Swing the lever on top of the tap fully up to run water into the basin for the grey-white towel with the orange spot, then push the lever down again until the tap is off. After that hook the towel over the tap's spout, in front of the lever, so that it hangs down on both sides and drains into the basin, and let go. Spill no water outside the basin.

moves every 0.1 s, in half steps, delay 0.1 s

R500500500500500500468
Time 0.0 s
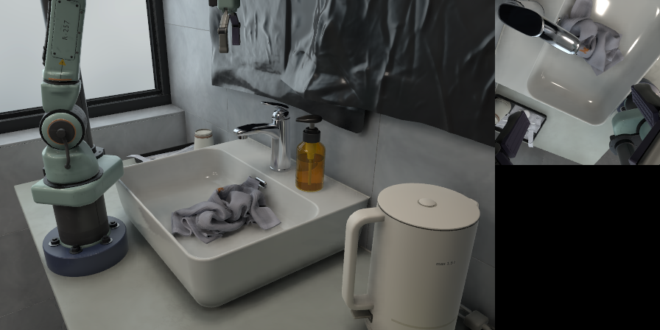C523 R489530471500600500481500402092e425489450

R494508497500496500500
R483522490500488500500
R468540483500476500500
R455556477500466500500
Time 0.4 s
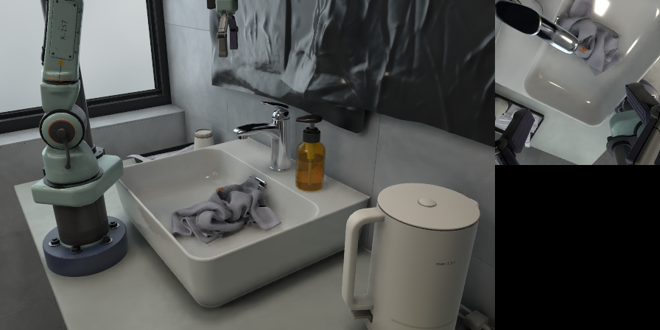C523 R487533470500600500486500401069e423489450

R444568470500458500500
R440576466500454500500
R440582466500452500500
R444586468500452500500
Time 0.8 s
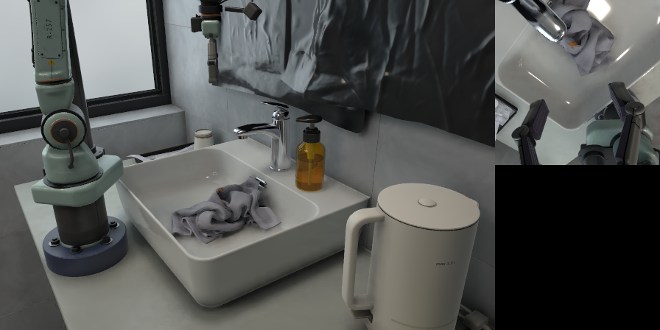C523 R478544465500600500510500400060e413488447

R451594473498454500500
R457606477498456500500
R466620482500460500500
R474632487500464500500
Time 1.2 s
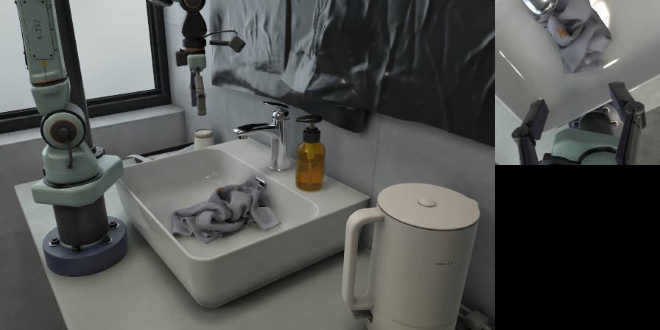C523 R471561461500600500534500406060e409488445

R483636492500468500500
R489634495500470500500
R492618497500474500500
R494594497500478500500
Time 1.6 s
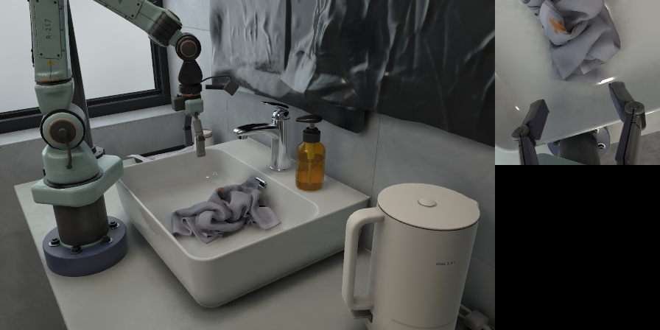C523 R469584460500600500551500414060e418488448

R496562498500486500500
R498534498500492500500
hold
hold
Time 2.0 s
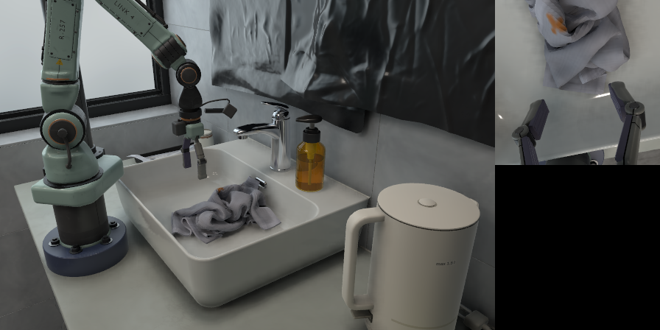C523 R469590460500600500555500417060e424489450

hold
hold
R500520500
R500540500e534510520
R500564500
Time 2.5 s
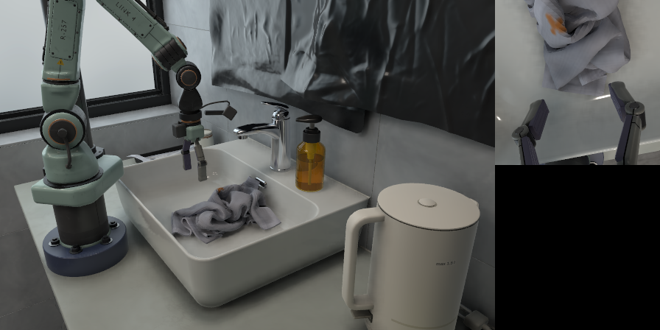C523 R469592460500600500555500417060e426490451

R500576500
R500582500
R500582500
R500574500
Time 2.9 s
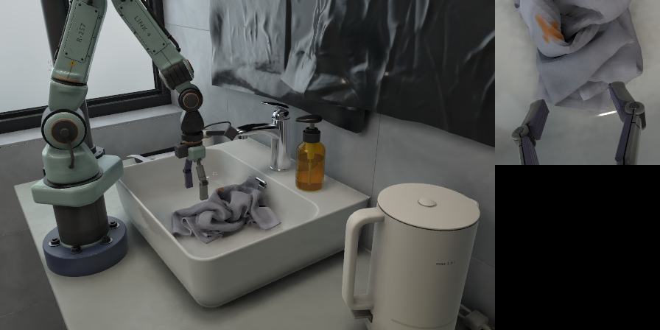C523 R469605460500600500555500417060e438494456

R500560500
R500540500
hold
hold
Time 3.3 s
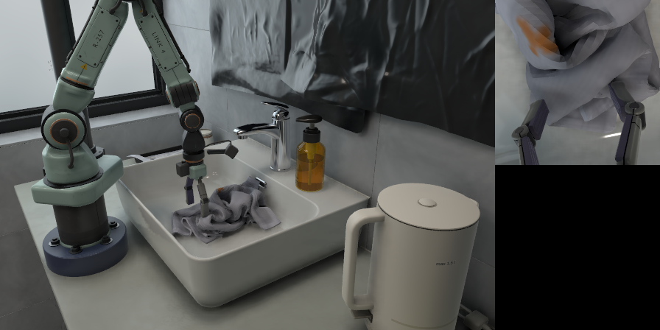C523 R469613460500600500555500417060e446498459

R500502500500500500460
R500500500500500500460
R500500500500500500460
hold
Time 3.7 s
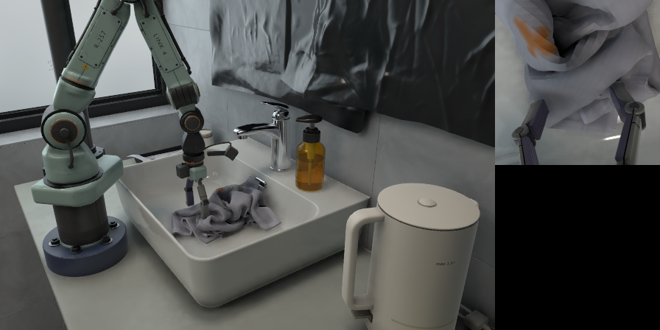C523 R469613460500600500555500417043e446499459

R500500500500500500460
R500500500500500500490
R500500500500500500490
R500500500500500500491
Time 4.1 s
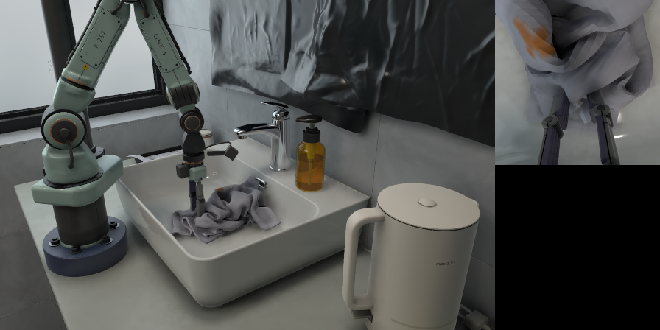C523 R469613460500600500555500417023e446499459

R500500500500500500490
R500500500500500500490
R500500500500500500495
R500500500500500500495
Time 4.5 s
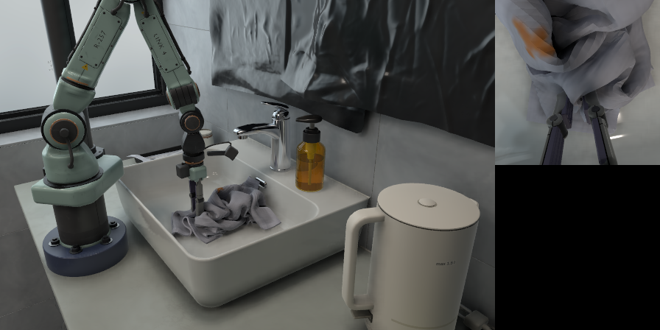C523 R469613460500600500555500417013e446499459

R500500500500500500493
R500500500500500500493
R500500500500500500493
hold
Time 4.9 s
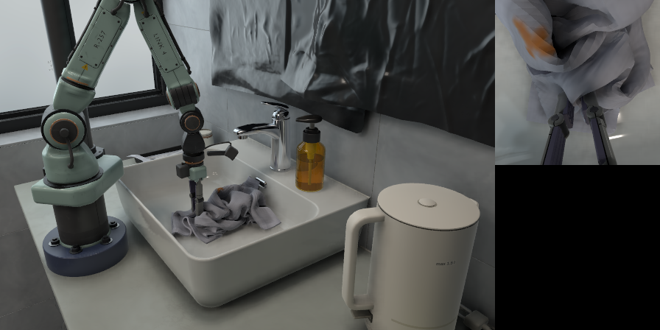C523 R469613460500600500555500417007e446499459

hold
hold
hold
hold
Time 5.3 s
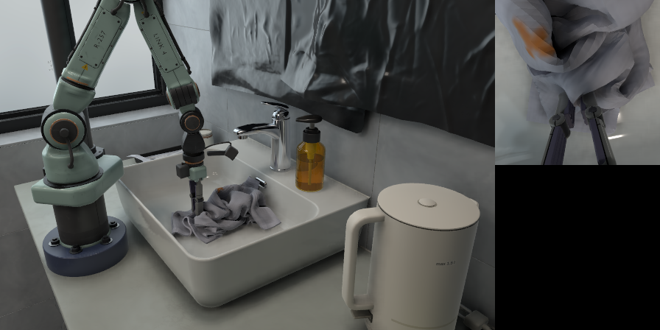C523 R469613460500600500555500417007e446499459

hold
hold
hold
hold
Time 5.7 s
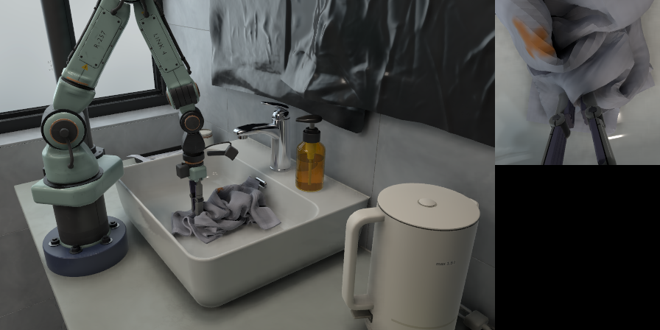C523 R469613460500600500555500417007e446499459

hold
hold
hold
hold
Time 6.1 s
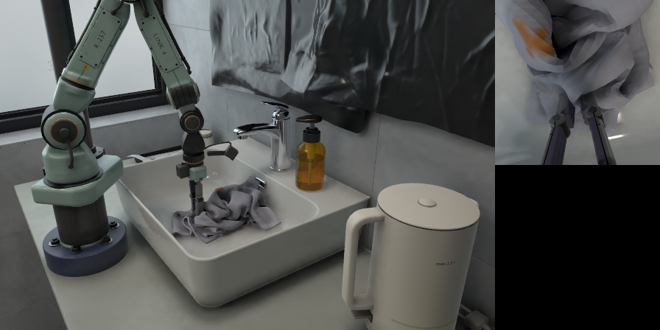C523 R469613460500600500555500417007e446499459

hold
hold
hold
hold
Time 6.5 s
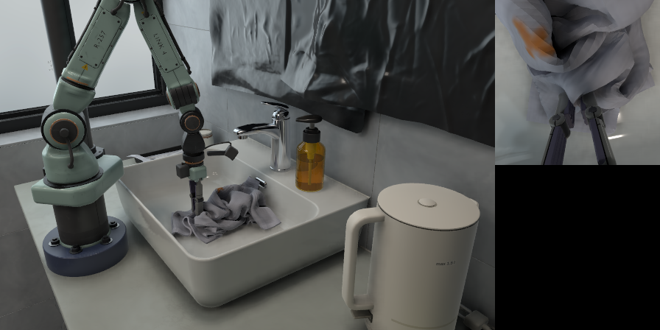C523 R469613460500600500555500417007e446499459

hold
hold
hold
hold
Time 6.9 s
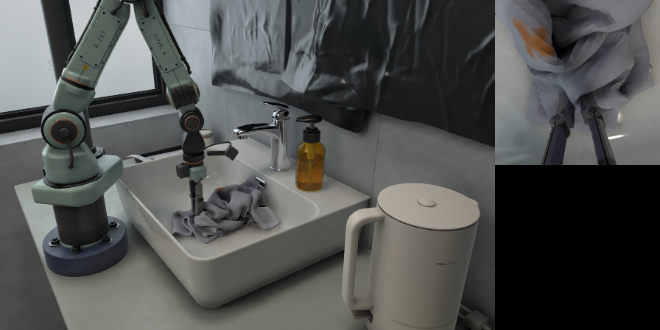C523 R469613460500600500555500417007e446499459

hold
hold
hold
hold
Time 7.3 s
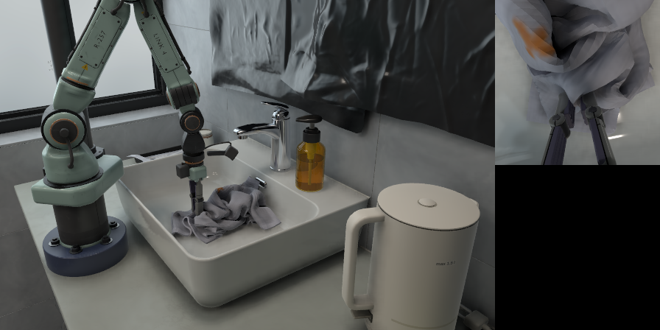C523 R469613460500600500555500417007e446499459

hold
hold
hold
hold
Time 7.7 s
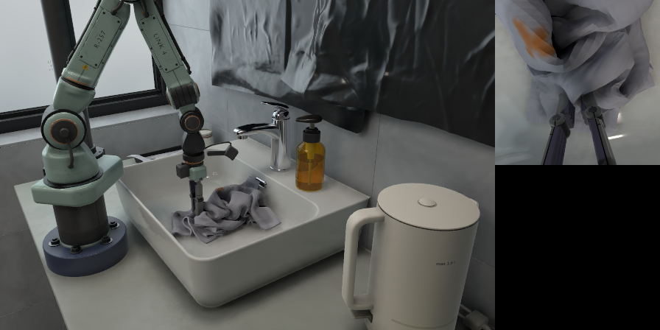C523 R469613460500600500555500417007e446499459

hold
hold
hold
hold
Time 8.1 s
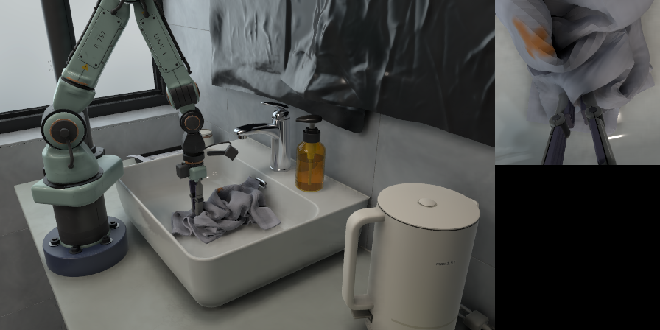C523 R469613460500600500555500417007e446499459

hold
hold
hold
hold
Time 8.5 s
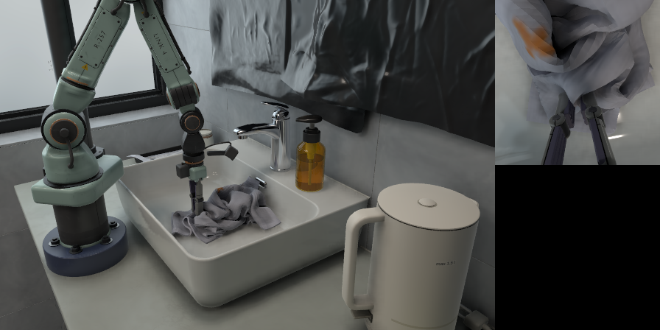C523 R469613460500600500555500417007e446499459

hold
R500476500
R500450500
R502422498
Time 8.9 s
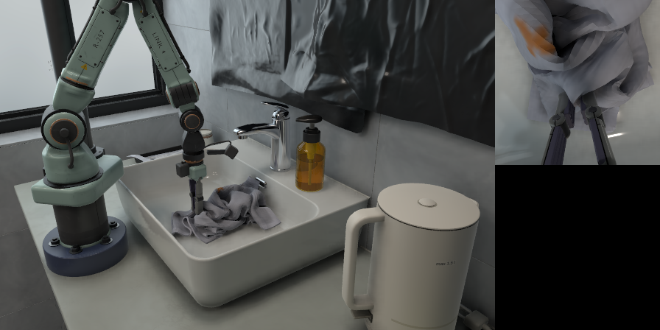C523 R469610460500600500555500417007e443497458

R505406493
R514392482
R523382471
R532374462
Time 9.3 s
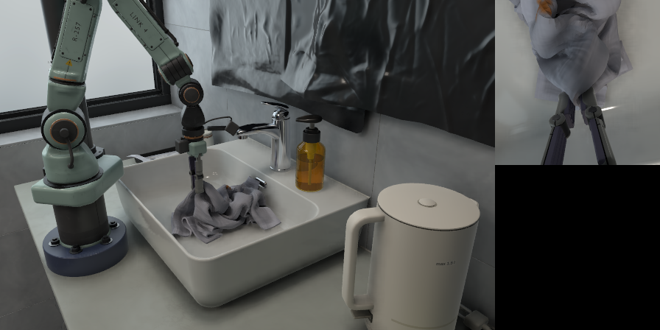C523 R471594457500600500555500417007e429490452

R536368458
R538366460
R538364462502500498500
R538362466
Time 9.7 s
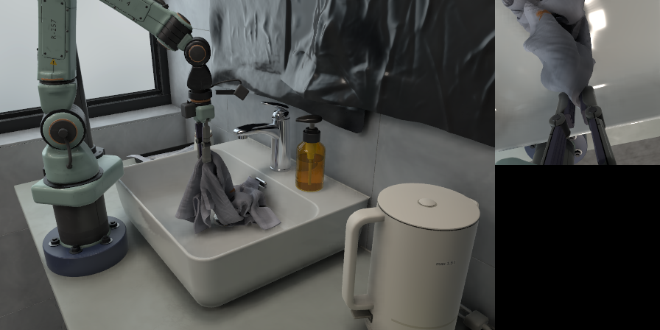C523 R477573451500600500555500417007e418488447

R537360468502500496500
R537358470502500496500
R535362472504500496500
R529378475
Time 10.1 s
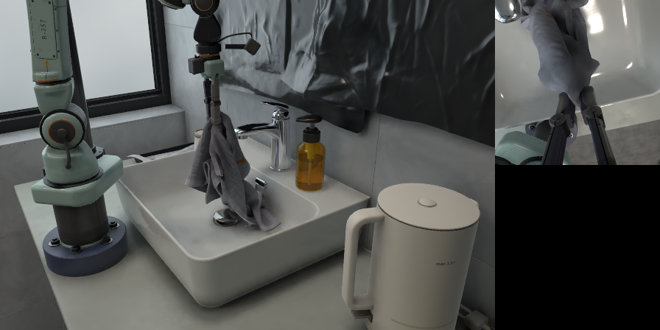C523 R483550446503600502555500417007e415488445

R526398479
R522412483502500498500
R519430488
R513448489e534504494
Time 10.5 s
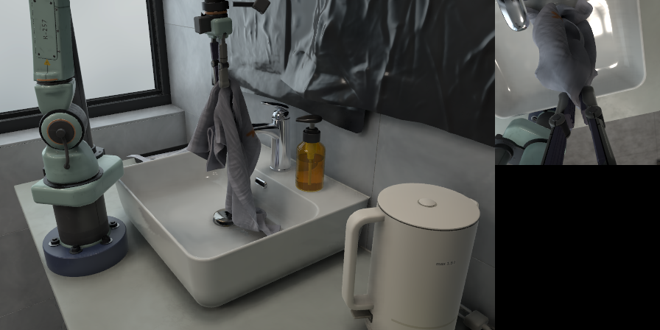C523 R487535443504600503555500417007e418488445

R509464493e537506486
R507472493e537506474
R505476491e529506469
Re517504474
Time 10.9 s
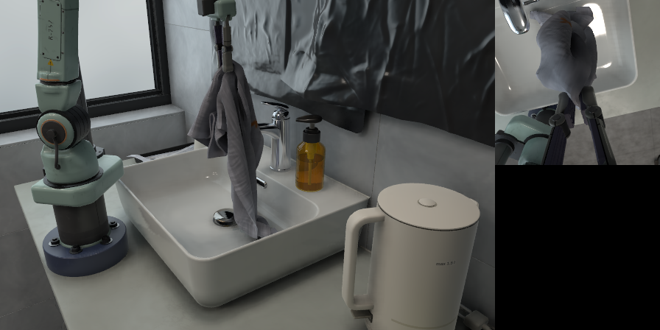C523 R488530442504600502555500417007e423489443

hold
hold
hold
hold
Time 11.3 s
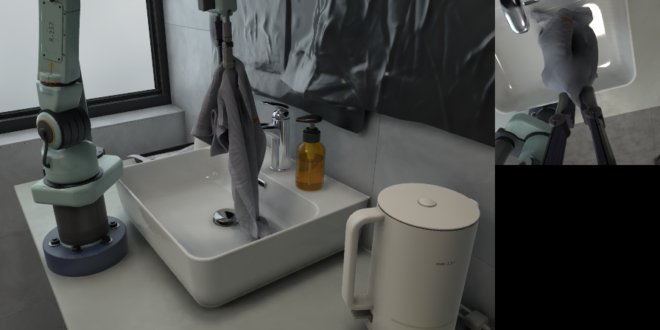C523 R488529442504600503555500417007e424489441

hold
hold
hold
hold
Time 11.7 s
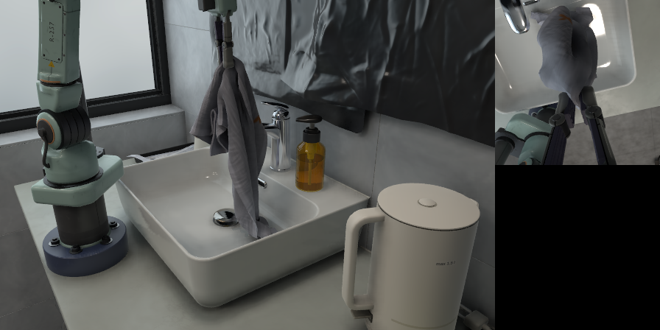C523 R488529442504600503555500417007e424489441

hold
hold
hold
hold
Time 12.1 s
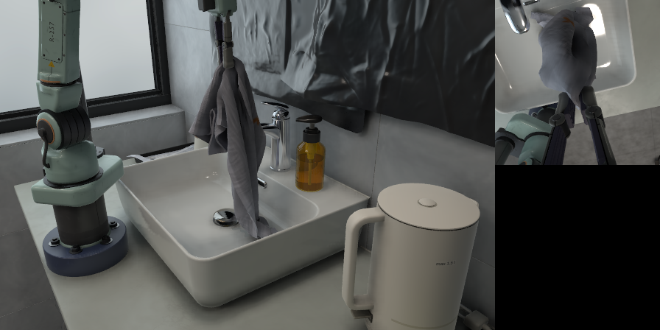C523 R488529442504600503555500417007e424489441

hold
hold
hold
hold
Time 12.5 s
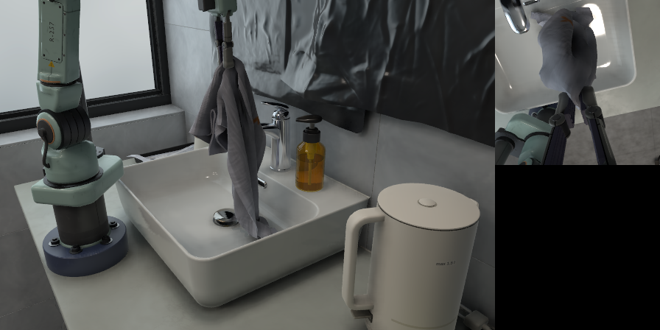C523 R488529442504600503555500417007e424489441

hold
hold
hold
hold
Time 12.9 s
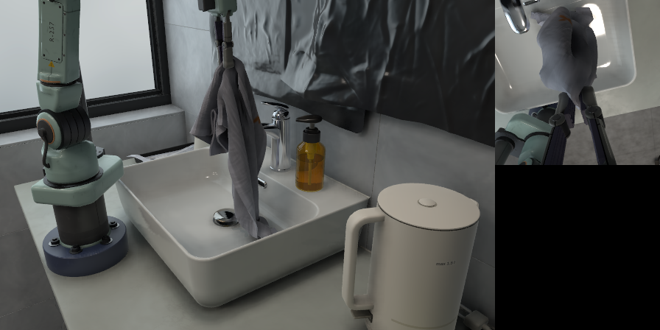C523 R488529442504600503555500417007e424489441

hold
hold
hold
hold
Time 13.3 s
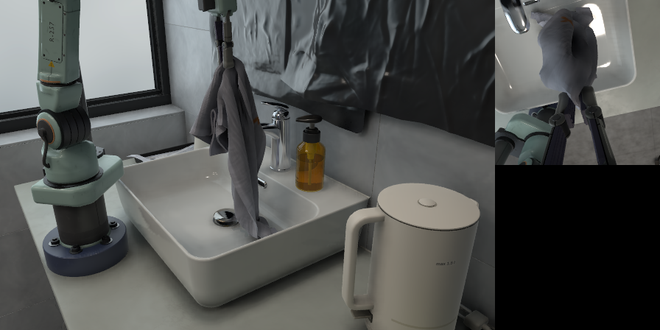C523 R488529442504600503555500417007e424489441

hold
hold
hold
hold
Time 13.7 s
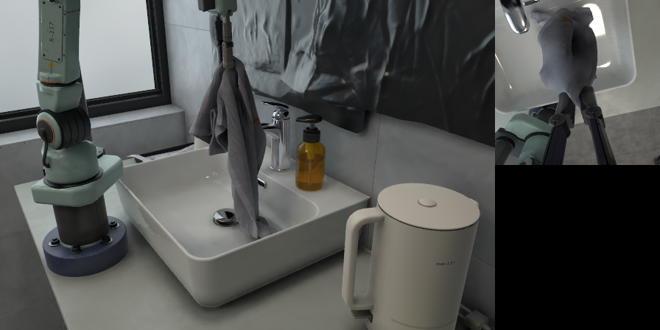C523 R488529442504600503555500417007e424489441

hold
hold
hold
hold
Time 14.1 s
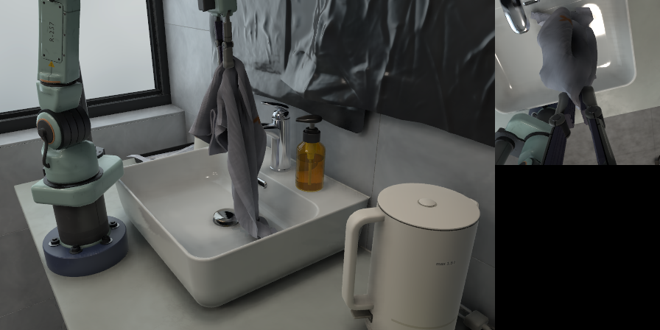C523 R488529442504600503555500417007e424489441

R508510481
R516520460498500502500
R527536433496500504500
R533550418496500504500
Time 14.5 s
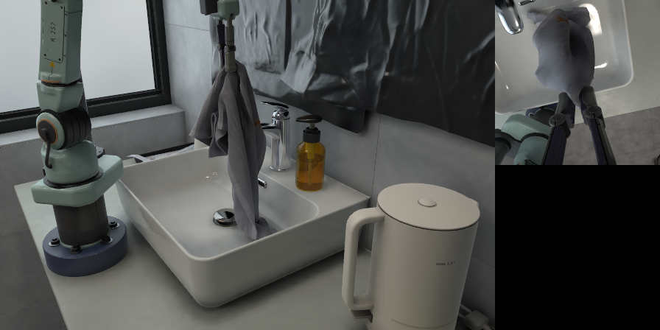C523 R490532437503600502555500417007e427490441

R534562422496500504500
R527566435496500504500
R520572447
R514590462e536514548
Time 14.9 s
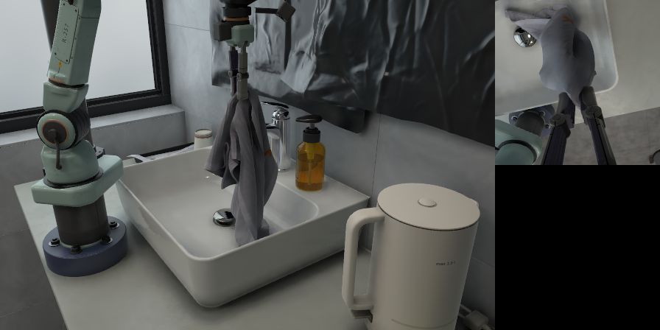C523 R495542426500600501556501417007e436492443

R509610475e533514559
R504626483e537518560
R503634488496500498500e544526553
R497636490e551532547
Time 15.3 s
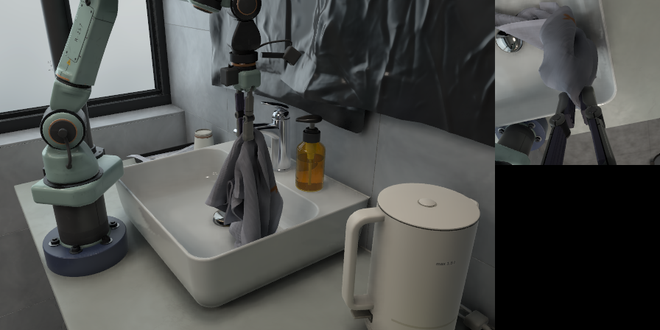C523 R497564423500600501556501417007e442495452

R493636491e555536538
R483628492
R473618495
R463606494
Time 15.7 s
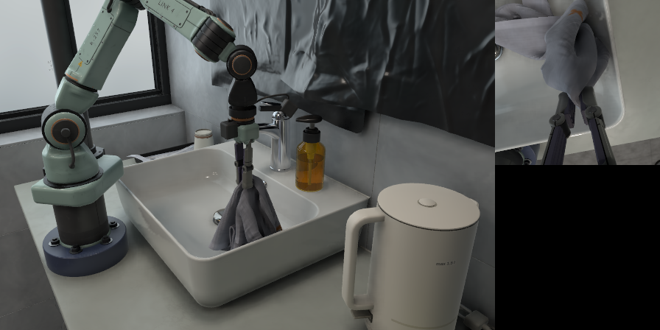C523 R495583422500600500556500417007e450501457

R453596495
R445590494
R441584495
R447572496
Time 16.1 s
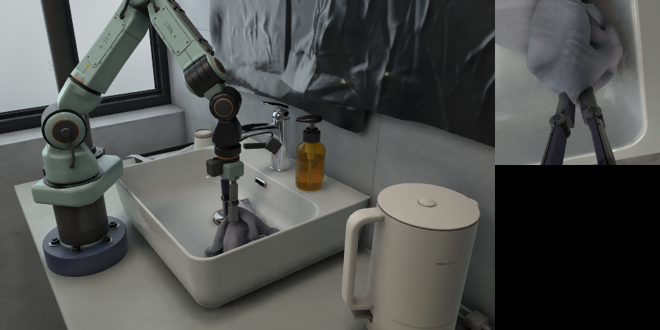C523 R487598421500600500556500417007e455505459

R457558497500500500540
R472538499500500502540
R484520500500500502540
R494508501500500500540
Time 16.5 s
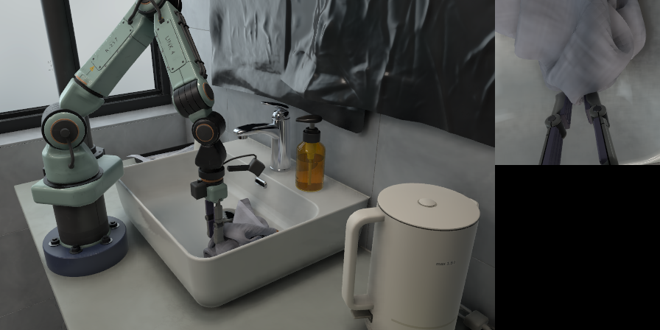C523 R481605420500600500556500417028e458508460

R498502500500500500532
hold
hold
hold
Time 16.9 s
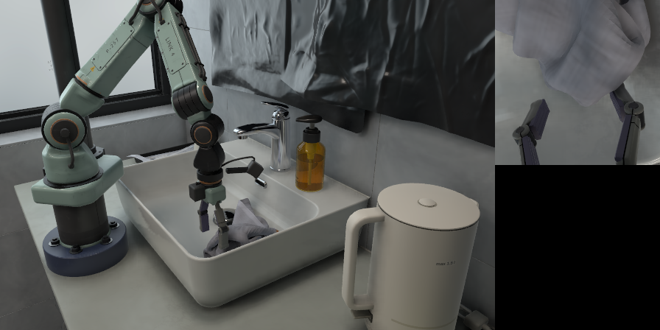C523 R481605420500600500556500417060e458508460

hold
hold
R504478504
R511454507e471476509
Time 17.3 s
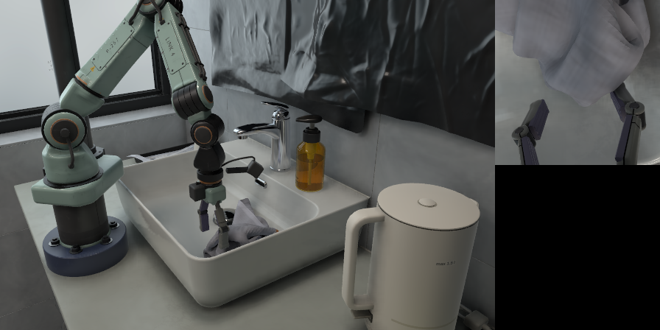C523 R481605421500600500556500417060e458507460

R517424512
R522404516
R525394523
R524392532
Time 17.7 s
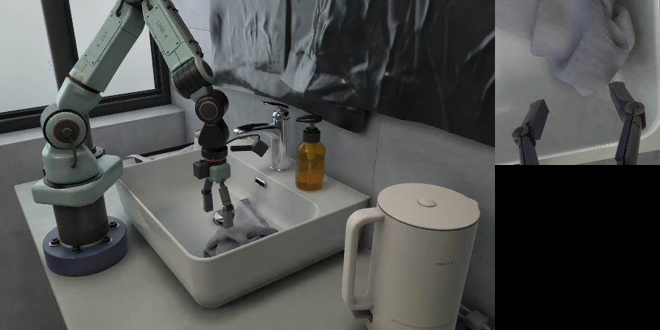C523 R485589424500600500556500417060e449501461

R523392548505498493500
R521392564509494489500
R521394578512490485500e405458476
R520396588514490482500e406464468
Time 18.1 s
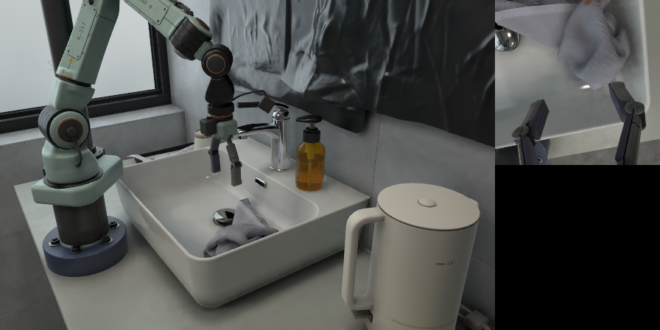C523 R488572434506600504558500419060e435493458

R521398596516488482500
R521402600516488482500
R524416604518488480500
R526434606518488480500
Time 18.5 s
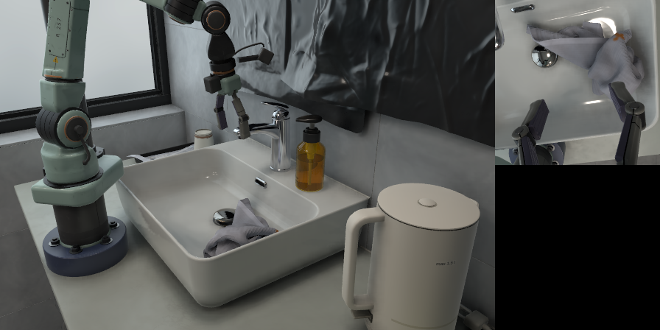C523 R492557450516598514564501423060e422489452

R528456608518488480500
R530474607516488480500
R527488594514490482500
R523494576513492487500
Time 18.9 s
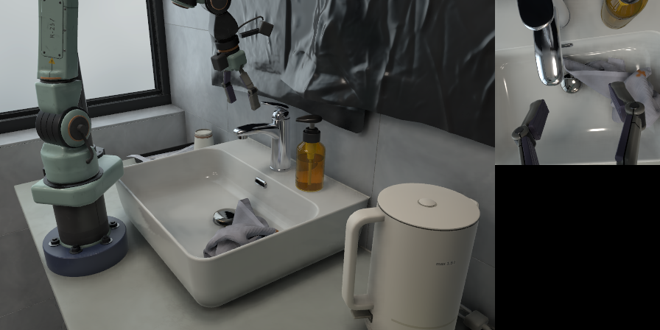C523 R497553466524594523568500427060e420488450

R515498547509494491500
hold
R503500510
hold
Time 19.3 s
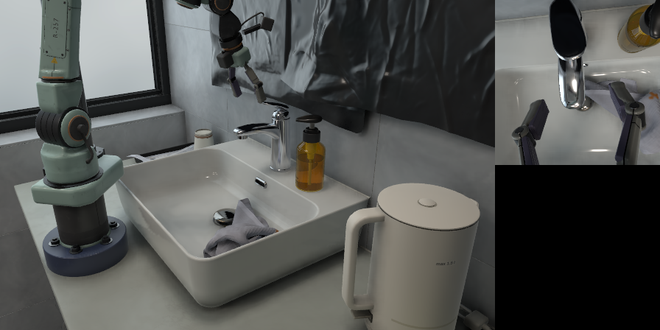C523 R498552470527593526570500428060e421489452

hold
hold
R513510509
R526520517
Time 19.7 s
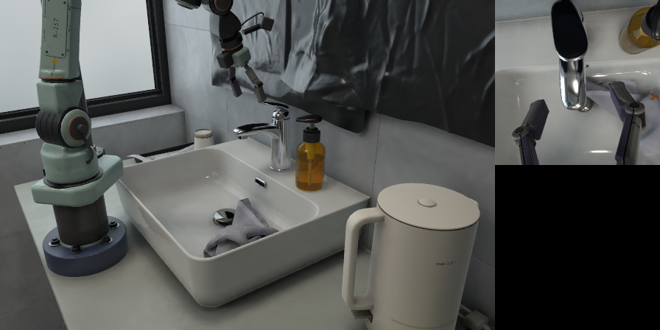C523 R499553471527593526570500428060e421489453

R539530528
R544536531500502500500
R542536532
R535530526
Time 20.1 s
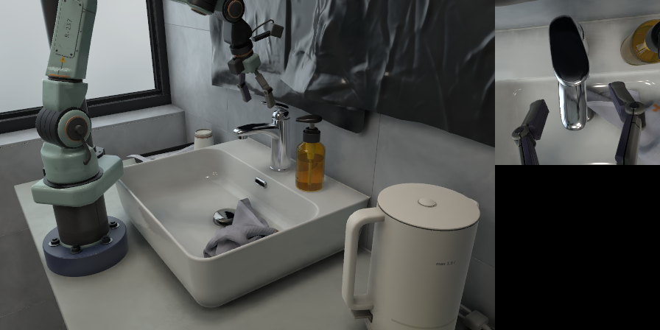C523 R505558476527593526569500428060e429492461

R524520517
hold
hold
R502502502500500500460
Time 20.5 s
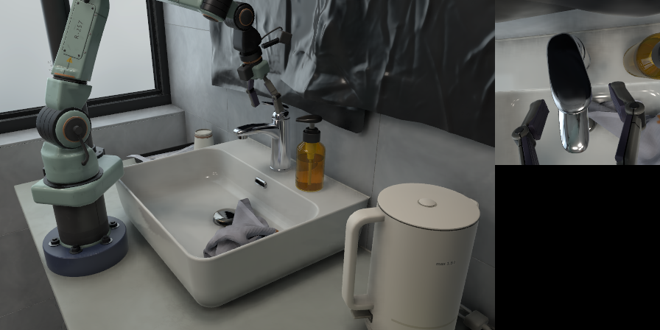C523 R508560477527593526569500428060e432494464

hold
hold
hold
hold
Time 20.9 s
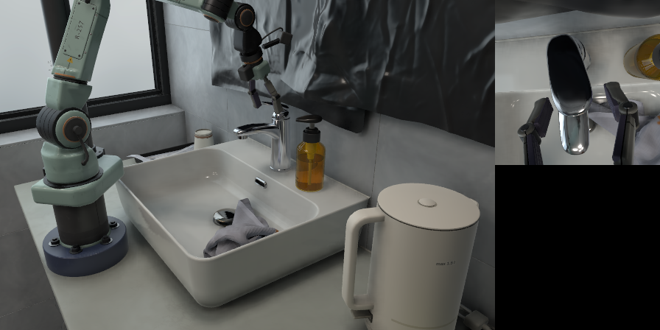C523 R508560477527593526569500428036e433494464

hold
hold
hold
R504492504492500505500
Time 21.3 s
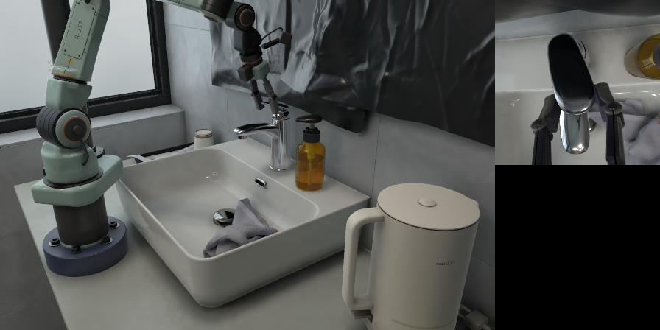C523 R508560477527593526569501428034e433494464

R509484507487500511500
R515476512480500520500
R518472518479500525500
R520476520479502525500
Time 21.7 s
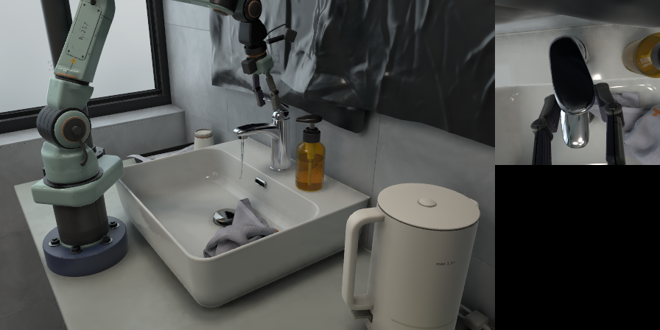C523 R509557479516597516570500428034e437496466

R520482516480502520500
R515490510
hold
R511494507498502500500
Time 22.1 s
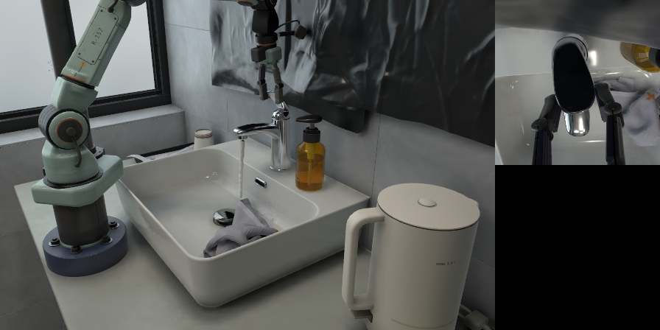C523 R510556480508599508570501428033e445499465

hold
hold
hold
hold
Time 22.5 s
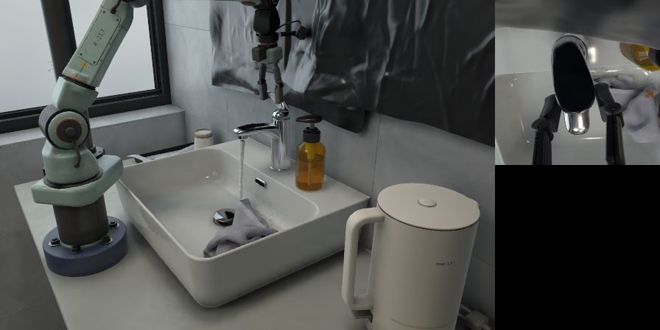C523 R510556480507599508570501428033e445500465

hold
R504504500511502487500
R497512494520502478500
R490522487527502471500e433472515
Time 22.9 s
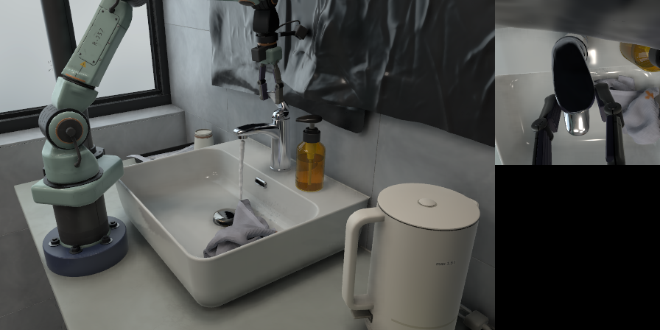C523 R510556480512599512570501428034e442498466

R484530482529502469500e432472508
R484534480525502471500
R488532485519502476500
R493524489
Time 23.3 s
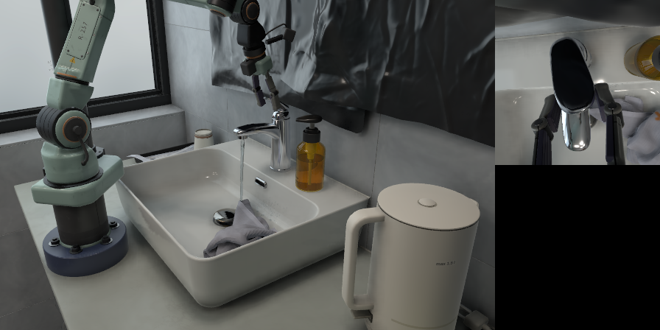C523 R508560477528592528569501428033e433494466

R495514494505502491500
hold
hold
hold
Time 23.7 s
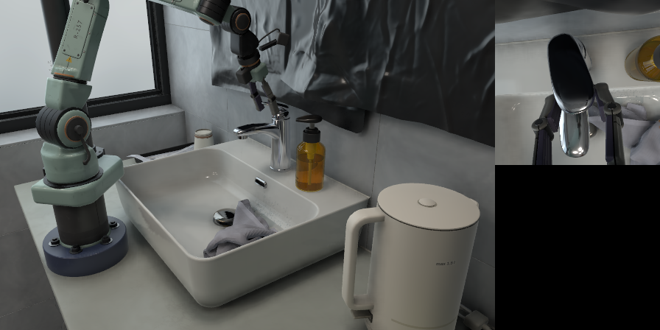C523 R507561477530591529569500428033e432494465

hold
hold
hold
hold
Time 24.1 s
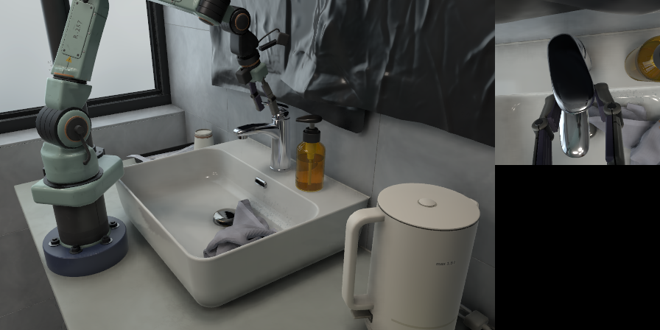C523 R507561477530591529569500428033e431494465

hold
hold
hold
hold
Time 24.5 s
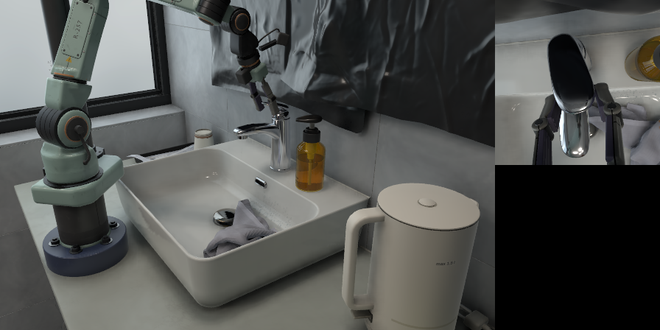C523 R507561477530591529569500428033e431494465

hold
hold
hold
hold
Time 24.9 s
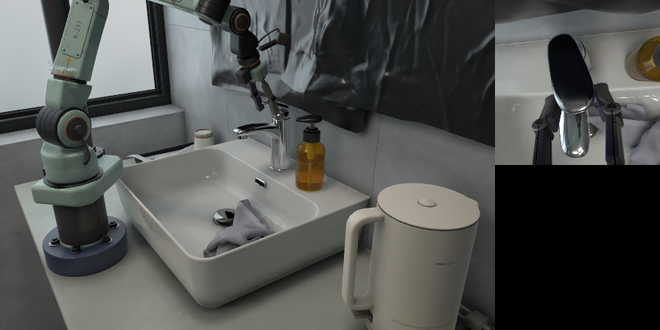C523 R507561477530591529569500428033e431494465

hold
hold
hold
hold
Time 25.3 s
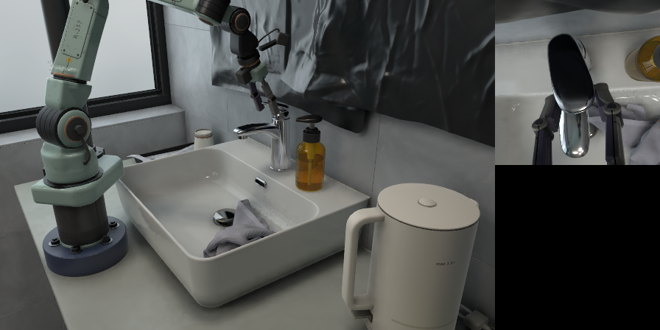C523 R507561477530591529569500428033e431494465

hold
hold
hold
hold
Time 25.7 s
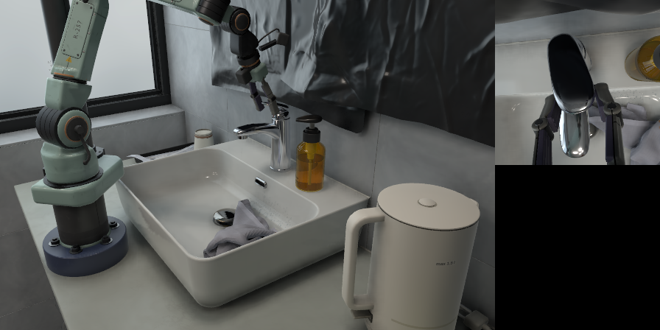C523 R507561477530591529569500428033e431494465

hold
hold
hold
hold
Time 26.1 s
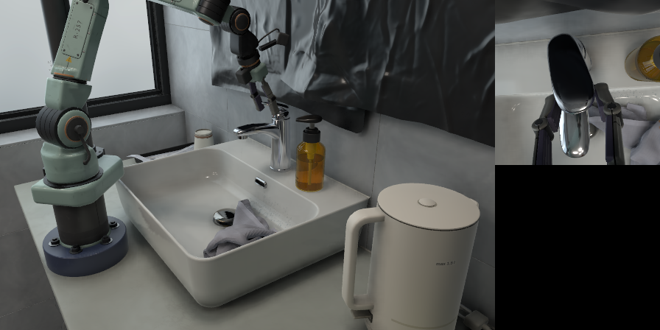C523 R507561477530591529569500428033e431494465

hold
hold
hold
hold
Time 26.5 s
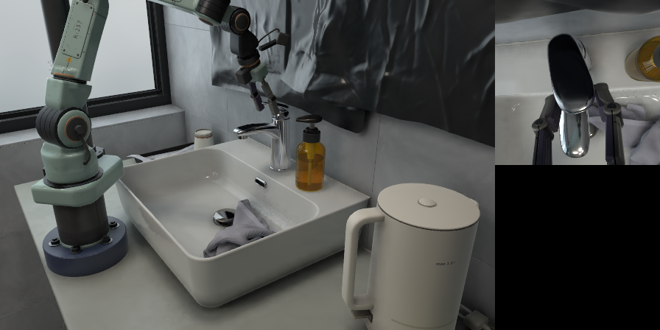C523 R507561477530591529569500428033e431494465

hold
hold
hold
hold
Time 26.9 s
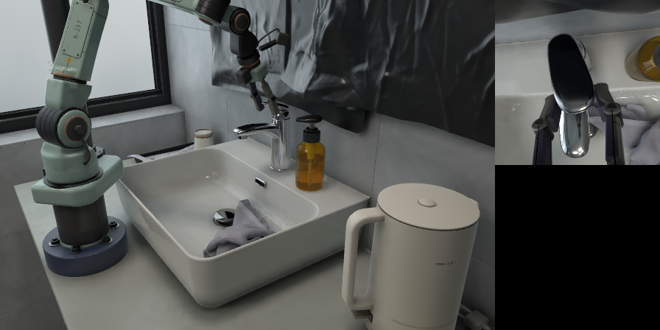C523 R507561477530591529569500428033e431494465

hold
hold
hold
hold
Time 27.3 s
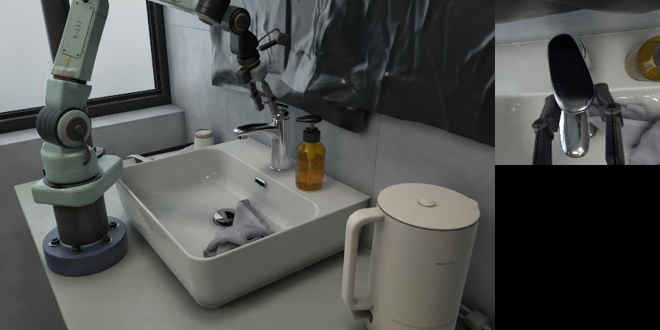C523 R507561477530591529569500428033e431494465

hold
hold
hold
hold
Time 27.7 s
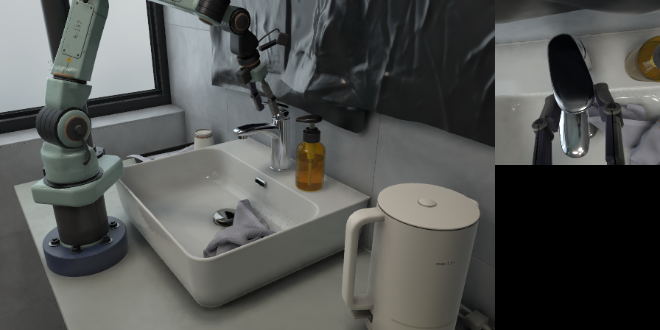C523 R507561477530591529569500428033e431494465

hold
hold
hold
hold
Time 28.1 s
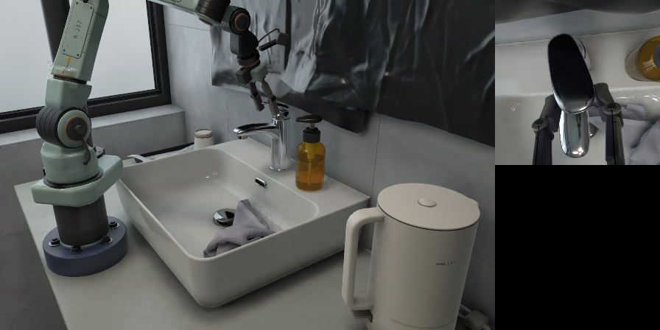C523 R507561477530591529569500428033e431494465

hold
hold
hold
hold
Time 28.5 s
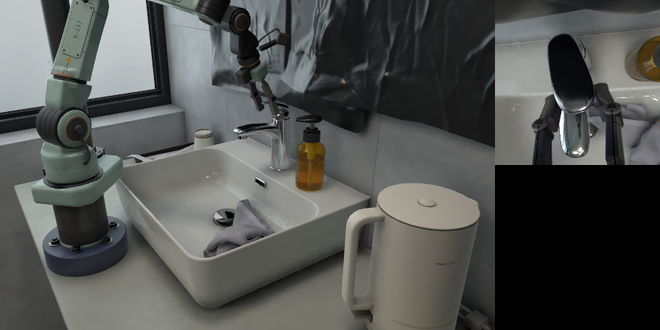C523 R507561477530591529569500428033e431494465

hold
hold
hold
hold
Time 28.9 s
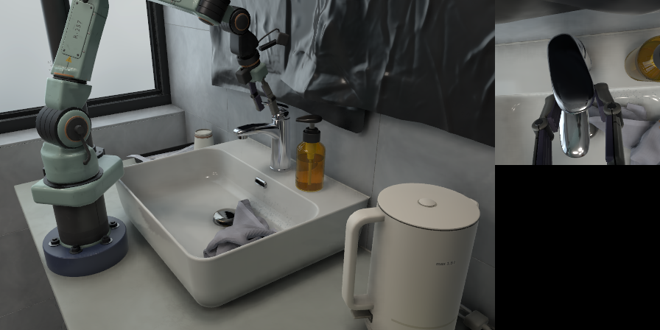C523 R507561477530591529569500428033e431494465

hold
hold
R500504498498500500527
hold
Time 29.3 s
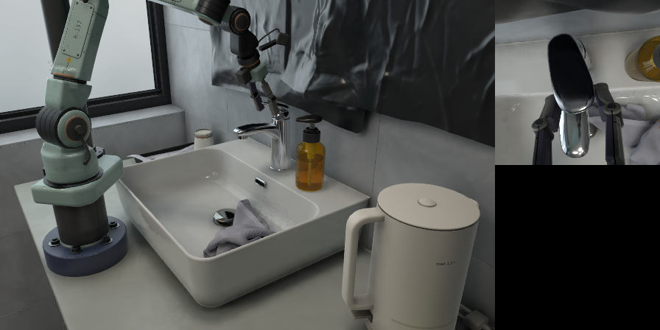C523 R507561477530591529569500428033e431494465

hold
hold
hold
hold
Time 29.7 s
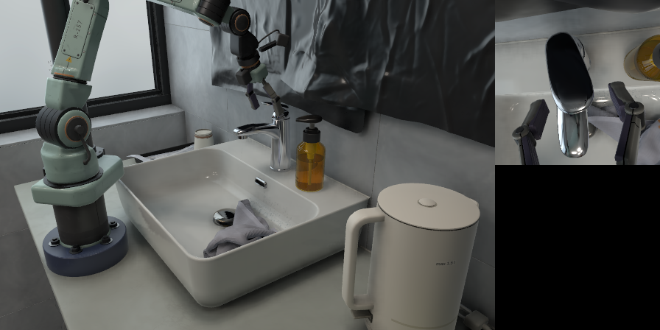C523 R507561477530591529569500428060e431494465

R498498496
R484488486498500502500
R470480469495500507500
R460478446491502511500
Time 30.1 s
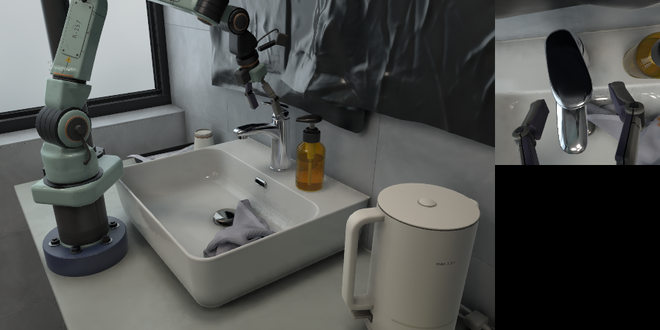C523 R505560474529592527569500428060e430493464

R455486423489506513500
R452498399488508515500
R451508383486510518500
R450518373486510520500e496496482
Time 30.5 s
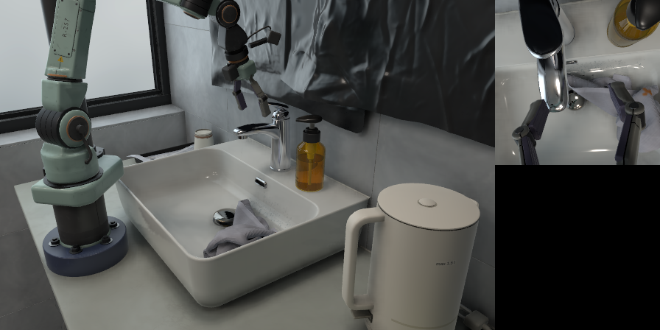C523 R498559461523595521566500425060e425490458

R449528371484512520500
R450542373484512520500
R452556379484512520500
R453572387484512520500
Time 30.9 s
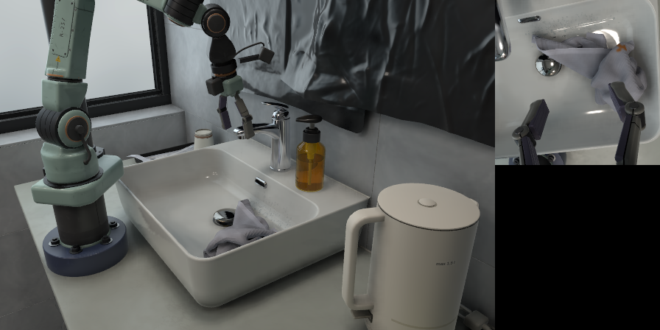C523 R490566438513599511561501421060e427491457

R456584396486510520500
R459592404486510518500
R462592414488510515500
R468578431489508513500
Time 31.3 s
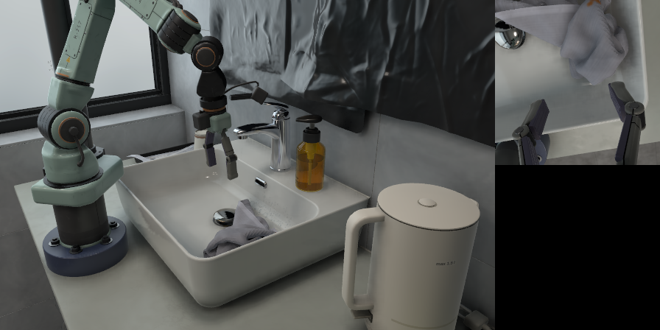C523 R484578424504600504557501418060e440495460

R476560450491506509500
R487536471
hold
R497506494
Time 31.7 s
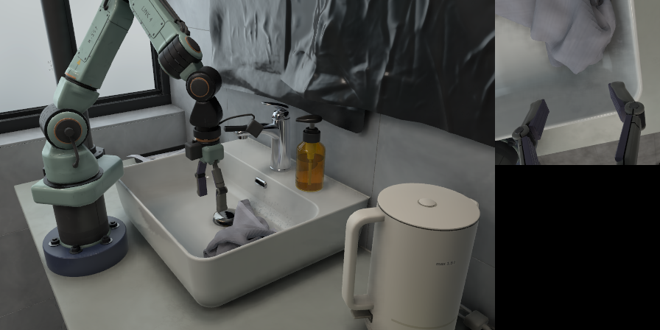C523 R481586418500600500555500416060e447499460

hold
hold
hold
hold
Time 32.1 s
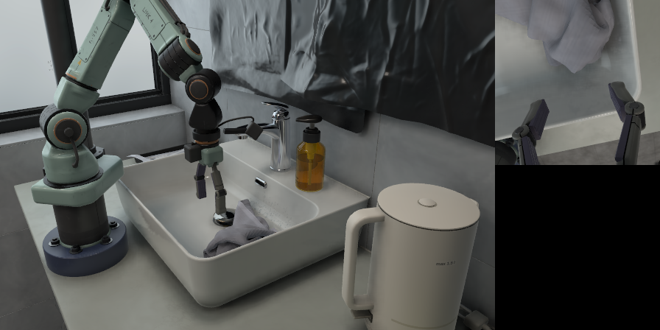C523 R481586418500600500555500416060e447499460

hold
R500522500e521514506
R500546502
R500572502500500502500
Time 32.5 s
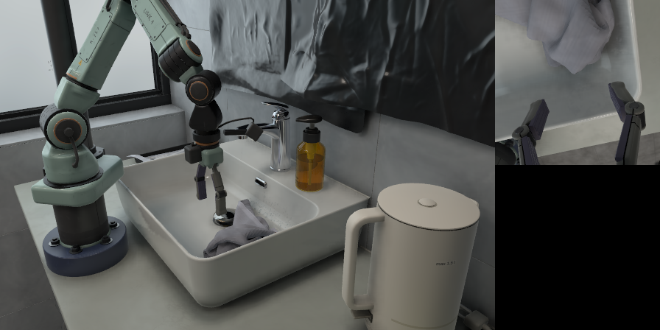C523 R481590418500600500555500416060e449501461

R500586502
R500592502
R500592502
R500584504
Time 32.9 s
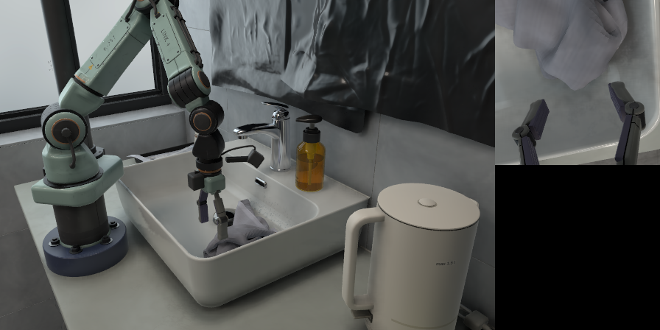C523 R481603418500600500555500416060e459509461

R500570502
R498546502
hold
hold
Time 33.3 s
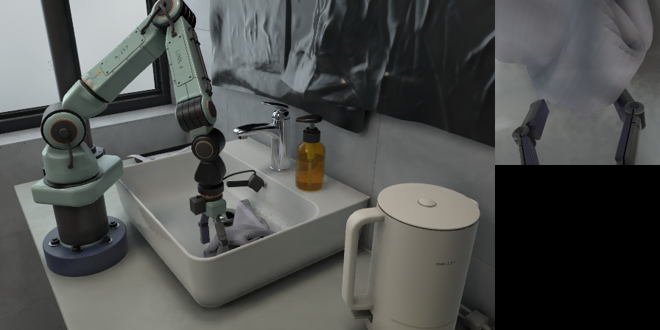C523 R481612419500600500555500416060e464514460

R500504500500500500460
R500502500500500500460
R500500500500500500460
R500500500500500500460
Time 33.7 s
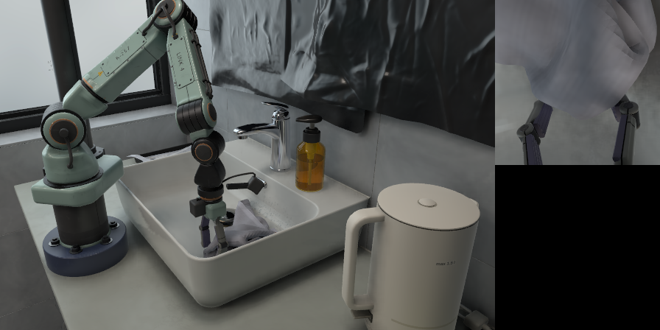C523 R481612419500600500555500416028e465515460

R500500500500500500490
R500500500500500500490
R500500500500500500492
R500500500500500500490
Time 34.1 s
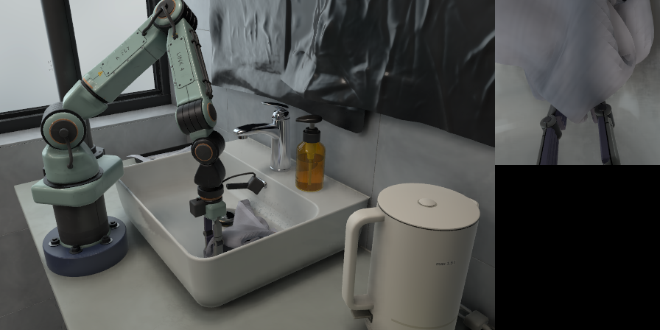C523 R481612419500600500555500416013e465514460

R500500500500500500491
R500500500500500500495
R500500500500500500494
R500500500500500500495
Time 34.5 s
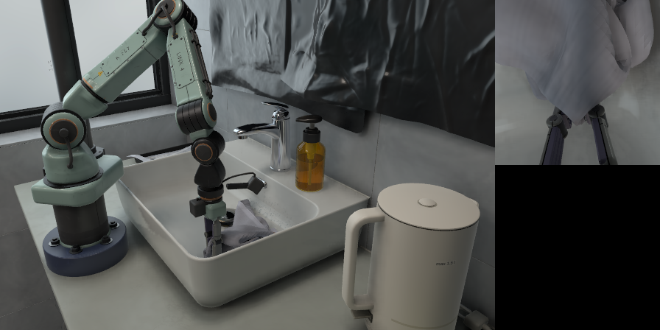C523 R481612419500600500555500416011e465514460

R500500500500500500495
R500500500500500500495
hold
hold
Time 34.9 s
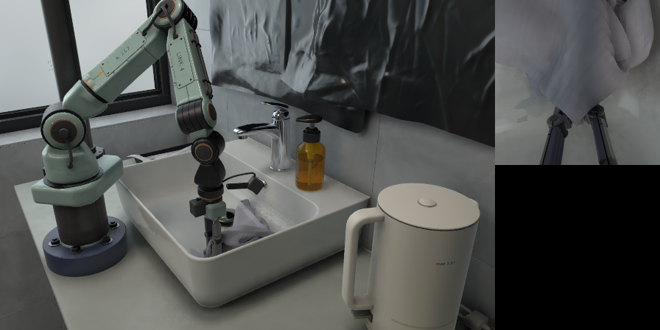C523 R481612419500600500555500416010e465514460

hold
hold
R500496500
R504476502e487488508
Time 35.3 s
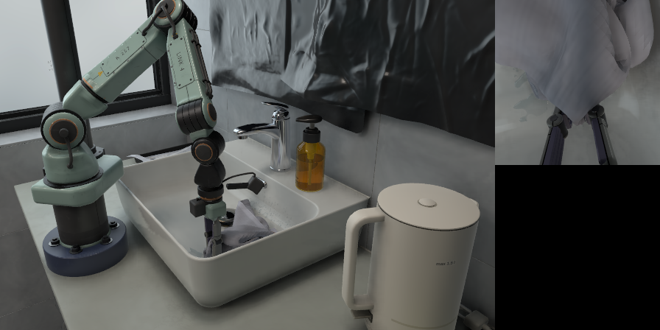C523 R481612419500600500555500416010e465514460

R509450505e471472511
R515424508e453456513
R519406512e441446509
R528398517502500498500e436444505
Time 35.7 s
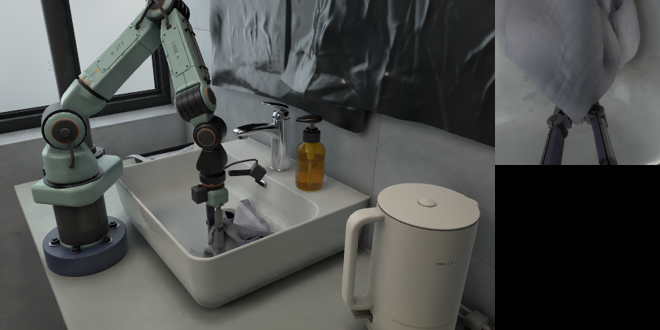C523 R483600420500600500555500416010e459509462

R537394524504500496500
R546392529505500493500
R550392533505500491500
R550394537505500491500
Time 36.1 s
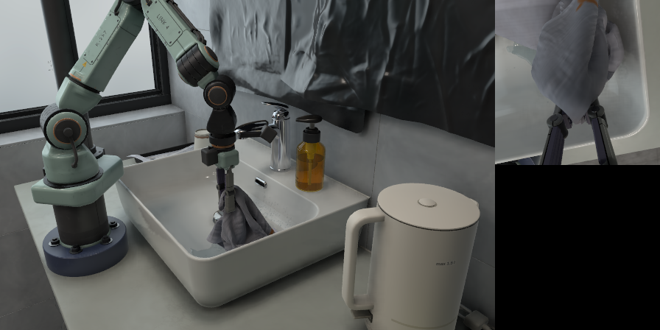C523 R491583425503600502555500416010e449501461

R547396541505500491500
R541404542505500491500
R535412542505500491500
R529418543507500491500
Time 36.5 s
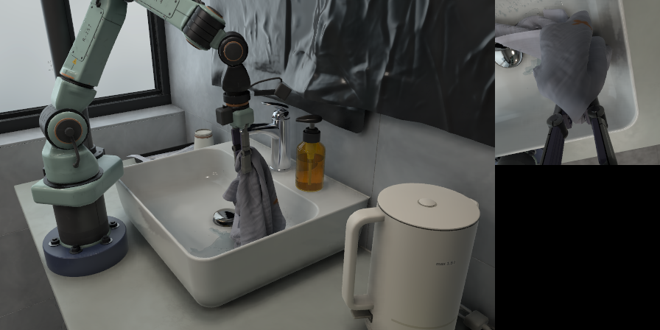C523 R496570430507600504555500416010e441496458

R527420545507500491500
R523420548507500489500
R523422548507500489500
R522422550507500489500
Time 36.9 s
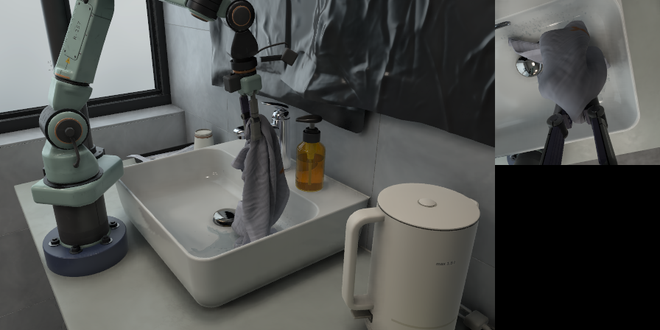C523 R501556439513599508555500416010e435493455

R521424548505500491500
R519430544505500491500
R516440536
R511460523504500496500
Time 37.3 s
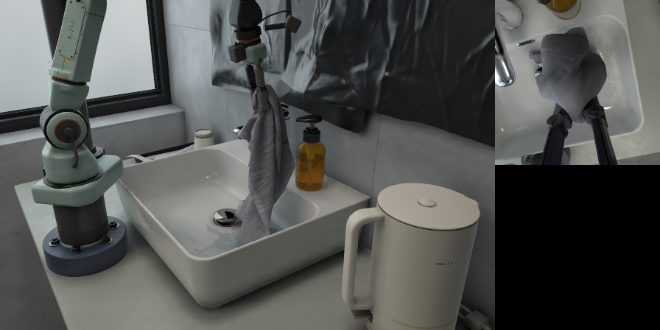C523 R504546445516598510555500416010e433492452

hold
R502490504
hold
hold
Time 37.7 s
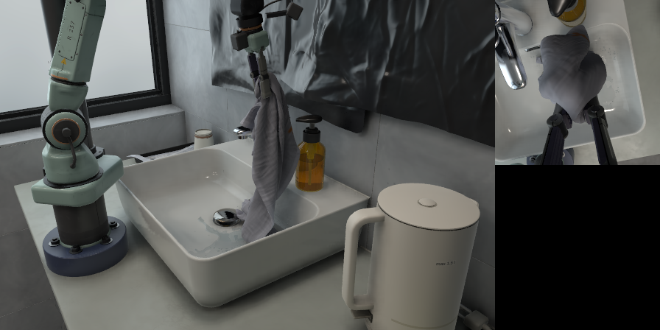C523 R504543446517598511555500416010e434492452

hold
hold
hold
hold
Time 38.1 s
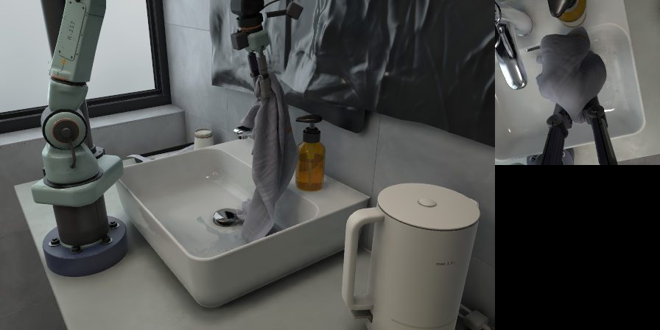C523 R504544446517598511555500416010e434492452

hold
hold
R500498500500500498500
hold
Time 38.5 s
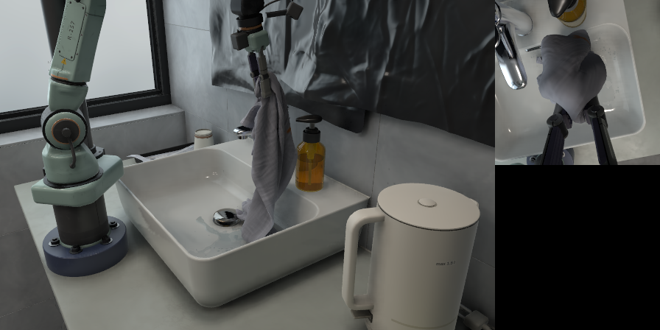C523 R504544446517598511555500416010e434492452

hold
hold
hold
hold
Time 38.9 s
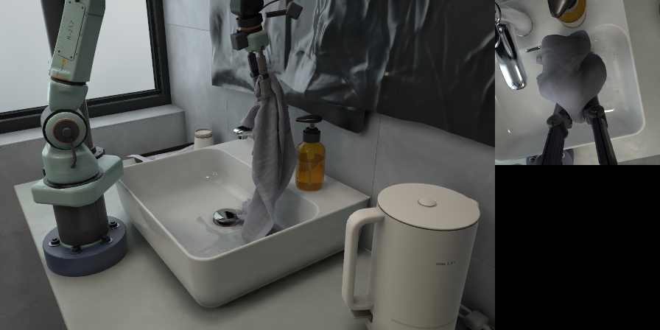C523 R504544447518598511555500416010e433492452

hold
hold
hold
hold
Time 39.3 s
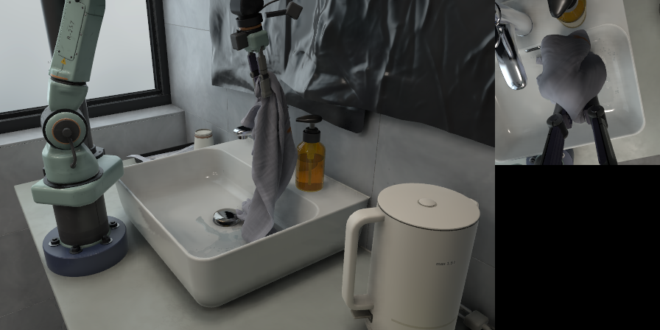C523 R504544446518598511555500416010e433492452

hold
hold
hold
hold
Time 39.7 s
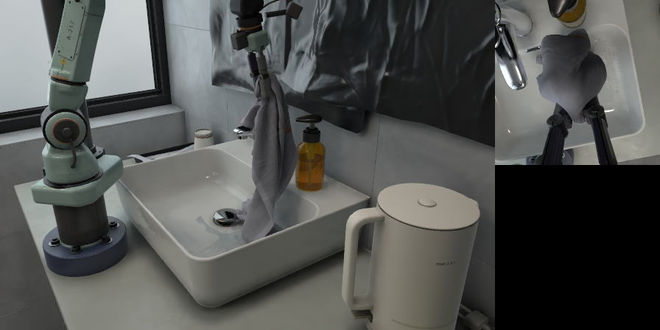C523 R504544446518598511555500416010e433492452

hold
hold
hold
hold
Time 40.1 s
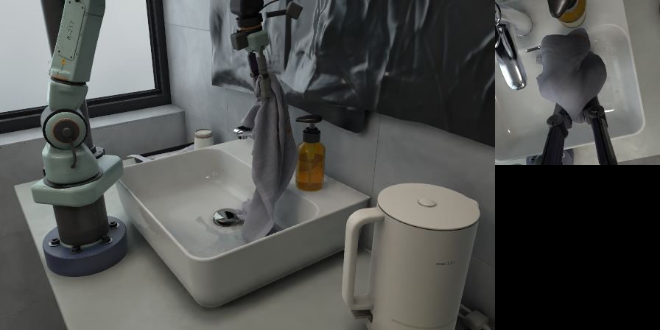C523 R504544446518598511555500416010e433492452

hold
hold
hold
hold
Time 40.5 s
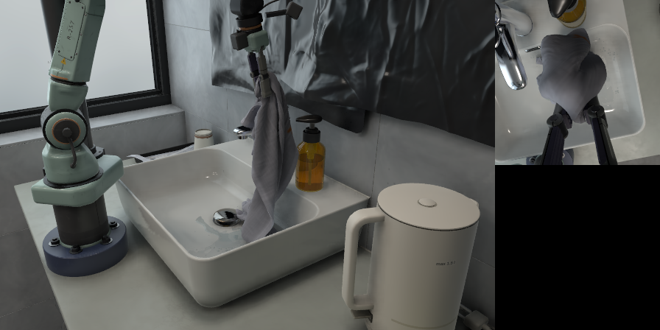C523 R504544446518598511555500416010e433492452

hold
hold
hold
hold
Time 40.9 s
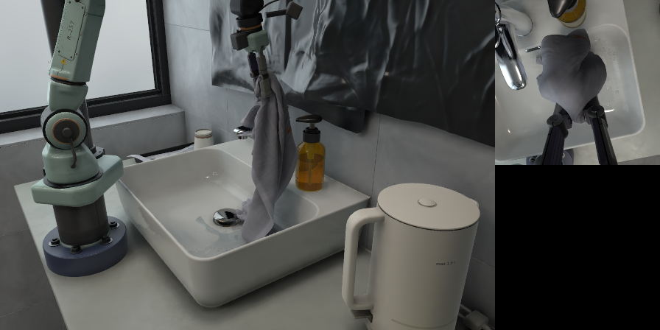C523 R504544446518598511555500416010e433492452

hold
hold
hold
hold
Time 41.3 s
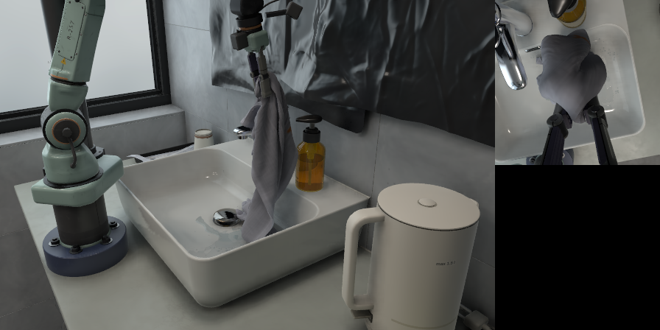C523 R504544446518598511555500416010e433492452

hold
hold
hold
hold
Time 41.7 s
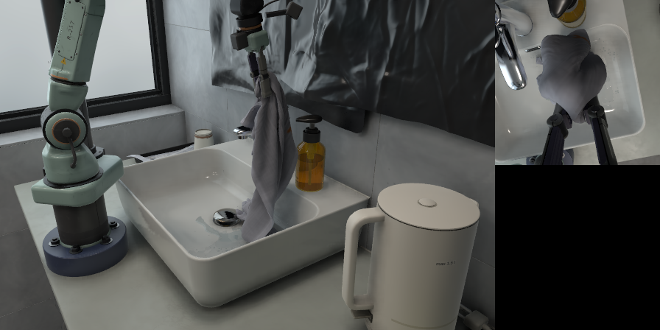C523 R504544446518598511555500416010e433492452

hold
hold
hold
hold
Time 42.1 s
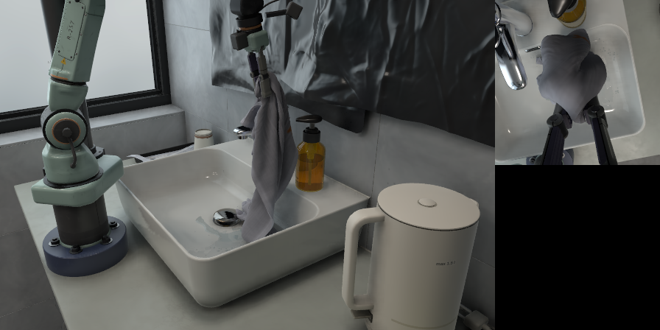C523 R504544446518598511555500416010e433492452

hold
hold
hold
hold
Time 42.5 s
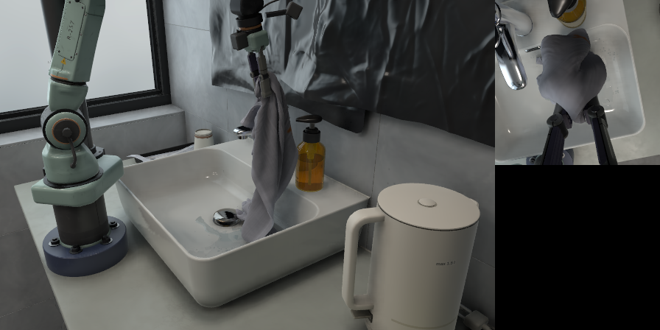C523 R504544446518598511555500416010e433492452

hold
hold
hold
hold
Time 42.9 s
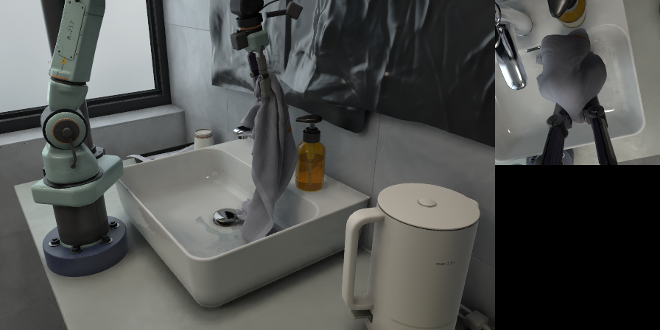C523 R504544446518598511555500416010e433492452

hold
hold
hold
hold
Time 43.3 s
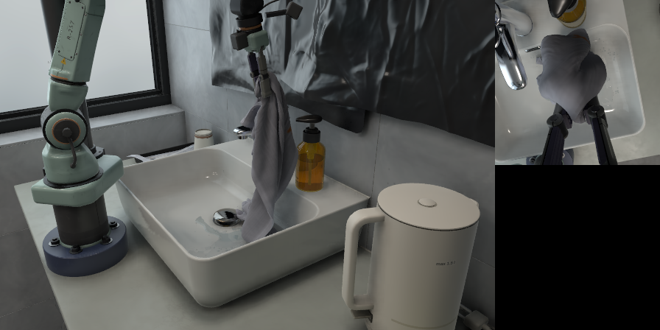C523 R504544446518598511555500416010e433492452

hold
hold
hold
hold
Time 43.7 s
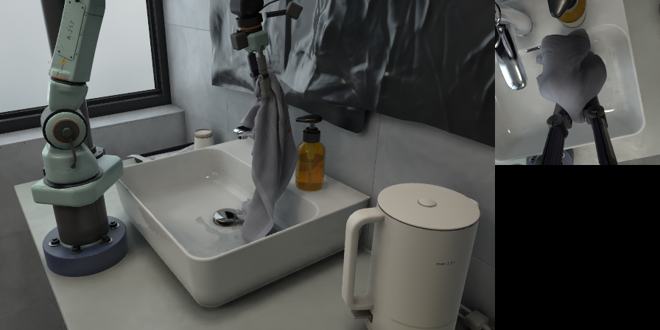C523 R504544446518598511555500416010e433492452

hold
hold
hold
hold
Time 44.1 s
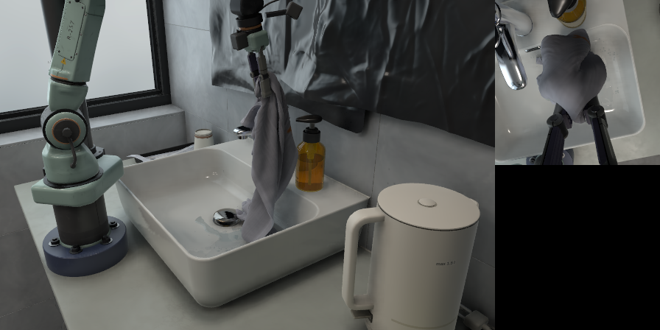C523 R504544446518598511555500416010e433492452

hold
hold
hold
hold
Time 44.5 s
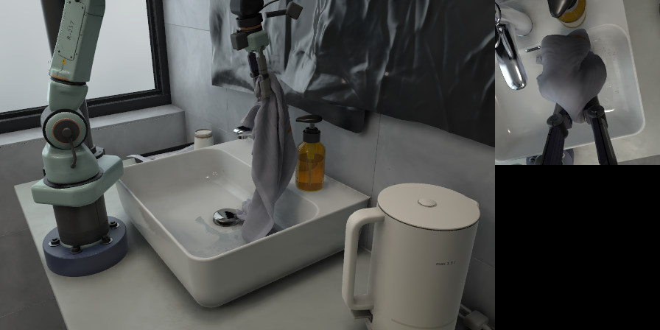C523 R504544446518598511555500416010e433492452

hold
hold
Re493498489
hold
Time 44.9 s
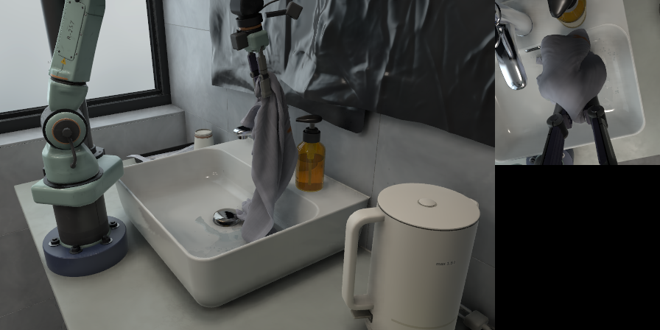C523 R504544447517598511555500416010e433492451

R497504508502500498500e482494486
R491514527504500496500e469490495
R483526550505500493500e456488501
R478536569507500489500e448486500
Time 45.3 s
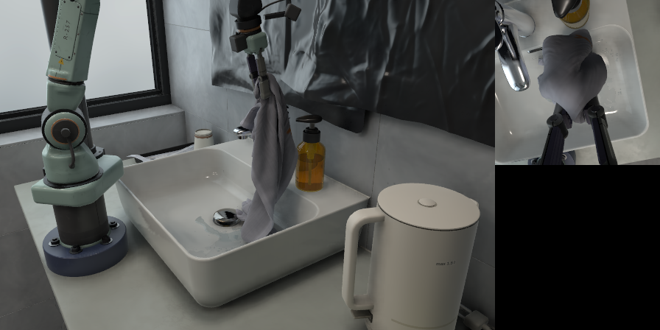C523 R503545450519597513554500416010e429490450

R473544580507500487500
R469548582507500487500
R467548584507500487500
R467548582507500489500
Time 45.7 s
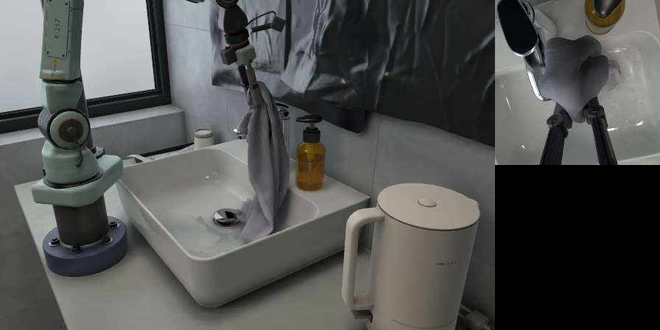C523 R499553463525595517554500416010e421489449

R467546582505500491500
R467544580
R466544578
R466544576
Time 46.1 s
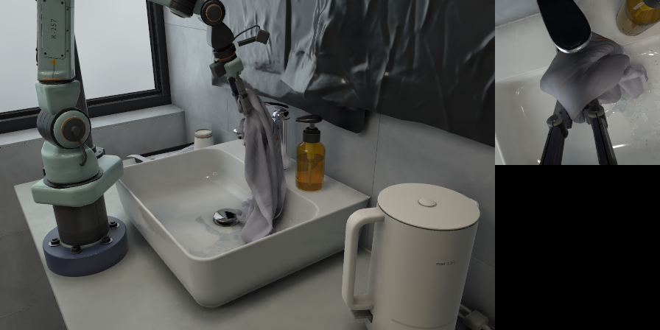C523 R494560476529594518554500416010e419488449

R466550574
R467556568
R470566560500498502500
R475576547498498504500
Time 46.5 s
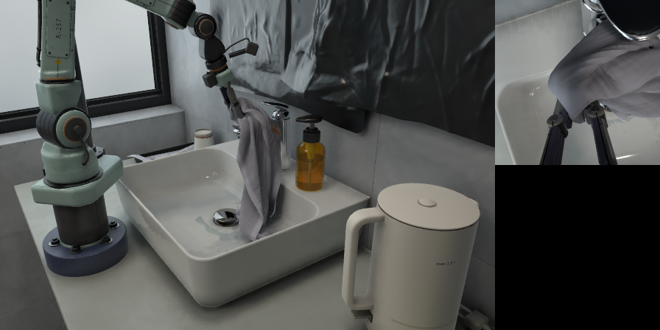C523 R489570487529594518554499416010e420489453

R479586530
R484592518497498506500
R487596508497500506500
R490596501497500508500
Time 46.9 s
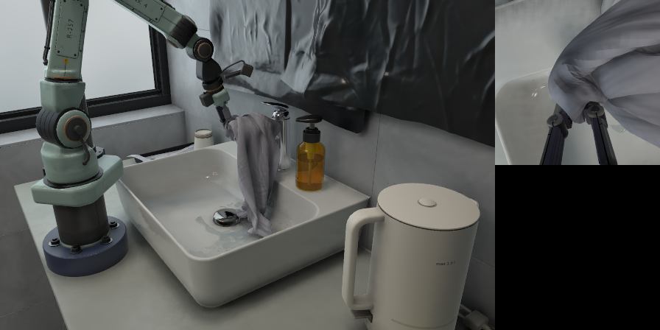C523 R486582490527595516554499416010e425491461

R492596499
R492596499499500506500
R492590499499500506500
R492578499497500506500e544538553
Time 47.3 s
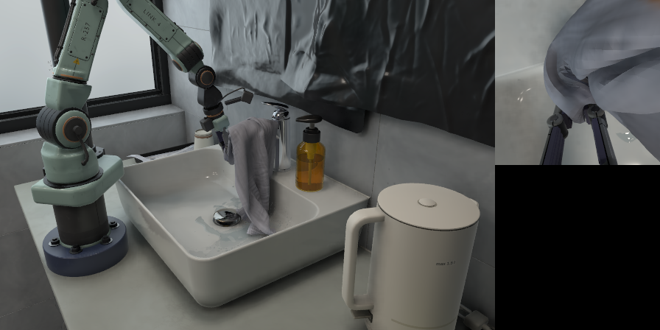C523 R485597490524596515554499416010e433495469

R494560501
R496538500
hold
hold
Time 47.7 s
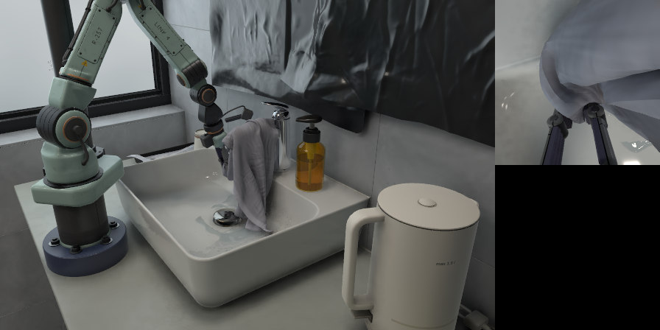C523 R484604490522596514554499416010e437499475

hold
hold
hold
hold
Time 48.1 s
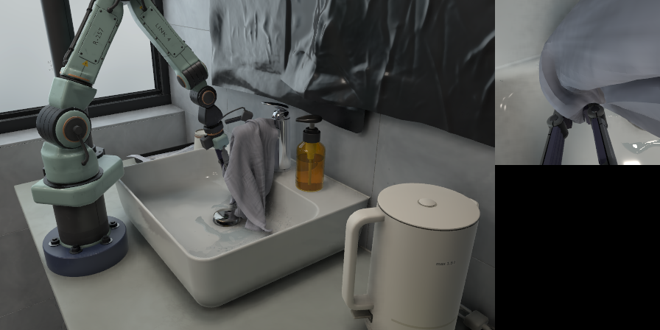C523 R484605490522596514554499416010e437499475

hold
hold
hold
hold
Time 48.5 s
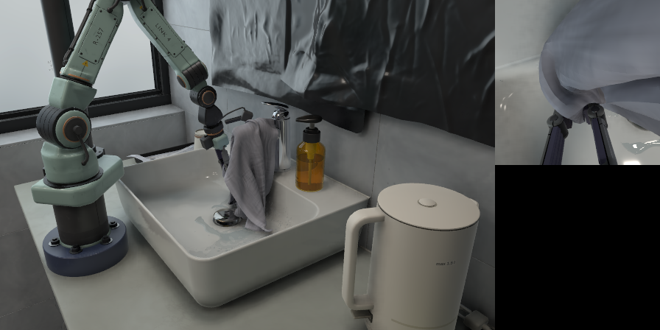C523 R484605490522596514554499416010e437499475

hold
hold
hold
hold
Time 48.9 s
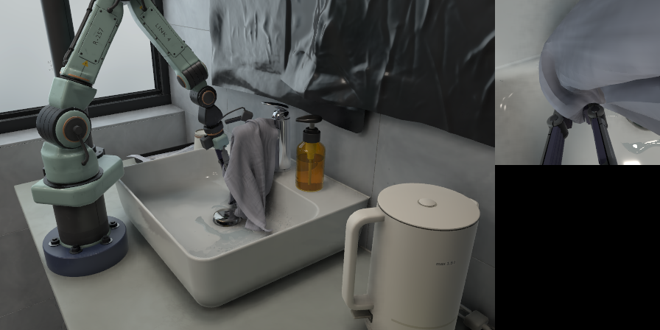C523 R484605490522596514554499416010e437499475

hold
hold
hold
hold
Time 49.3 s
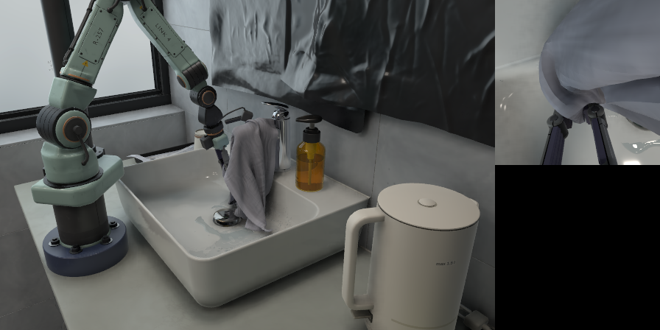C523 R484605490522596514554499416010e437499475

hold
hold
hold
hold
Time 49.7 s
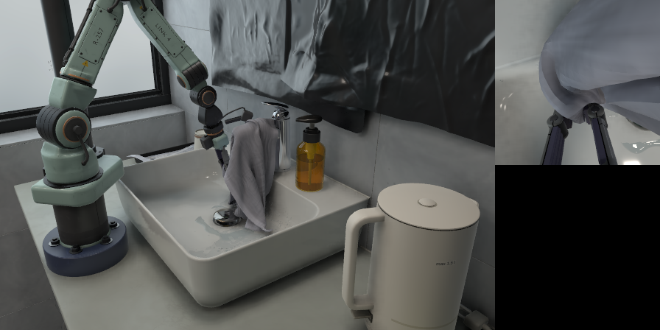C523 R484605490522596514554499416010e437499475

hold
hold
hold
hold
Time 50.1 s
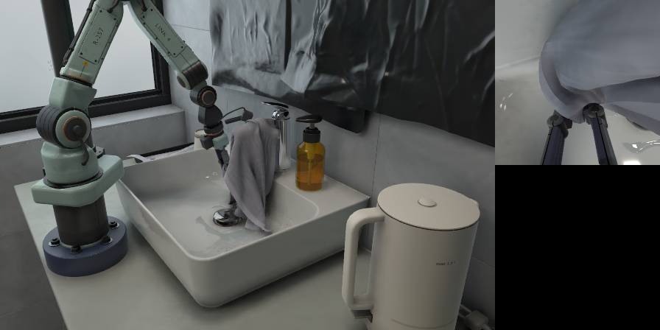C523 R484605490522596514554499416010e437499475

hold
hold
hold
hold
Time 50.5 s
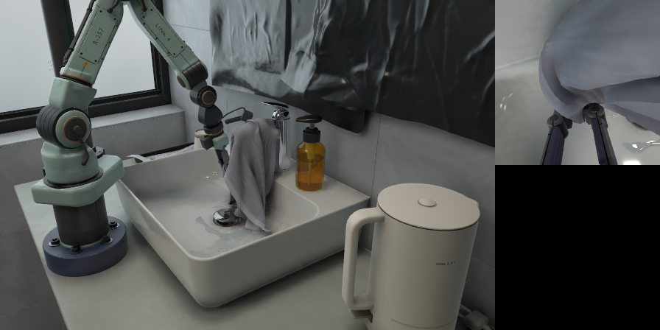C523 R484605490522596514554499416010e437499475

hold
hold
hold
hold
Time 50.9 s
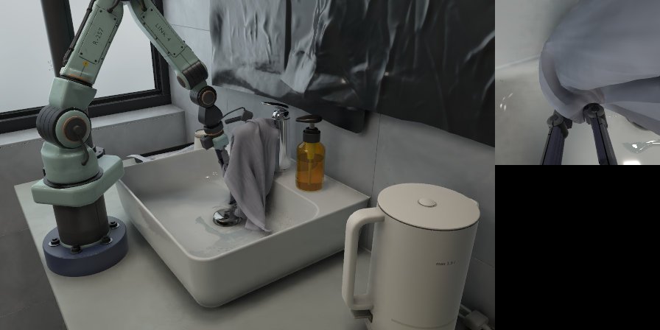C523 R484605490522596514554499416010e437499475

hold
hold
hold
hold
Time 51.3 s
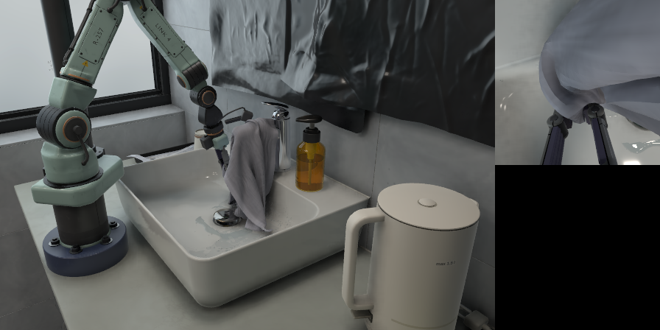C523 R484605490522596514554499416010e437499475

hold
hold
hold
hold
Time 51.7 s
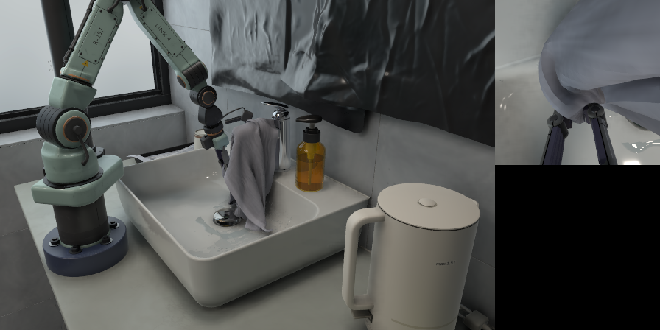C523 R484605490522596514554499416010e437499475

R495510513
R491518523
R485524532
R485524532
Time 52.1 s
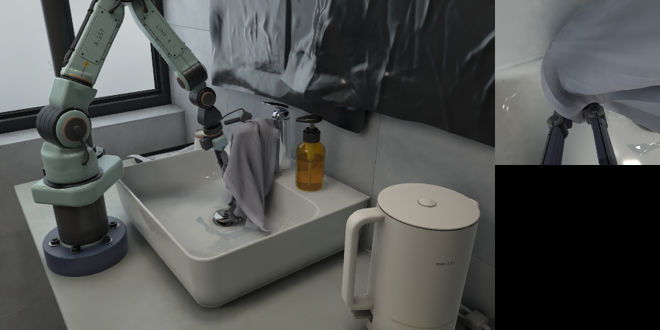C523 R483607493522597514554499416010e438501477

R489518525
hold
hold
hold
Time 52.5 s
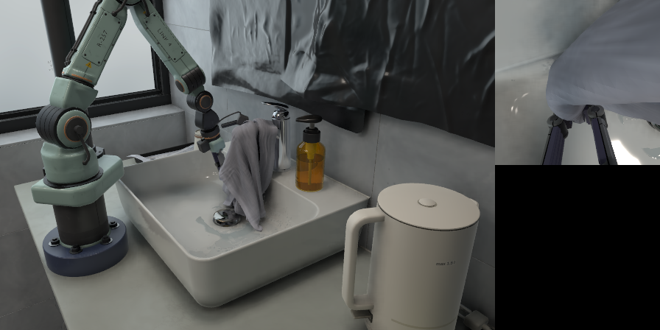C523 R481609495522597514554499416010e438502479

hold
hold
R500500502500498502540
hold
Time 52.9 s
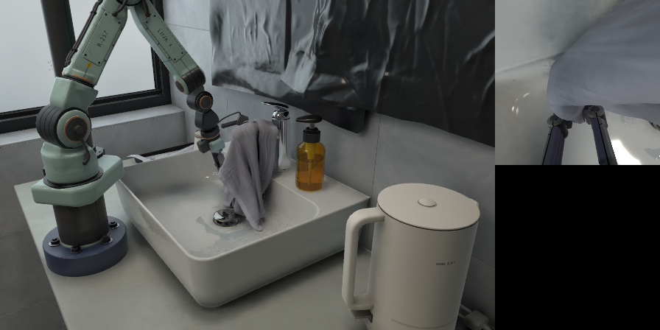C523 R481609496522597514554500416011e438502479

hold
hold
R502500500
hold
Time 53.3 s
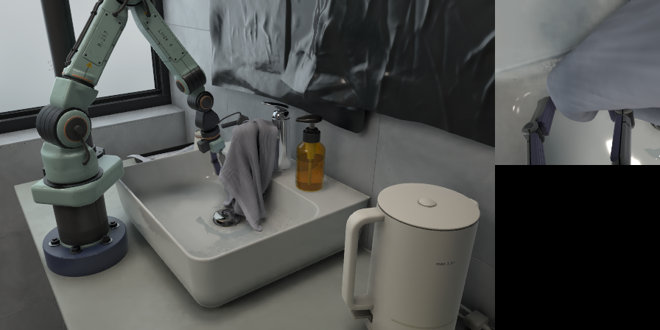C523 R481609496521597514555500416050e438502479

R500498500
R492486501
R482468502
R470450503
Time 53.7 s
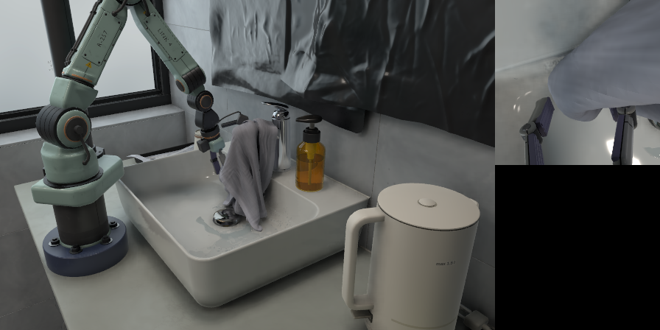C523 R480606496521597514555500416050e437501478

R462436504
R458430505
R458424507500500500540
R460416506498500504540
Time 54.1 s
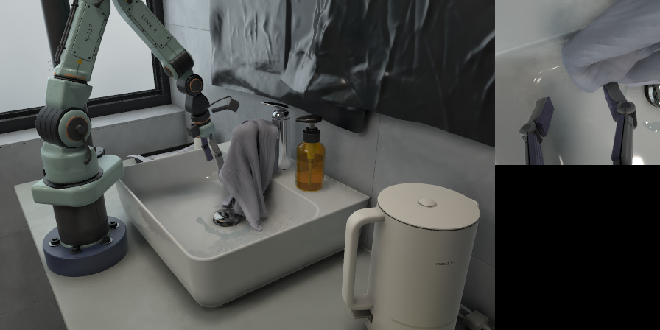C523 R474597497522597514555500416050e428494470

R462406506495500509540
R464394506491500513540
R464386506490500515533
R466382506490502515500
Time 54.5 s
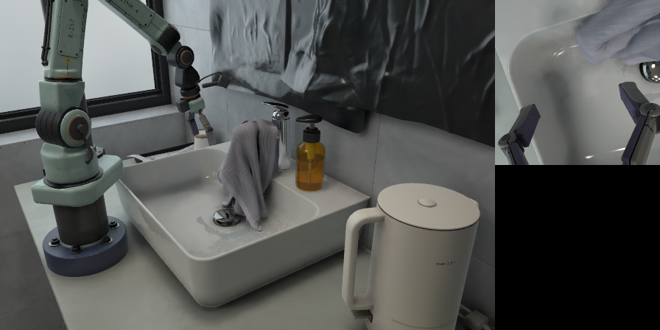C523 R469581498516598511555500416092e419489458

R466384506490500515500
R472402505491500513500
R478424504493500511500
R486452504
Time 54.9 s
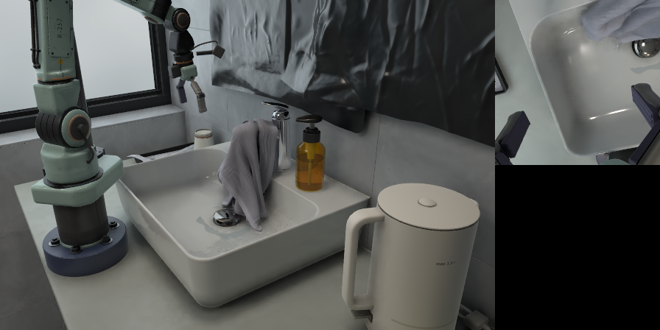C523 R464563499509599505555500416092e415488451

hold
hold
hold
hold
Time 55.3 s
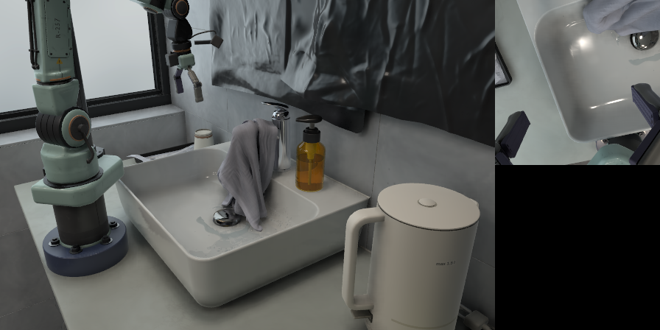C523 R463561499508600505555500416092e415488451

hold
hold
hold
hold
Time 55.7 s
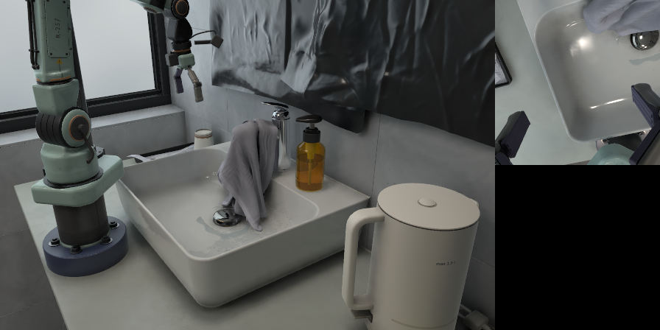C523 R463561499508600505555500416092e415488451

hold
hold
hold
hold
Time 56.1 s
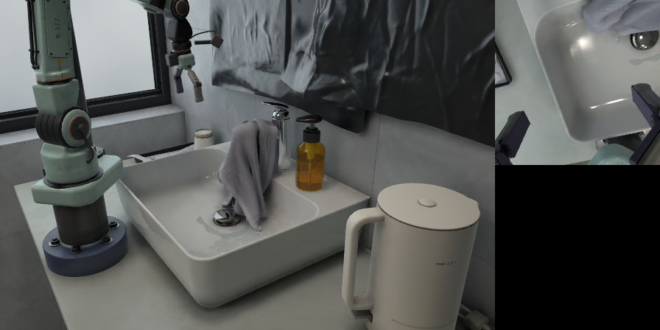C523 R463561499508600505555500416092e415488451

hold
hold
hold
hold
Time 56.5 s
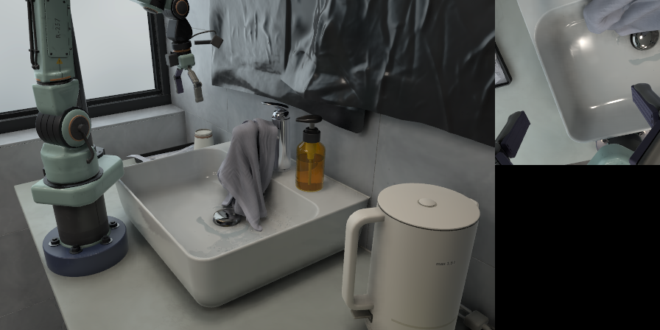C523 R463561499508600505555500416092e415488451

hold
hold
hold
hold
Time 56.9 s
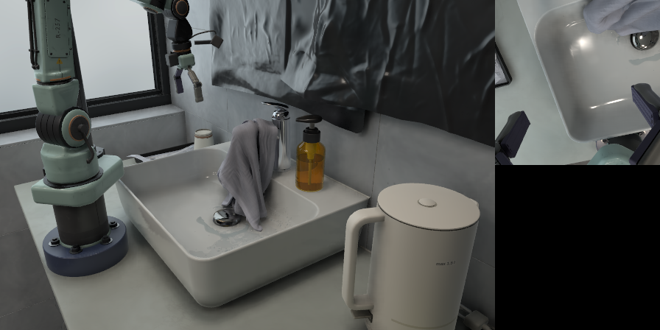C523 R463561499508600505555500416092e415488451

hold
hold
hold
hold
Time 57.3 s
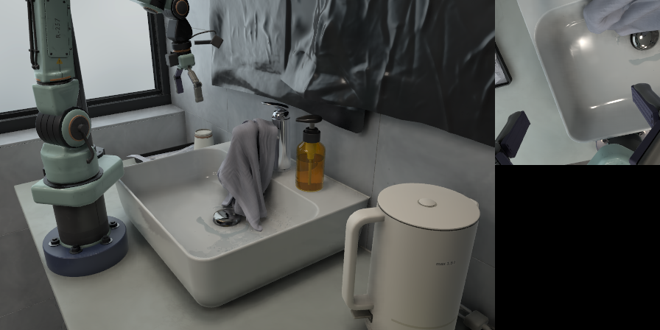C523 R463561499508600505555500416092e415488451

hold
hold
hold
hold
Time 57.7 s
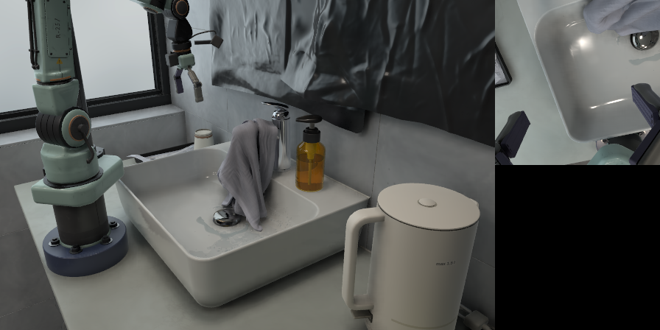C523 R463561499508600505555500416092e415488451

hold
hold
hold
hold
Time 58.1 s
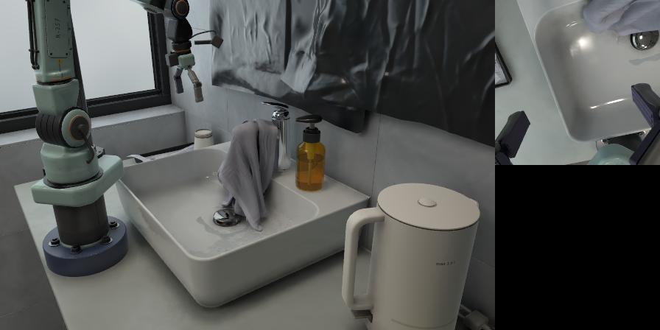C523 R463561499508600505555500416092e415488451

hold
hold
hold
hold
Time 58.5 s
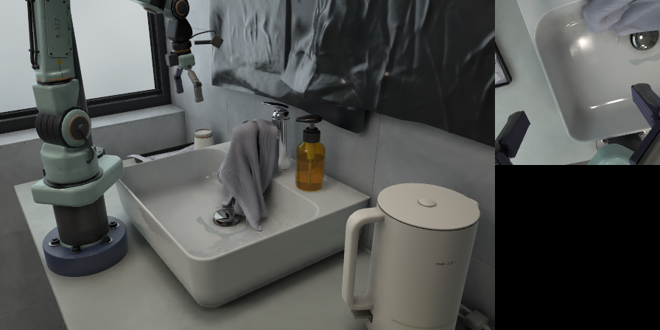C523 R463561499508600505555500416092e415488451

hold
hold
hold
hold
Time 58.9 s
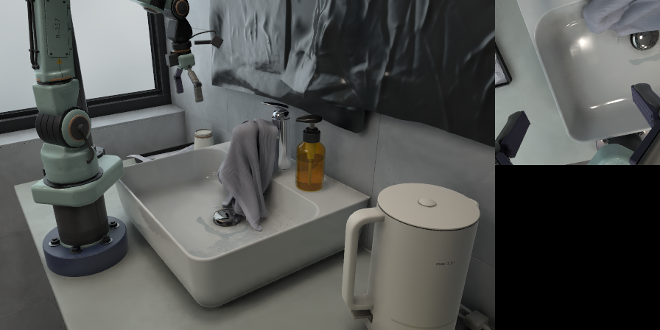C523 R463561499508600505555500416092e415488451

hold
hold
hold
hold
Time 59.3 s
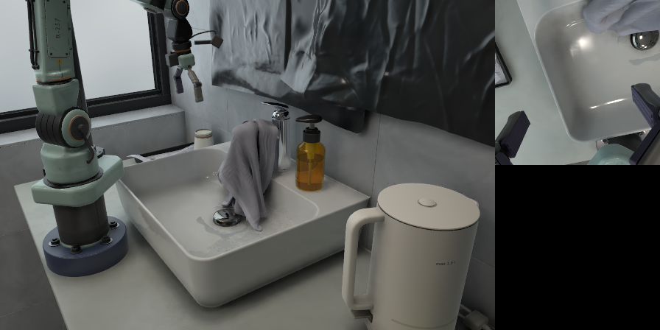C523 R463561499508600505555500416092e415488451

hold
hold
hold
hold
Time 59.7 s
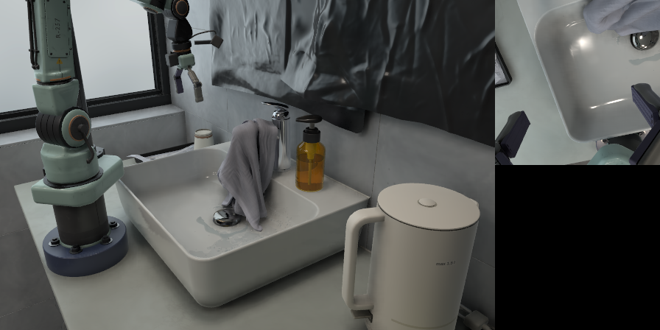C523 R463561499508600505555500416092e415488451

hold
hold
hold
hold
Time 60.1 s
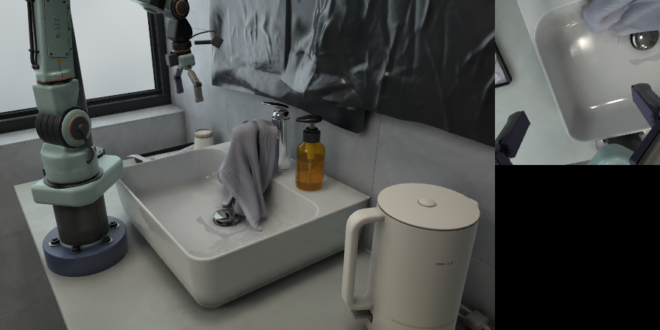C523 R463561499508600505555500416092e415488451

hold
hold
hold
hold
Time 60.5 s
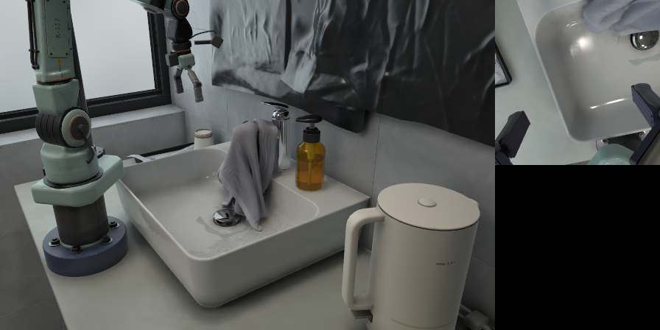C523 R463561499508600505555500416092e415488451

hold
hold
hold
hold
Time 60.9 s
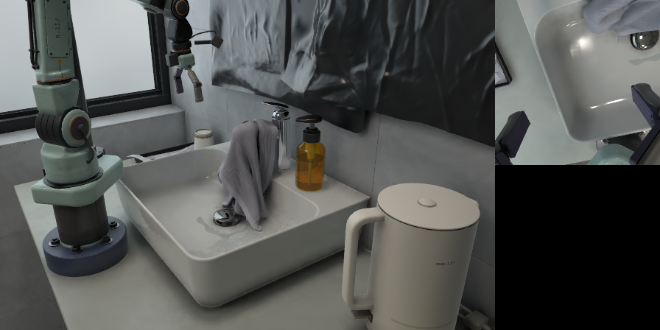C523 R463561499508600505555500416092e415488451

hold
hold
hold
hold
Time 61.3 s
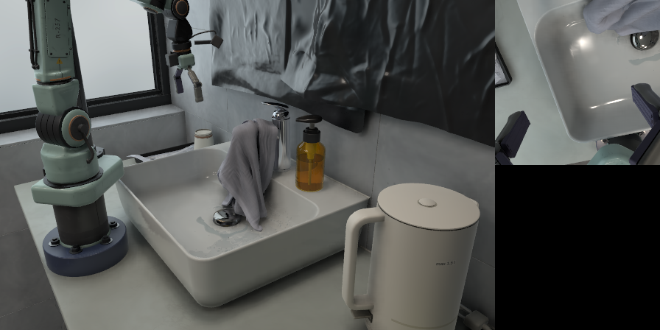C523 R463561499508600505555500416092e415488451

hold
hold
hold
hold
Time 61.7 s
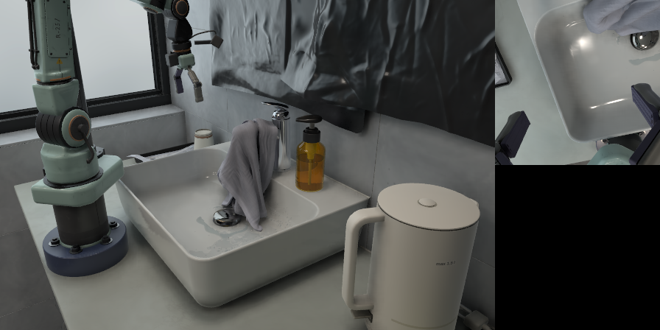C523 R463561499508600505555500416092e415488451

hold
hold
hold
hold
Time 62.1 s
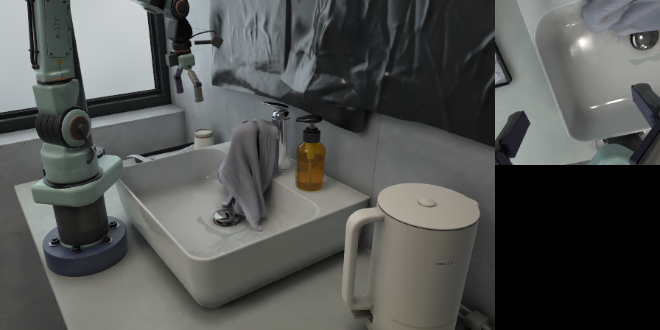C523 R463561499508600505555500416092e415488451

done
